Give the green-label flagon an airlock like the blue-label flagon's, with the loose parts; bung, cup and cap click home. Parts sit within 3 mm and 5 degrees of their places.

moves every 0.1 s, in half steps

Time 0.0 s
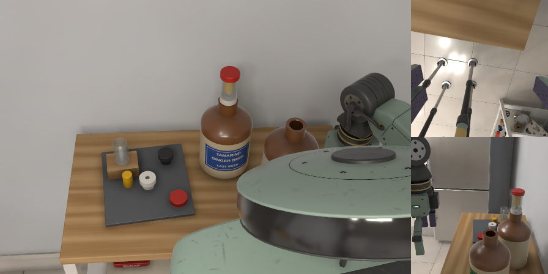C547 R569710417500600500597500524120e618671344

R500500500500500500460
R486504505500498500460
R465510514500496500460
R440518524500492500460
R419524533500488500460
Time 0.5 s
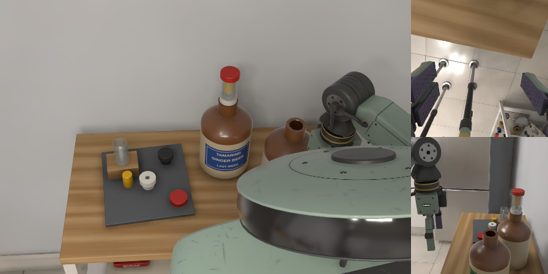C547 R560713421500600500596500529093e617670351

R406528535500486500467e481476590
R402530536500486500500e473474596
R402530536502486501500e473504611
R401530538501484502500e470526620
R403530539499486502500
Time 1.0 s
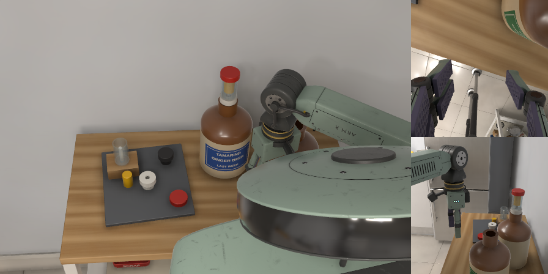C547 R533721431500600499591500542064e610668380

R401530538501486502500
R404528537502486501500
R403530539502486501500
R401532538501486502500
R401532538501486502500
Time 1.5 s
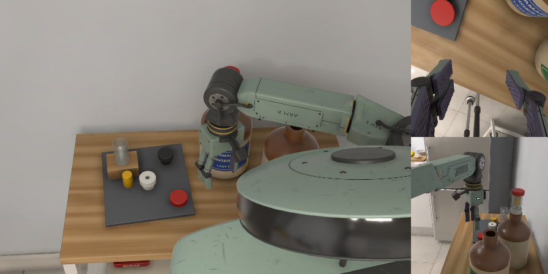C547 R506729441501600499585500553064e593669407

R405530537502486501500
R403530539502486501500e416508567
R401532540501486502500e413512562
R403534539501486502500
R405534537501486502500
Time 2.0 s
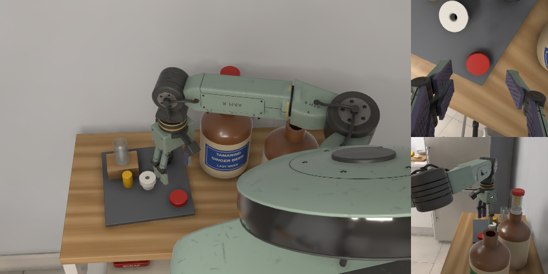C547 R480738452500600499577500564064e569672425

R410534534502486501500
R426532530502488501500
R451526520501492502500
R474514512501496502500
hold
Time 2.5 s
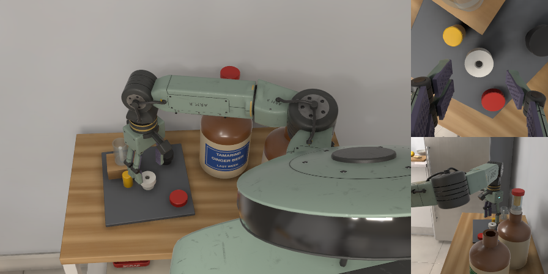C547 R465744457500600500572500570064e552678433

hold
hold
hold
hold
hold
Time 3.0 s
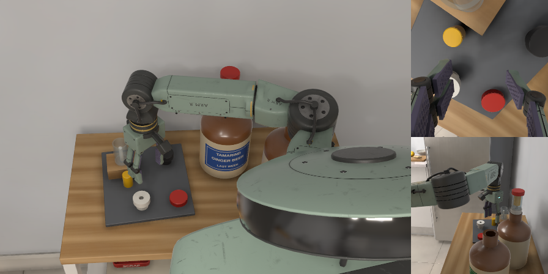C547 R466744457500600500572500570064e553678433

R496502484500500500497
R492504467500500500491
R489508454
R490514450
R493530465
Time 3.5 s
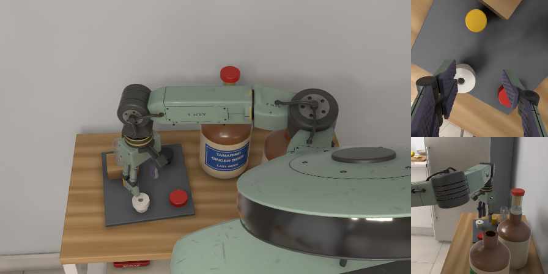C547 R464746448500600500572500570055e553678433

R496542482
R500538494
R501526498
R501520502501500498460
R503520503501500498460
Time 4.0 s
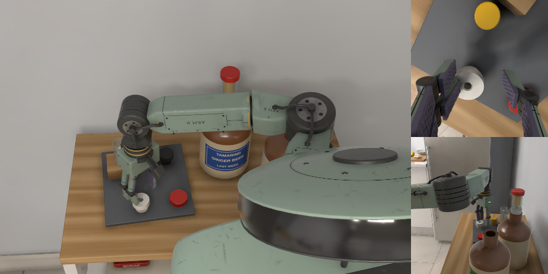C547 R462752445499600499572502570054e552681434

R505518505503500497460
R507520506503500497460
R507522506503500495460
R510522509505500495463
hold
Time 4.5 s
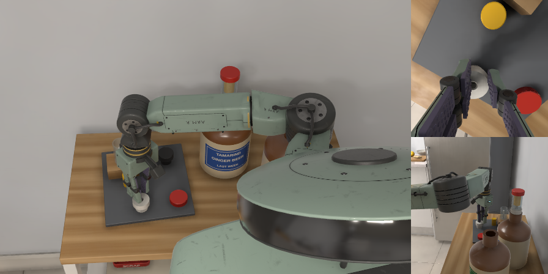C547 R462751445497600497572504569014e552681434

hold
R510524511506500493500
hold
R506526508
hold
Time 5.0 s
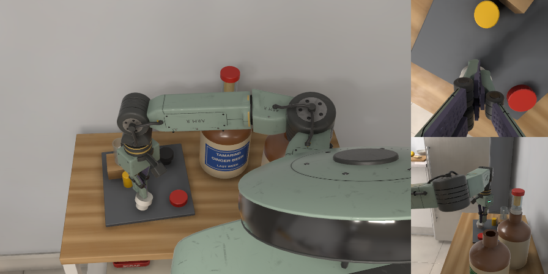C547 R463751445499600498572502569000e552681434

hold
R505526505504500499540
R505526505504500499540
R504526507504500499540
R504526507504500499540
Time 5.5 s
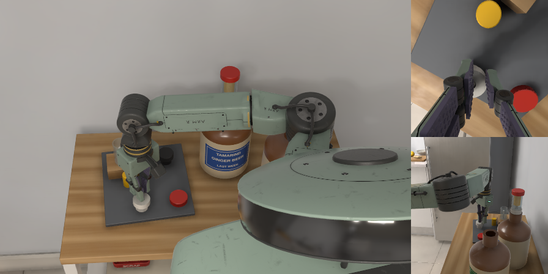C547 R462752445499600498572502569020e552681434

R506524508505500497540
R504522507503500497540
R501524504502500499534
hold
hold
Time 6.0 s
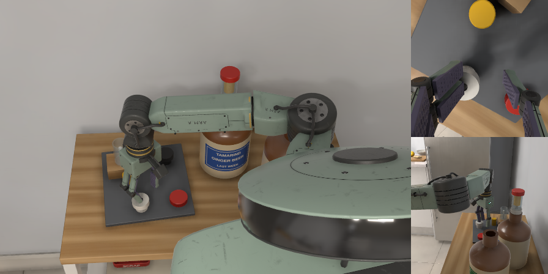C547 R463753446499600499572501570061e553681434

hold
R498494499
R499470502
R499452502
R500450500
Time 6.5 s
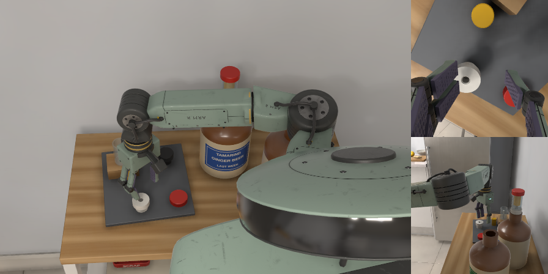C547 R463746446500600500572500570063e553678433

R500466500
hold
R500498500
hold
hold
R498508483500500500497
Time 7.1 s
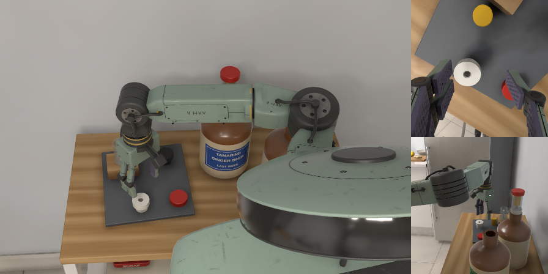C547 R463743446500600500572500569064e553676433

R496518468
R496534470500500500492
R495546480
R498544491
R499532498
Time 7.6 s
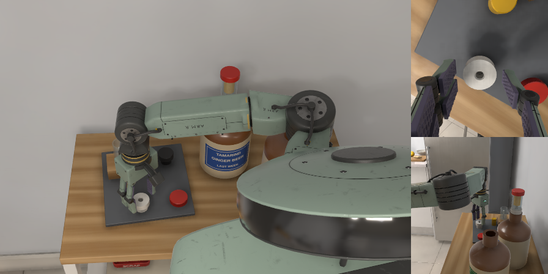C547 R462751440500600500572500569056e552680434

R500514500
R500504500
hold
R500500500500500500460
R500500500500500500460
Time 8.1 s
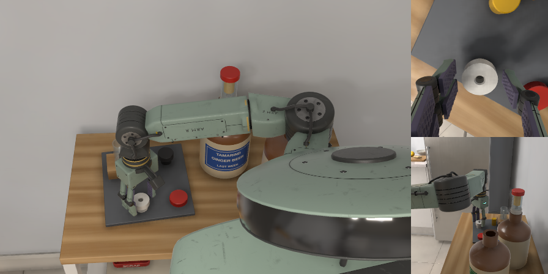C547 R462754440500600500572500569054e552681434

R500500500500500500460
R500500500500500500460
R500500500500500500460
R500502500500500500490
R500502500500500500490
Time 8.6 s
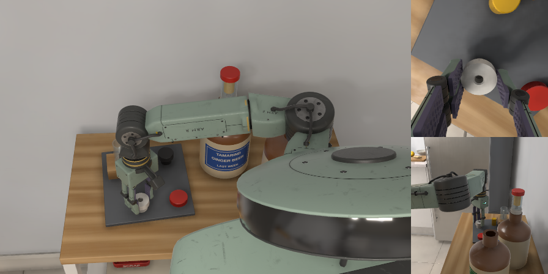C547 R462754440500600500572500569040e552681434

R500502500500500500490
hold
hold
R500486500
R502468501
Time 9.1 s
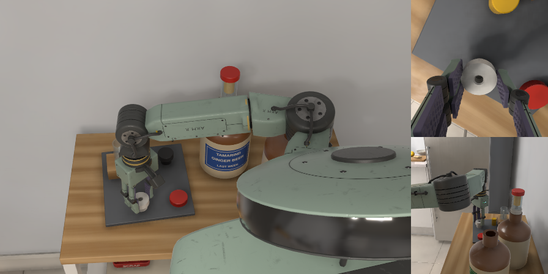C547 R462752440500600500572500569040e552680434

R514450504500502500500
R527438507500506500500
R546432512501510498500
R562430516501510498500
R572434519498510499500
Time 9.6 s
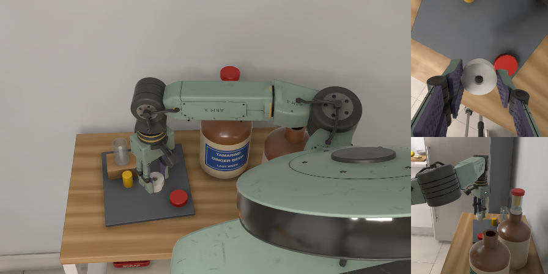C547 R474735443500600501577500564040e561672429

R577436520498510499500e565498472
R579438521500510500500e563506471
R579442521501510498500
R582442519499510498500
R582446519499512498500
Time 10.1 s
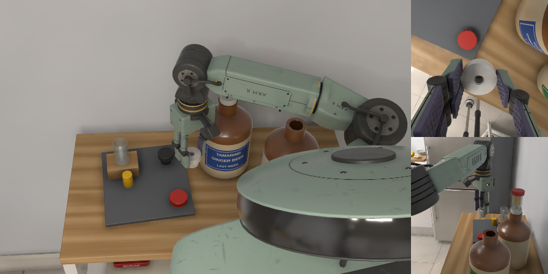C547 R495718448500600500582500557040e579670419

R585446522500512500500
R585446522500510500500
R585448522501510498500
R585452522501510498500
R588456521499510498500
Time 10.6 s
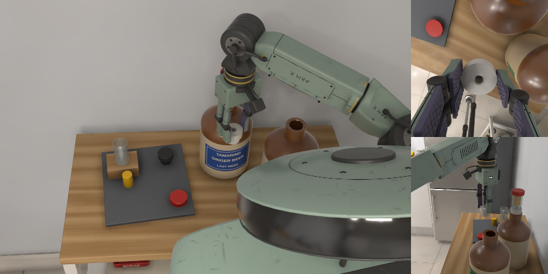C547 R519704454500600500588500548040e591668408

R591458522498510499500e532488459
R591464522500510500500e529478452
R593468522501512498500e527480453
R591476522501510498500e524492465
R585484522501510498500e520498472
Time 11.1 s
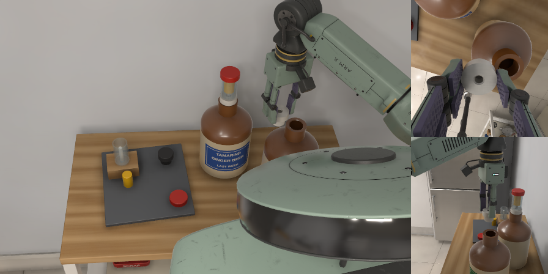C547 R544695460499600500592501539040e599664396

R566490517e513500481
R545494510501504498500e509504488
R519498505
hold
hold
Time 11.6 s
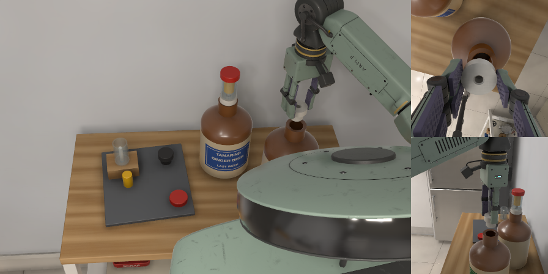C547 R552694462500600500593500537040e601665393

hold
R504518501
R508534502
R506532500
R502524499
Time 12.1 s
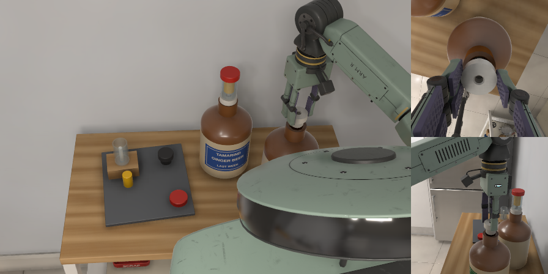C547 R553700462500600500593500537040e603668393

R500524500
R499526502
R499526502
R500524500
R499522502
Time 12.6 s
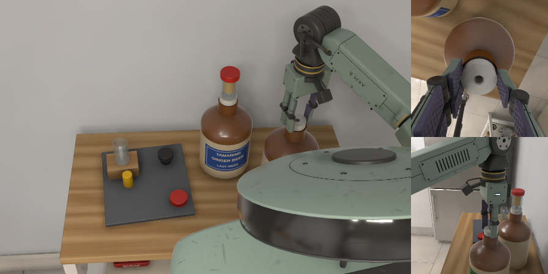C547 R553705462500600500593500537040e605671393

R501528504
hold
hold
hold
R499516502
R500506500
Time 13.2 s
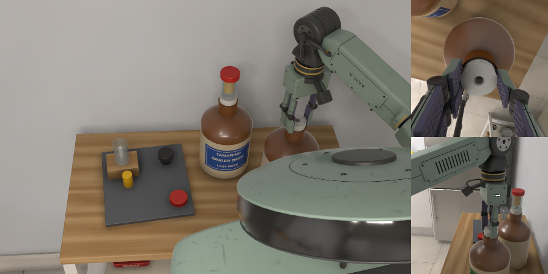C547 R553706462500600500593500537040e605671393

R500500500
R501496498
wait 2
R501498498
R500502500500502500513
hold
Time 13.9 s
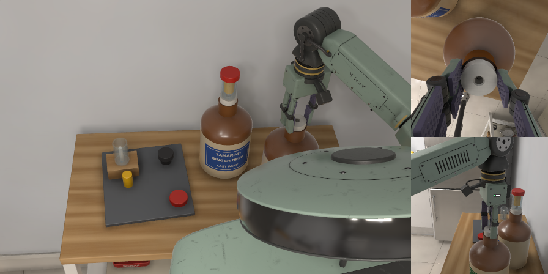C547 R553706462500600500593500536043e605671393

hold
hold
hold
hold
R500484500500500500507
R496466499
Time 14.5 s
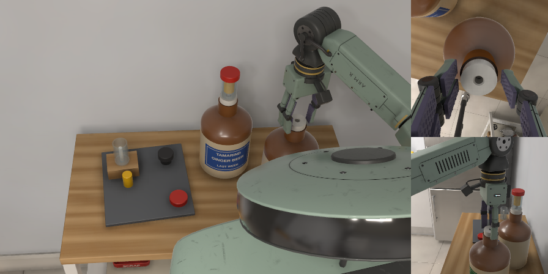C547 R553705462500600500593500536053e605671393

R476456498
R451456497e472466520
R426464499e461464529
R407476498e455470538
R397492498e453480544
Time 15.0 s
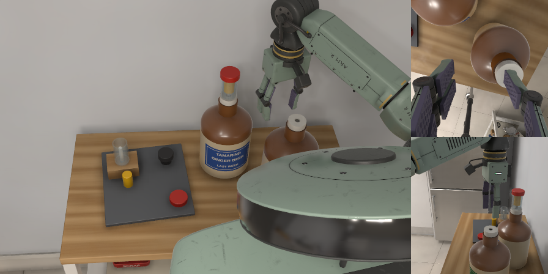C547 R538695462500600500593500536060e596663399

R395506499e450486547
R396518502e448492548
R398526504e446496548
R399534507e444502547
R401538507e442506547
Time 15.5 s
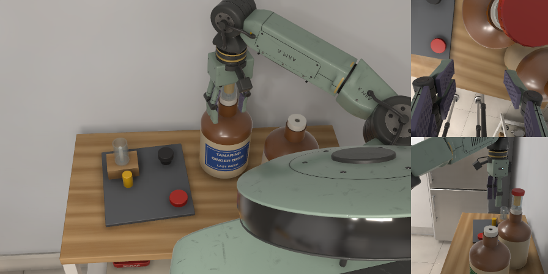C547 R510700463501600500593499536060e581660412

R402540510e440510546
R404542512e436512545
R406544512e433514542
R406544512e430516539
R403542514
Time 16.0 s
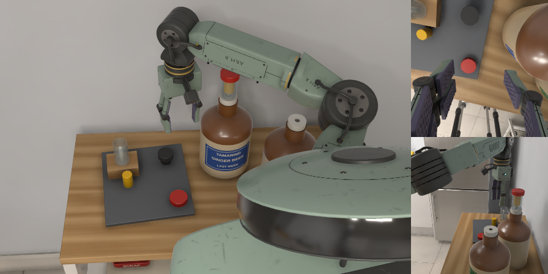C547 R483712465501600500593499536060e562663424

R405542514
R405542514
R405540516
R405540516
R413538515
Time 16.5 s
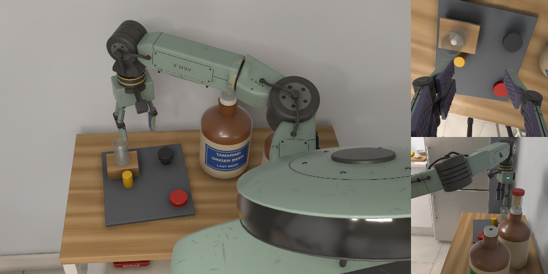C547 R457723469501600500593499536060e539670433

R437532510
R461524508
R482512506
R495504503
hold
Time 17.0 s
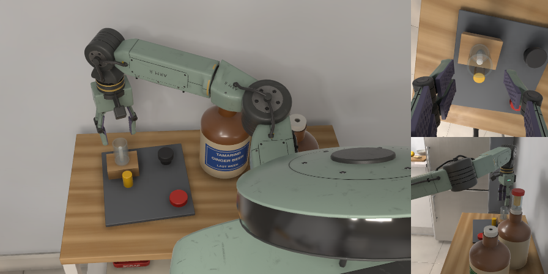C547 R447728471500600500593500536060e529673434

hold
R502522501500500500491
R501546502
R499562502
R500564500
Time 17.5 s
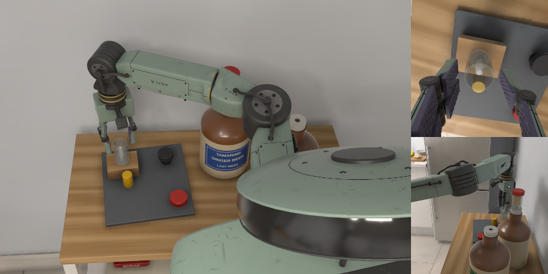C547 R447738471500600500593500536051e530677435

R500554500
R500538500
R500518500
hold
hold
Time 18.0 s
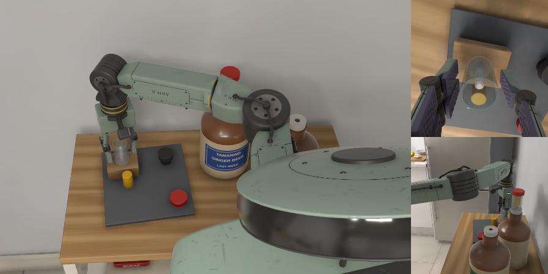C547 R447745471500600500593500536051e531681436

R500500500500500500460
R500500500500500500460
R500500500500500500460
R500500500500500500460
R500500500500500500463
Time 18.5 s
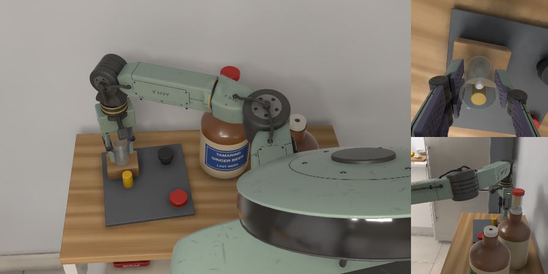C547 R447745471500600500593500536037e531681436

hold
hold
hold
hold
hold
R500492500
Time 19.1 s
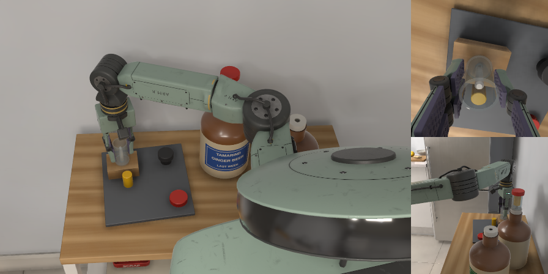C547 R447745471500600500593500536036e531681436

R500482500
R500472500
R500468500
R500462500
R500458500
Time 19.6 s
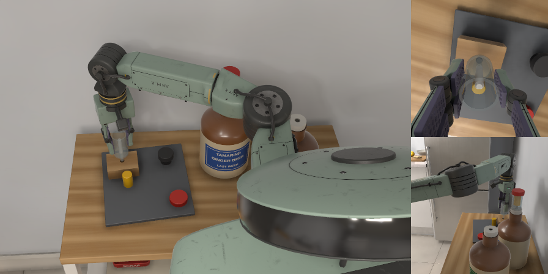C547 R447737471500600500593500536036e530678435

R500450500
R502442499
R519434497
R540430496
R564430494e556460484
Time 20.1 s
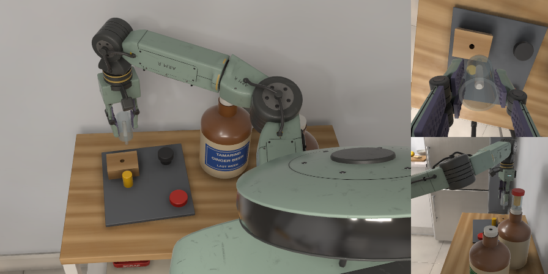C547 R453719470500600500593500536036e534670433

R579436492498502499500e570460479
R589442490
R591448491
R595452492498502499500
R595456492
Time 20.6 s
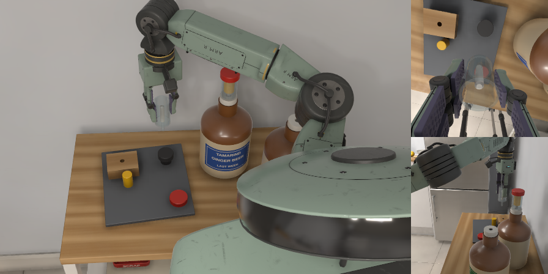C547 R478704468499600500594500535036e554662426

R600458491
R601462491501502498500
R600464491
R599466493498502499500e565488457
R603468492e564490453
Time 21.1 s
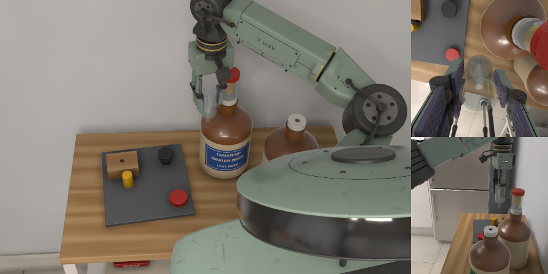C547 R505694466500600500594500533036e574658416

R605470493e562494452
R603472494499502498500
R603474492
R605476493
R603478494500502500500
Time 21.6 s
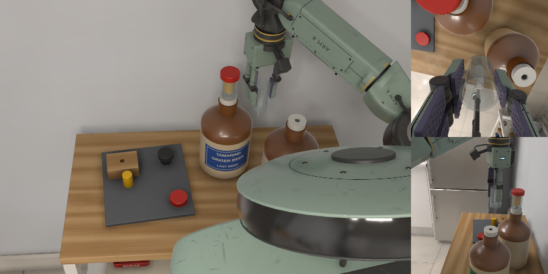C547 R533687463500600500595500532036e590658403

R601480493
R595482494
R571486496e523500469
R546492498
R523496498
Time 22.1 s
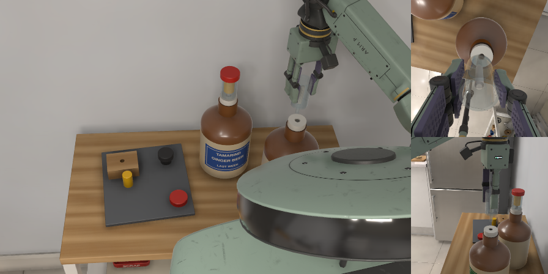C547 R553683462500600500595500532036e598659394

hold
hold
R499500502500502500500
hold
R500502500
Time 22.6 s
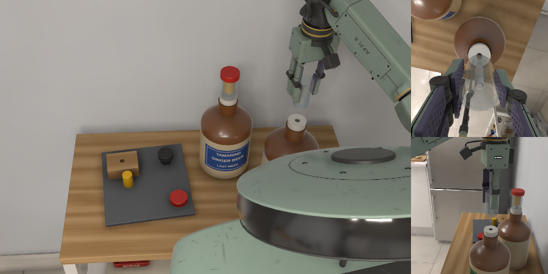C547 R553683462500600500595500531036e598659393

R500516500
R501530502
R501530502
R500522500
R500522500
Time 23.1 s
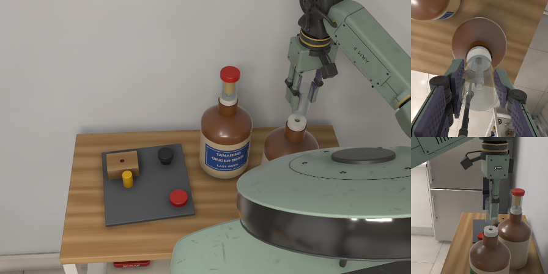C547 R553689462500600500595500531036e600662393

R500526500
R500528500
R500528500
R500524500
R499520502
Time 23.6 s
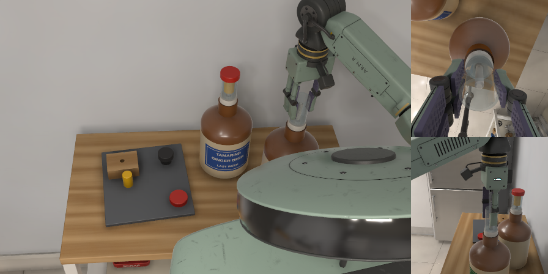C547 R553696462500600500595500531036e602666393

R501520504
R501526504
R501526504
hold
hold
R501516504
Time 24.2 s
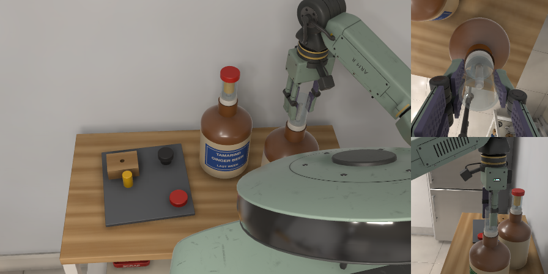C547 R553696462500600500595500531036e602666393

R500506500
R500500500
R501496498
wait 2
R500498500
R500502500500500500519
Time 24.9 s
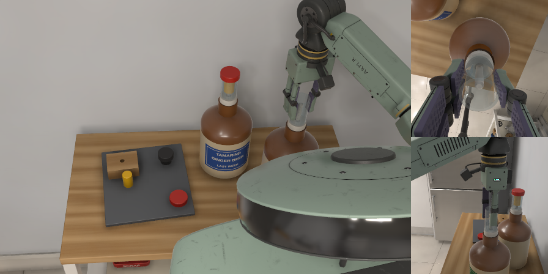C547 R553696462500600500595500531036e602666393

hold
hold
hold
hold
hold
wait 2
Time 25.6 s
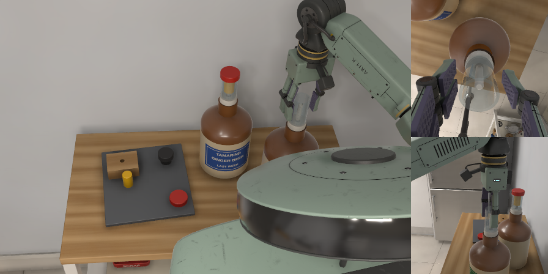C547 R553696462500600500595500531055e603666393

R500480500
R500460500e487474501
R500448500e483468502
R496446501500500500492e480470505
R473452499500498500500
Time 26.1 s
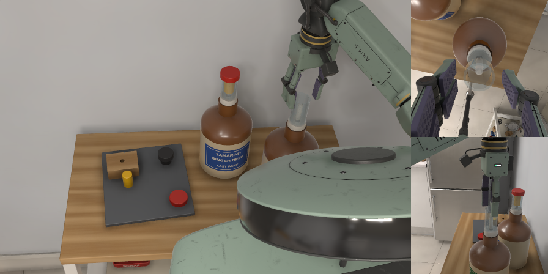C547 R553687462500600500595500531055e599661393

R449462499
R424484497
R410506497500498500500
R406528496
R406542496500496500500e468500535
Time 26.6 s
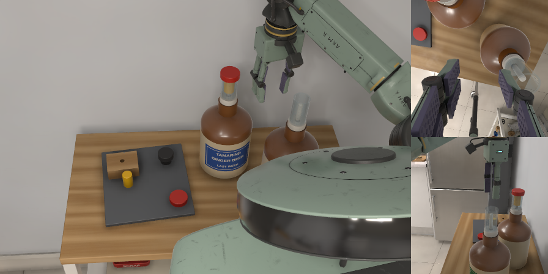C547 R533683461500600500595500533047e591657401

R410552497e468504535
R412556498500498500500e470508536
R416560497499498502500e469514537
R418562497
R422562498499498502500
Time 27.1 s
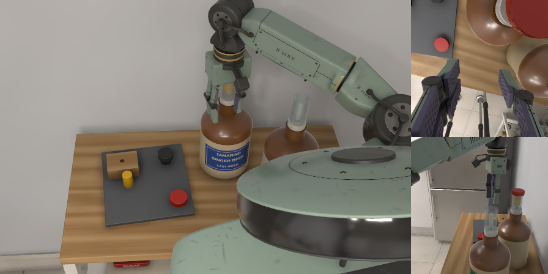C547 R509699461500600500594500535047e581659411

R420564498500496500500
R420564498
R420562496501498502500
R420560496501498502500
R420562498501496502500
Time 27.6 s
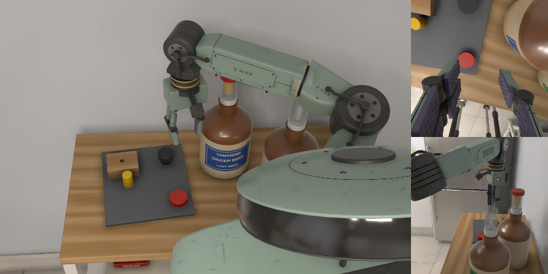C547 R487716460501600500593500537047e568665423

R418562499
R418562497500498500500e436520533
R418560497500498500500
R420558498501498502500
R420560498501496502500
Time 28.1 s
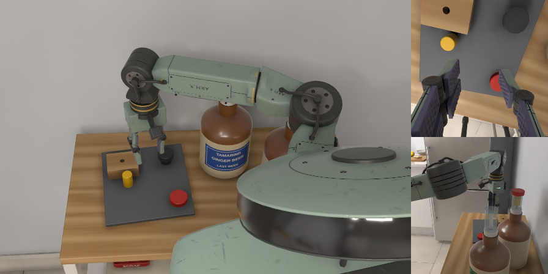C547 R465733459501600499592500539047e551672432

R426554499
R445542498
R467530500
R485516500
hold
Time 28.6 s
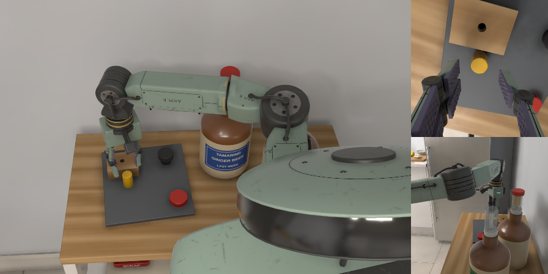C547 R452743459500600500592500540047e539677435

hold
hold
R501520502500500500491
R501540502
R500544500
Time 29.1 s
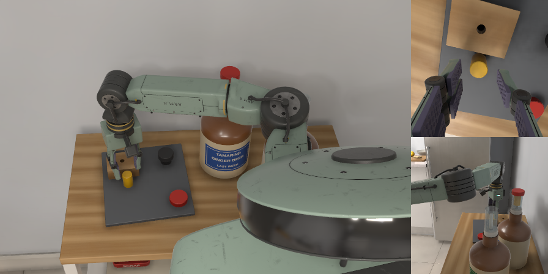C547 R452746459500600500592500540043e539680436

R500532500
R500516500
hold
hold
R500500500500500500483
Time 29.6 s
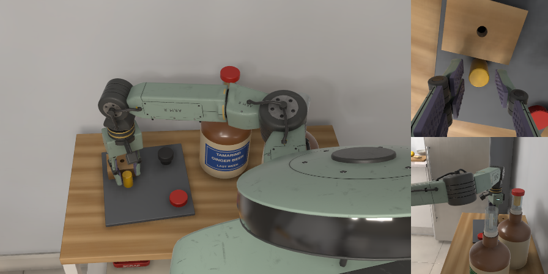C547 R452752459500600500592500540038e539682436

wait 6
R500500500500500500497
hold
hold
hold
hold
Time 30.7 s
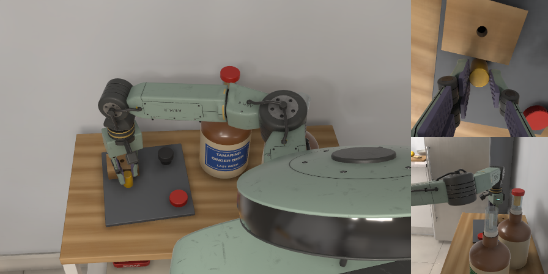C547 R452752459500600500592500540024e539682436

R500480500
R502458499
R515440500
R531430502500502500500
R549426503
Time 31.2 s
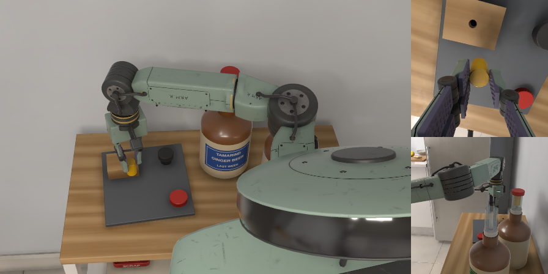C547 R457738459500600500592500539024e543676434

R565426503500504500500
R576426503
R578430504498504499500
R580432502499504498500e559480474
R580434502499504498500e558496478
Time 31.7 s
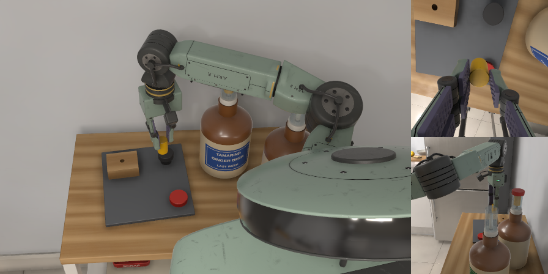C547 R477718460500600500593500536024e560667427

R580434504498504499500
R583434505498504499500
R584434503501504498500
R584434503501504498500
R583436505
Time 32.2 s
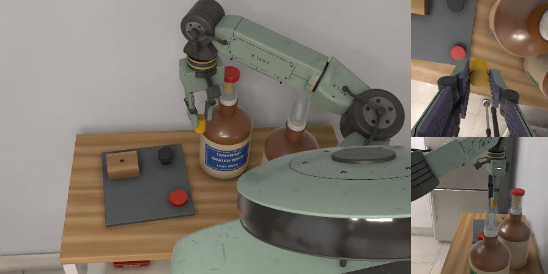C547 R500700461500600501594500533024e575663418

R586436504498504499500
R586438504498504499500
R588442504499504498500
R590444505501504498500
R590446503500504500500
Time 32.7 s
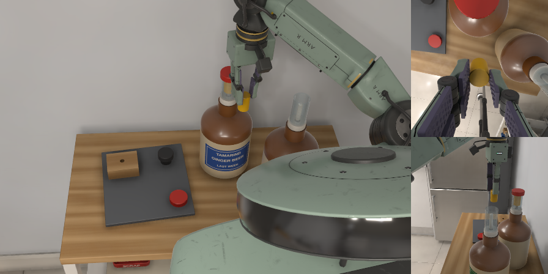C547 R522685461500600500595500530024e586659408

R592452504e529486462
R594458504499504498500e527486462
R597466503e526484457
R589478501501504498500e524482457
R574488501e520488464
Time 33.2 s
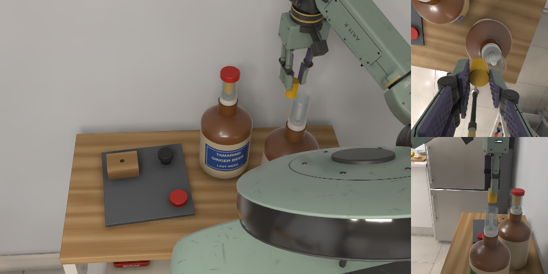C547 R549674462500600500596500526024e593656397

R547496502e514494479
R522500502e507498489
hold
hold
R500500500
R500502500
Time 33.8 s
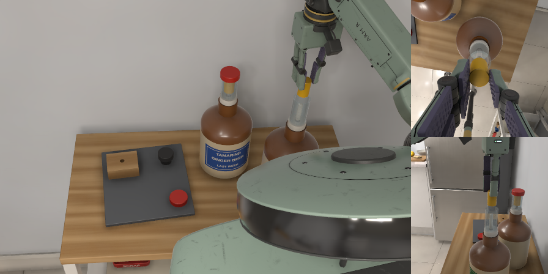C547 R553674462500600500596500526024e595655394

R499510502
R499520502
R500524500
R500524500
R500528500
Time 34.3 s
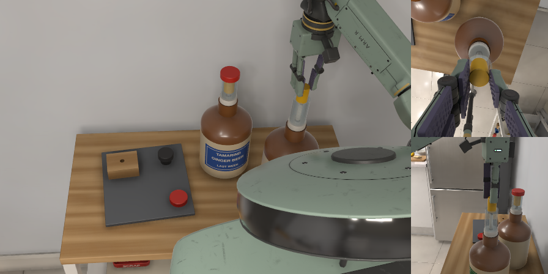C547 R553680462500600500596500526024e597657394

R500532500
R502528501
R500520500
R500510500
hold
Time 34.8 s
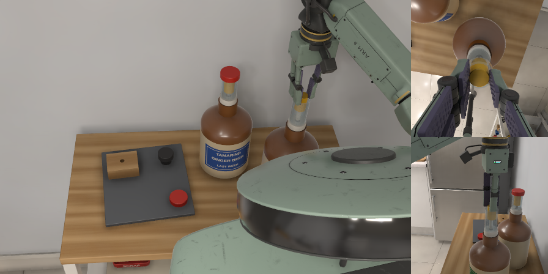C547 R553685462500600500596500526024e599661394

hold
hold
R500500500500500500512
hold
hold
hold
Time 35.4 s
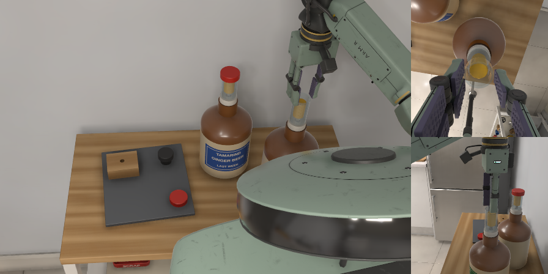C547 R553685462500600500596500526036e599661394

hold
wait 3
R500486500500500500532
R496472499
R476464496
R455468490
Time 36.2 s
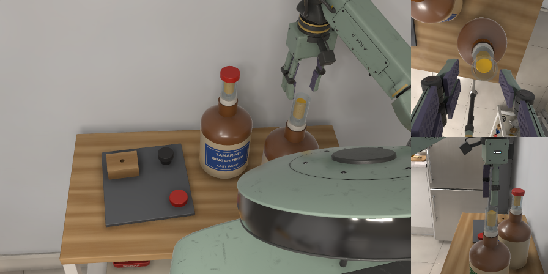C547 R550679462500600500596500526053e597658394

R428490483e476478512
R409514478e478484515
R409542478e484500521
R416564480e490514524
R422578482e491520525
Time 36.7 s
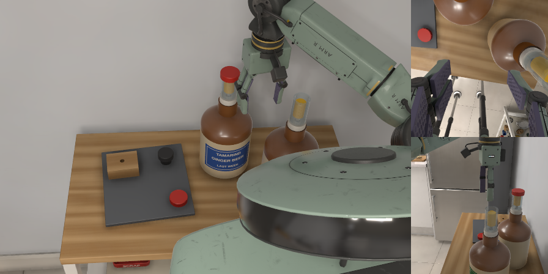C547 R529686457501600500596499526068e592656399

R426584483e491522527
R432586484e490524529
R436588485e487526532
R438592486e485528533
R440590484e485546542
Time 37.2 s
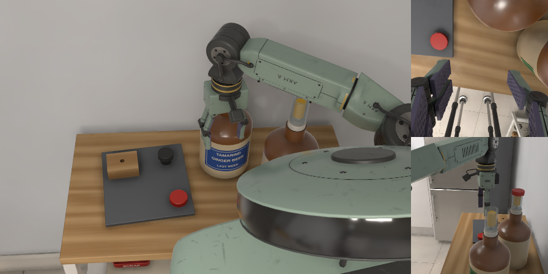C547 R509713452501600500597499526068e588662408

R440590484e480562551
R440590486e475554547
R436592485
R438590486
R440584486
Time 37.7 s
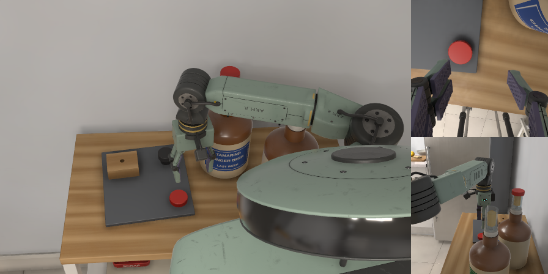C547 R492738448501600500596499526068e579675421

R442578485
R456560488
R472542495
R488520499
hold
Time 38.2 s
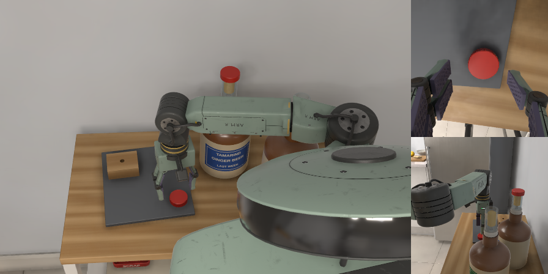C547 R483750446501600500596499526068e571681427

hold
R502500501
hold
hold
R505512503500500500491
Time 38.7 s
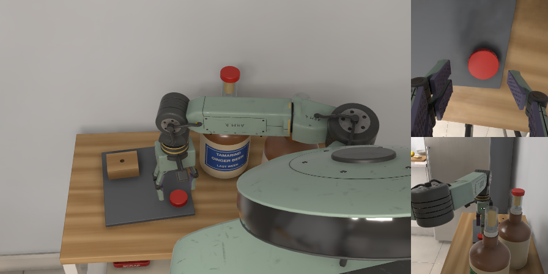C547 R484750446500600500596500526068e572681427

R509524504
R507534504
R503538503
R500532500
R500522500
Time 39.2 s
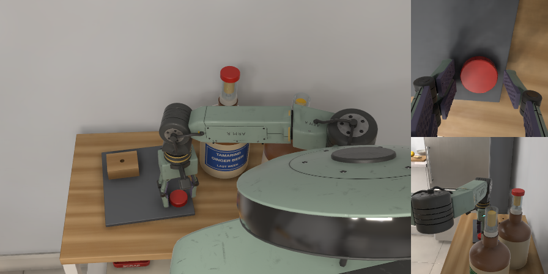C547 R485759447500600500596500526059e572685427

hold
R500502500
R500500500500500500460
R500500500500500500460
R500500500500500500460
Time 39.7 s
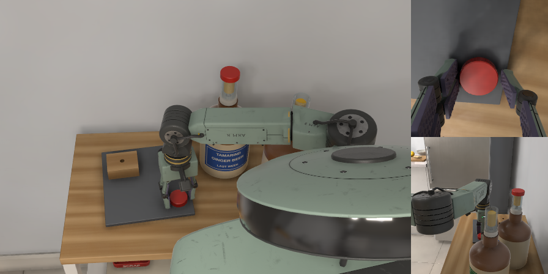C547 R485760447500600500596500526049e572686427

R500500500500500500460
R500500500500500500460
R500500500500500500490
R500500500500500500490
R500500500500500500490
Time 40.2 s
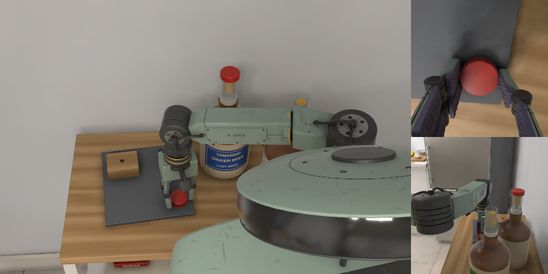C547 R485760447500600500596500526044e572686427

hold
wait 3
R500484500
R502466501
R511444505
R523430508
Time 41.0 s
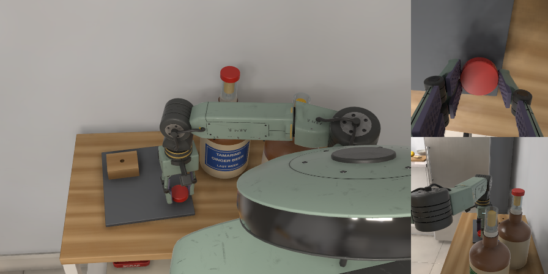C547 R486753447500600500596500526044e574683426

R540418515
R553412520
R560412522
R564412525
R565416527
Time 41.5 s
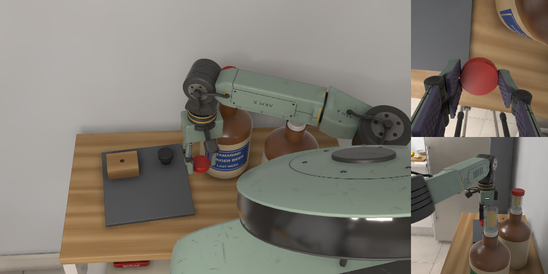C547 R500729452500600500596500526044e583673417

R565416527
R564416525
R565414527
R565414527
R561416526
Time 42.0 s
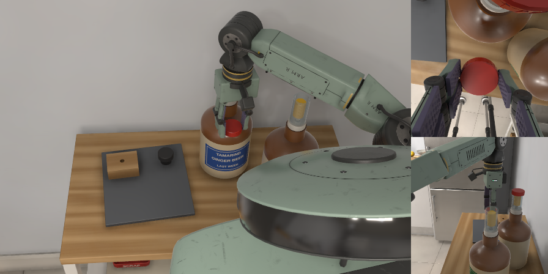C547 R518705460500600500596500526044e589666409

R561416526
R562414523e500466477
R570420516e503468474
R578428508e510476471
R587454498e526490465
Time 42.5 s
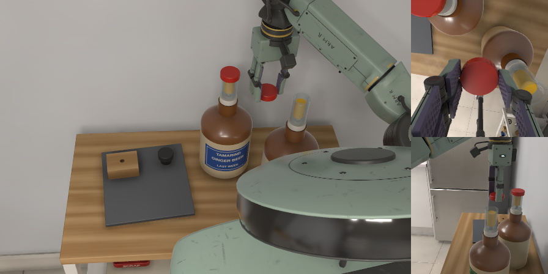C547 R536683465500600500596500526044e591659402

R592476489
R575494489
R550502490
R524504496
hold
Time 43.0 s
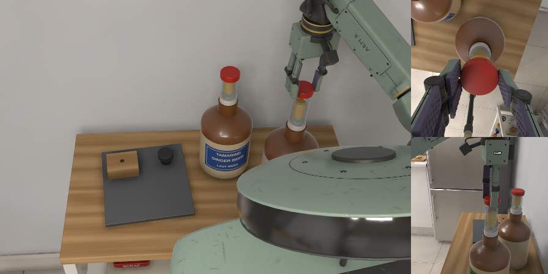C547 R553681462500600500596500526044e598660395

R500500500
hold
R500502500
R500514500
R499526502
R499528502
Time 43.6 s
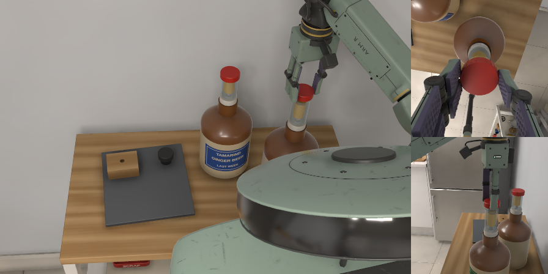C547 R553683462501600500596499526044e599661395

R500522500
R500518500
R502522501
R501524502
R501516502
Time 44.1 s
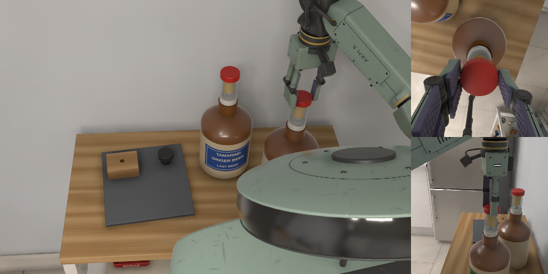C547 R553687462500600500596500526044e600664395

R501516504
hold
hold
R499510502
R500504500
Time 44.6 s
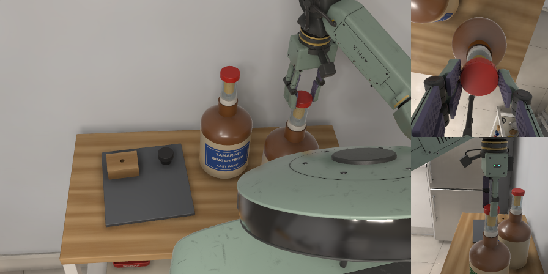C547 R553688462500600500596500526044e600664395

R500500500
R500496500
hold
hold
R500498500
hold
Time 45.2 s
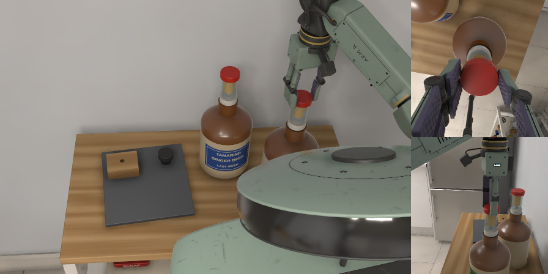C547 R553687462500600500596500526044e600663395

hold
hold
R500492500
R500484500
R500486500
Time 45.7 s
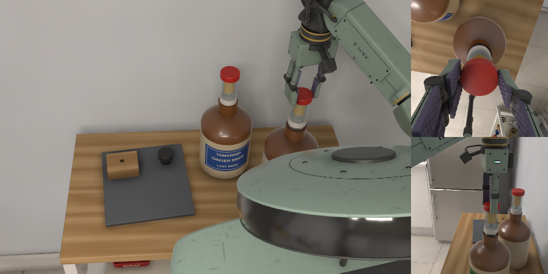C547 R553685462500600500596500526044e599663395

hold
hold
hold
R500510500
R500518500
R500514500
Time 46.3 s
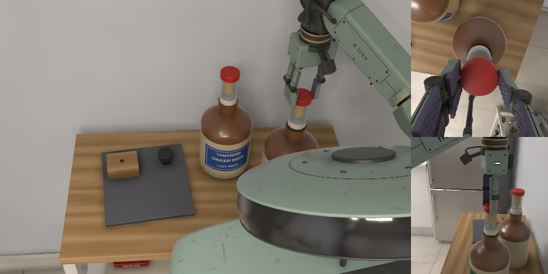C547 R553687462501600500596499526044e600663395

hold
hold
R500500500500500500518
hold
hold
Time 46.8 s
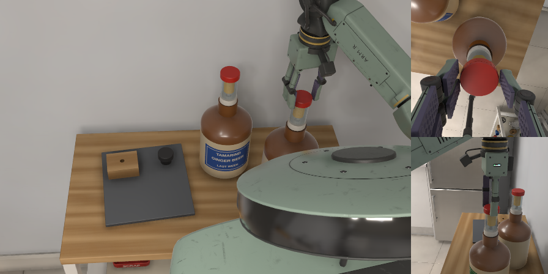C547 R553687462500600500596500526053e600664395

hold
hold
hold
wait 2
R500482500
R500466500499502502500
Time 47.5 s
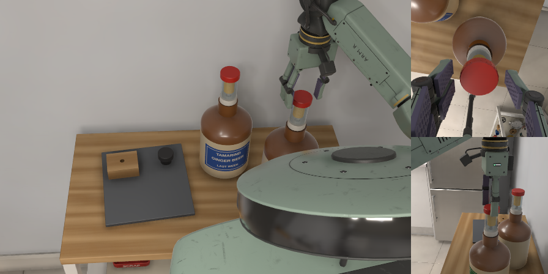C547 R553686462500600500596500526062e600663395

R501468498496514507500e491482496
R503480497493528513500
R505486495492534514500
R506486493492534514500
R506486493492534516500
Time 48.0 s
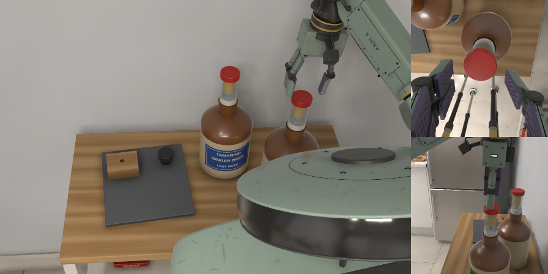C547 R554680461489599495599511503062e599660393

R504488493490532516500
R506490491490532514500
R509490490492532514500
R509492488492534516500
R509494488492534516500
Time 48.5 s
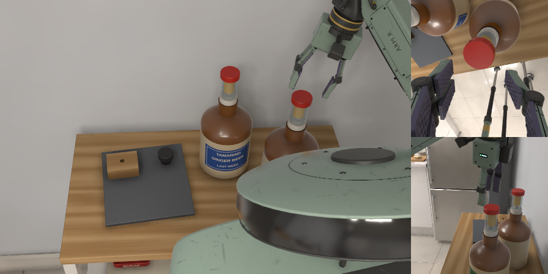C547 R556677458473596493592524470062e602662389

R511496490492532514500e517502474
R511496490490532516500e516500471
R509496488490532516500
R511498488492534514500
R509500488492532514500
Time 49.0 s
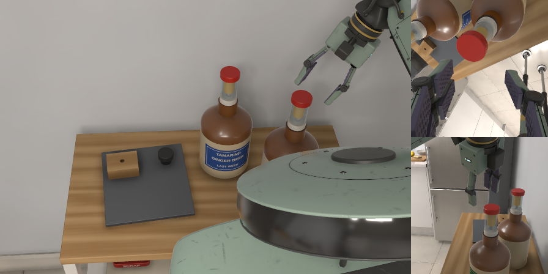C547 R559676456458591496575532442062e607663381

R509500488492532516500
R511502490492532516500
R511502490490534516500
R511502490490534516500
R511504488492532514500
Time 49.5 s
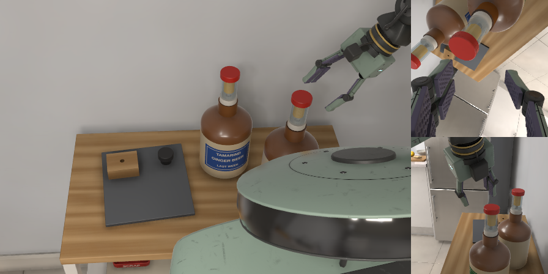C547 R561676453445583504547535419062e612667371

R511504490492532514500e515508452
R509504490492534516500e513504452
R511506490492532516500
R511506490492532514500
R511506490492532514500
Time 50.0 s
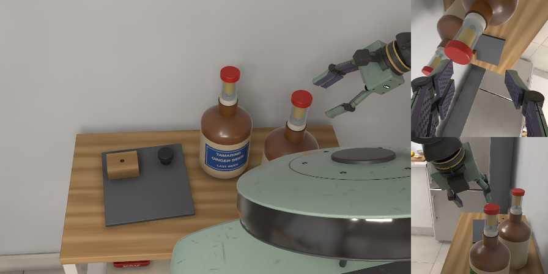C547 R564678450437576515518533407062e616669359

R509506490492532516500
R511508490490532516500
R510508492490534514500e503504449
R510508492492534514500e500500444
R511508490492532516500e498500446
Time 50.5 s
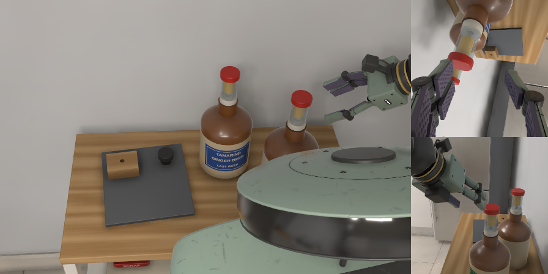C547 R567680448434568532480524405062e617671345

R511508490492532516500
R510508492492532514500
R508508492492532514500e498510454
R506508493493524511500e501518471
Re511536499
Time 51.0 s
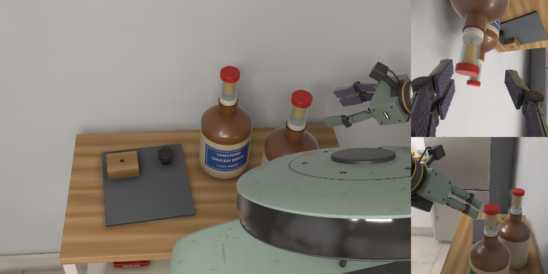C547 R569682445436563545451513414062e617673333

Re519556522
Re521568537
Re518572540
R500500500e514570541
Re510570548
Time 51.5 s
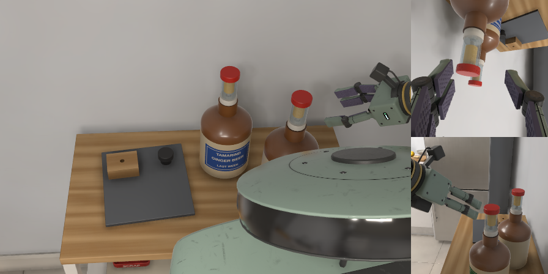C547 R569682445436562545451513414062e622691341

Re506568547
R502504501497508503500e504552526
R505508497493522511500
R505512497494528515500
R502514499496528515500
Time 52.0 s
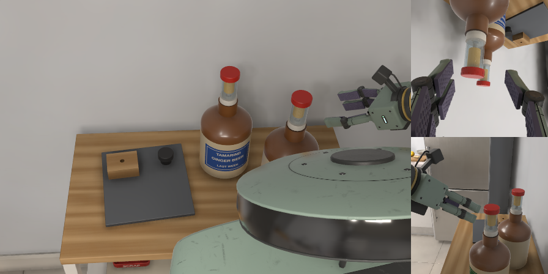C547 R570683445439561550441507419062e622702343

R499520502503518519500
R497524505516508525500
R494528507524502527500e481616493
R494528507526498527500e471628501
R492528506526498527500
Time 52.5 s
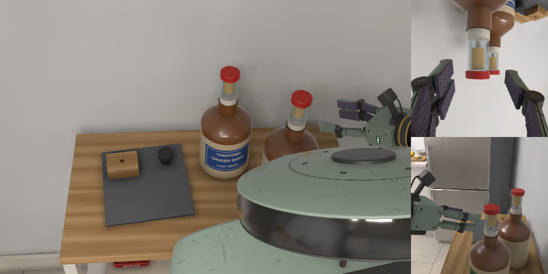C547 R569690446432537563432502426062e618725339

R494528507526500527500
R492526506526500527500
R492528508525498529500
R486526515519498522500
R478522521511500513500
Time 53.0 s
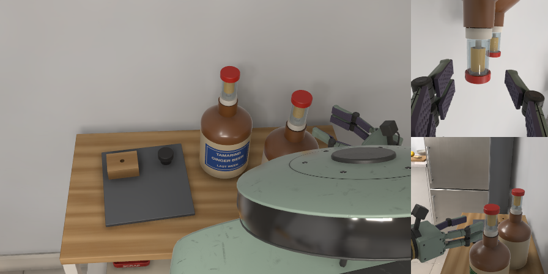C547 R567697449426504568432502426062e604754339

R471514525505500505500
R470506527
R478502519
R489500510500500500500
hold
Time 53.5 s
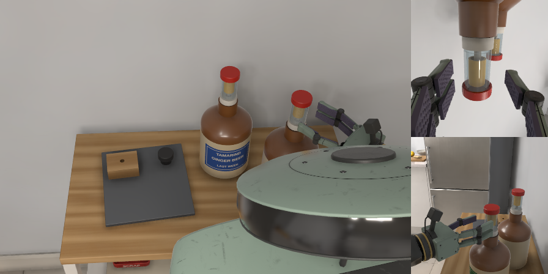C547 R560699454426501568432502426062e602757343

hold
hold
Re509488488
Re521470475
Re530458466
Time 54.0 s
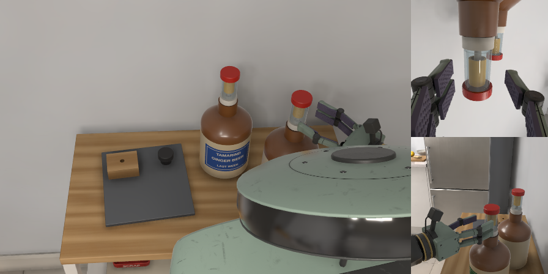C547 R560699454426501568432502426062e604754341

Re530452464
Re524456471
hold
hold
hold
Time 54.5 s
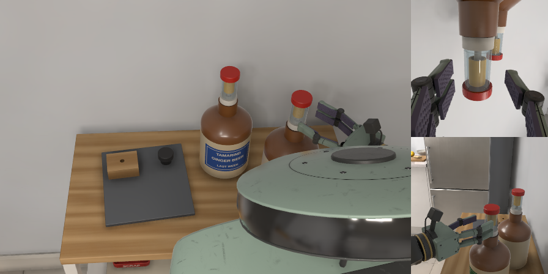C547 R561699454426501568432502426062e609746335

R492500508
R483502518
R477502523499500502500
R477502523
R477500523499500502500
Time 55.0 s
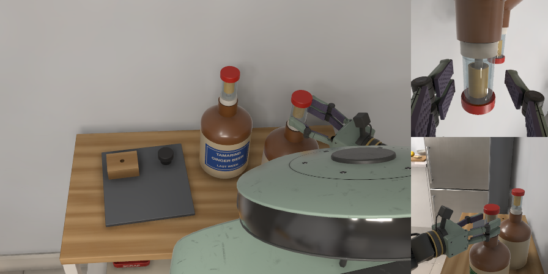C547 R556700459426500567433501426062e610745340

R478500521
R480500520
R483500516
R491500510499500502500
hold
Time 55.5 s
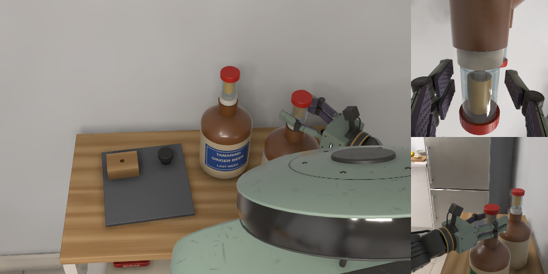C547 R552700464426500567433500426062e611743344

hold
hold
R500500500500502500460
R500500500500502500460
R500500500500500500460
R500502500500500500460
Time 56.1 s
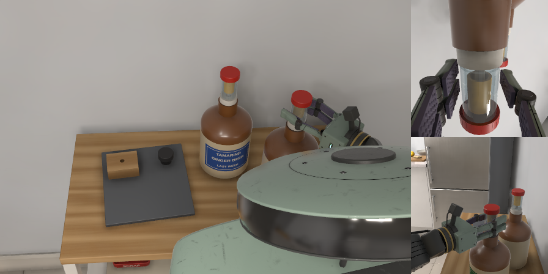C547 R552700464426499568432500426046e611743344

R500500500500500500460
R500500500500500500460
R500500500500500500490
R500500500500500500490
R500500500500500500490
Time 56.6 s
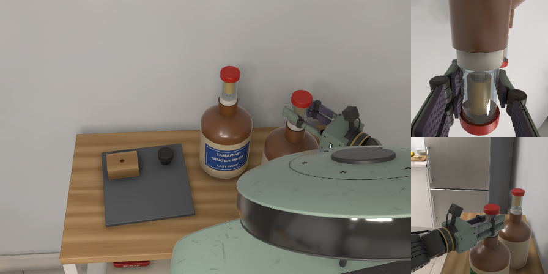C547 R551700464426499568432500426036e611743344

hold
hold
hold
R500488500
R500480500
R500492500
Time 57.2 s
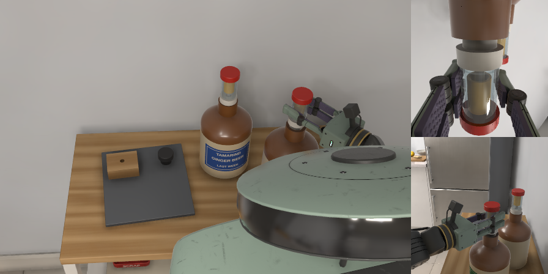C547 R551697464427500568432500427036e612742344

R500508500
R500518500e496508493
R500520500
R500520500
R500524500
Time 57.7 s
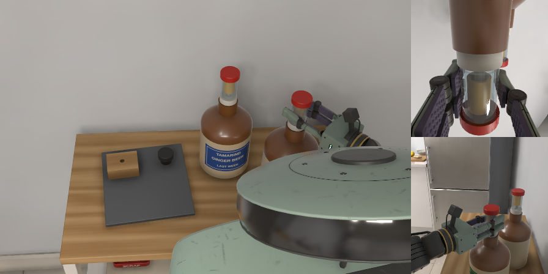C547 R552700464427498568432500427036e611744343

R500524500
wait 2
R500518500
R500512500
R500508500
R500504500497498497512
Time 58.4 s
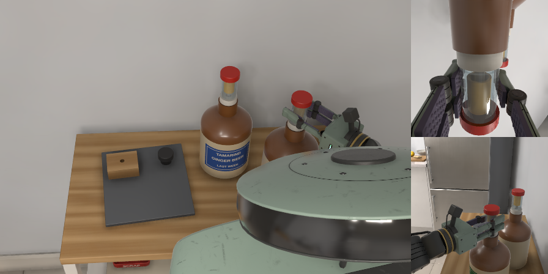C547 R552700464427499568432500427036e611744343

R501502498
R501502498498500499500
hold
hold
R499500502500500500460
R499500502500500500460
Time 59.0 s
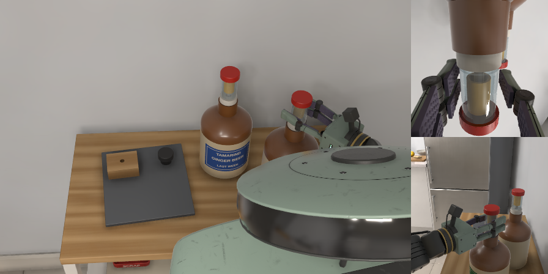C547 R552700463427500568432500427048e611743343

R500500500500500500460
R500500500500500500460
R500500500500500500463
hold
hold
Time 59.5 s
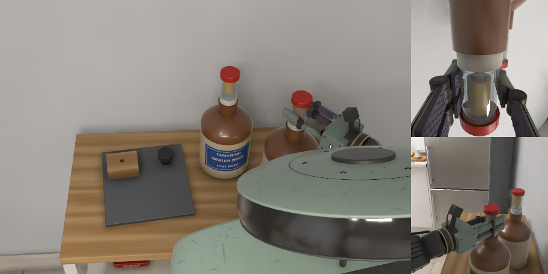C547 R552700464427500568432500427036e612743343

hold
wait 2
R500498500
R500494500
hold
hold
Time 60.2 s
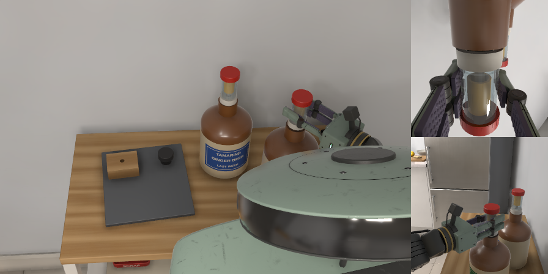C547 R552699464426500568432500426036e612742344

hold
hold
R500502500
R501504498500500500526
hold
R500500500
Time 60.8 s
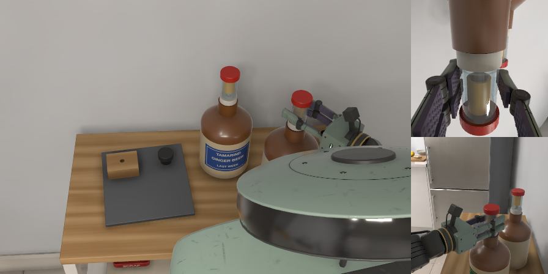C547 R552700463427500568432500427045e612743343

hold
hold
hold
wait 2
R500500500500500500460
R500500500500500500460
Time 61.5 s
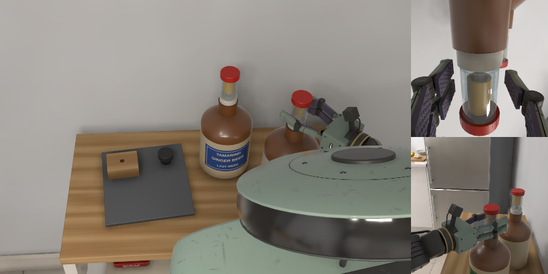C547 R552700464427500568432500427060e612743343

R500500500500500500460
R500500500500500500460
R500500500500500500460
R500500500500500500460
hold
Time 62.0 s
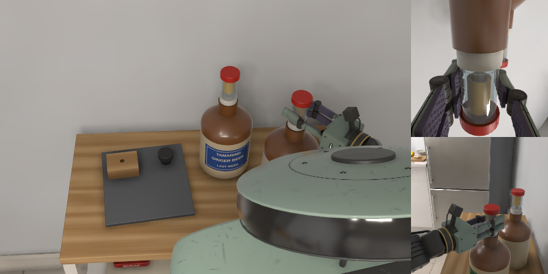C547 R552700464427500568432500427036e612743343

hold
hold
hold
hold
hold
R500488500
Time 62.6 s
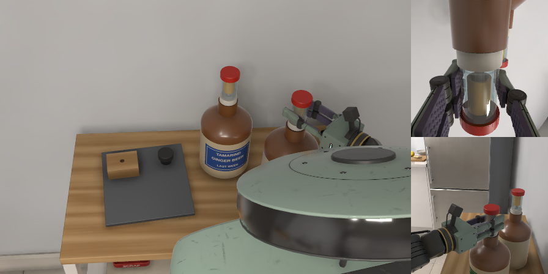C547 R552700464426500568432500426036e612743343

R500480500
R500492500
R500510500
R500520500
R499520502
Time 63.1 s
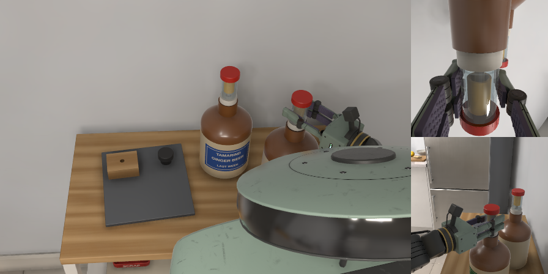C547 R552700464427499568432500427036e612743343

R499520502
R499526504
R499526504
hold
hold
R499520502
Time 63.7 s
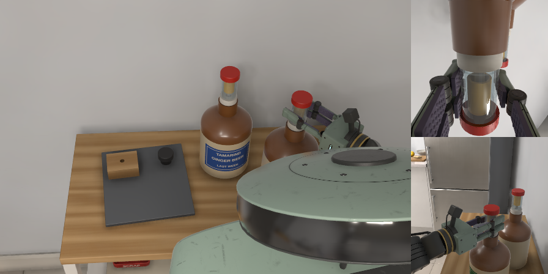C547 R552700464427498568432500427036e611744344

R499514502
R500508500
R500504500498498499514
R500502500
hold
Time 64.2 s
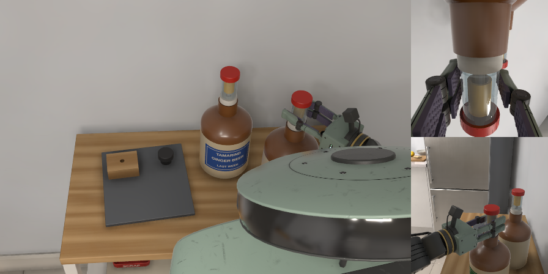C547 R552701464426499567433500426045e611744344

hold
hold
hold
hold
Re490518508
Re481532516
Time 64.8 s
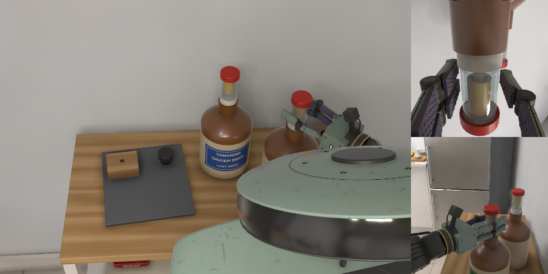C547 R552701464426499567433500426050e610745344

R503502497501500498522e480532511
R517500484e485522494
R533498469500500500500
R551498455
R559496447
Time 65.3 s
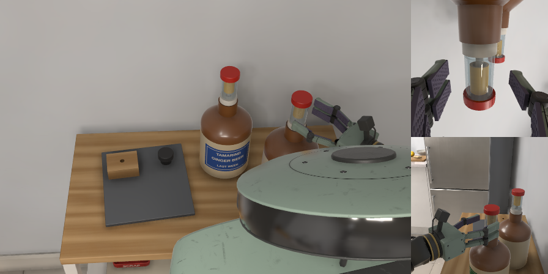C547 R560700456426500568432500426072e606751341

R560488443e486514465
R552482450e486518484
R541484463e489516495
R524490479e493512504
R511496490
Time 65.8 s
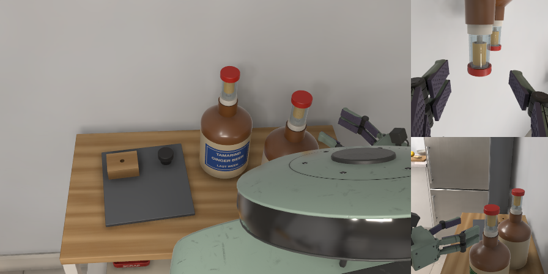C547 R571697446426500568432500426072e603755336

hold
hold
hold
hold
hold
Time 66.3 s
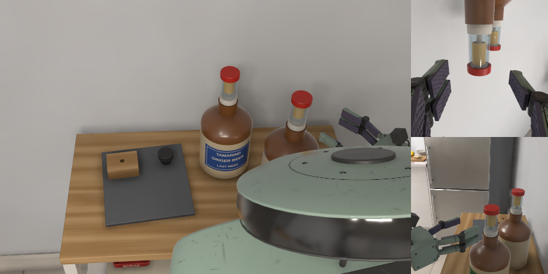C547 R571697446426500567433500426072e603756337

hold
hold
hold
hold
hold
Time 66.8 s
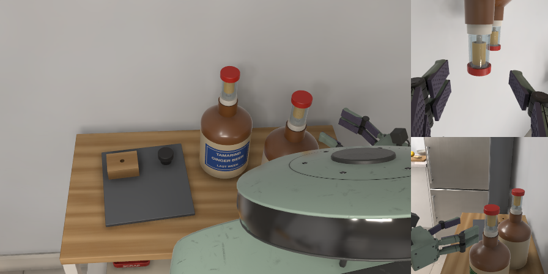C547 R571697446426500567433500426072e603756337

done
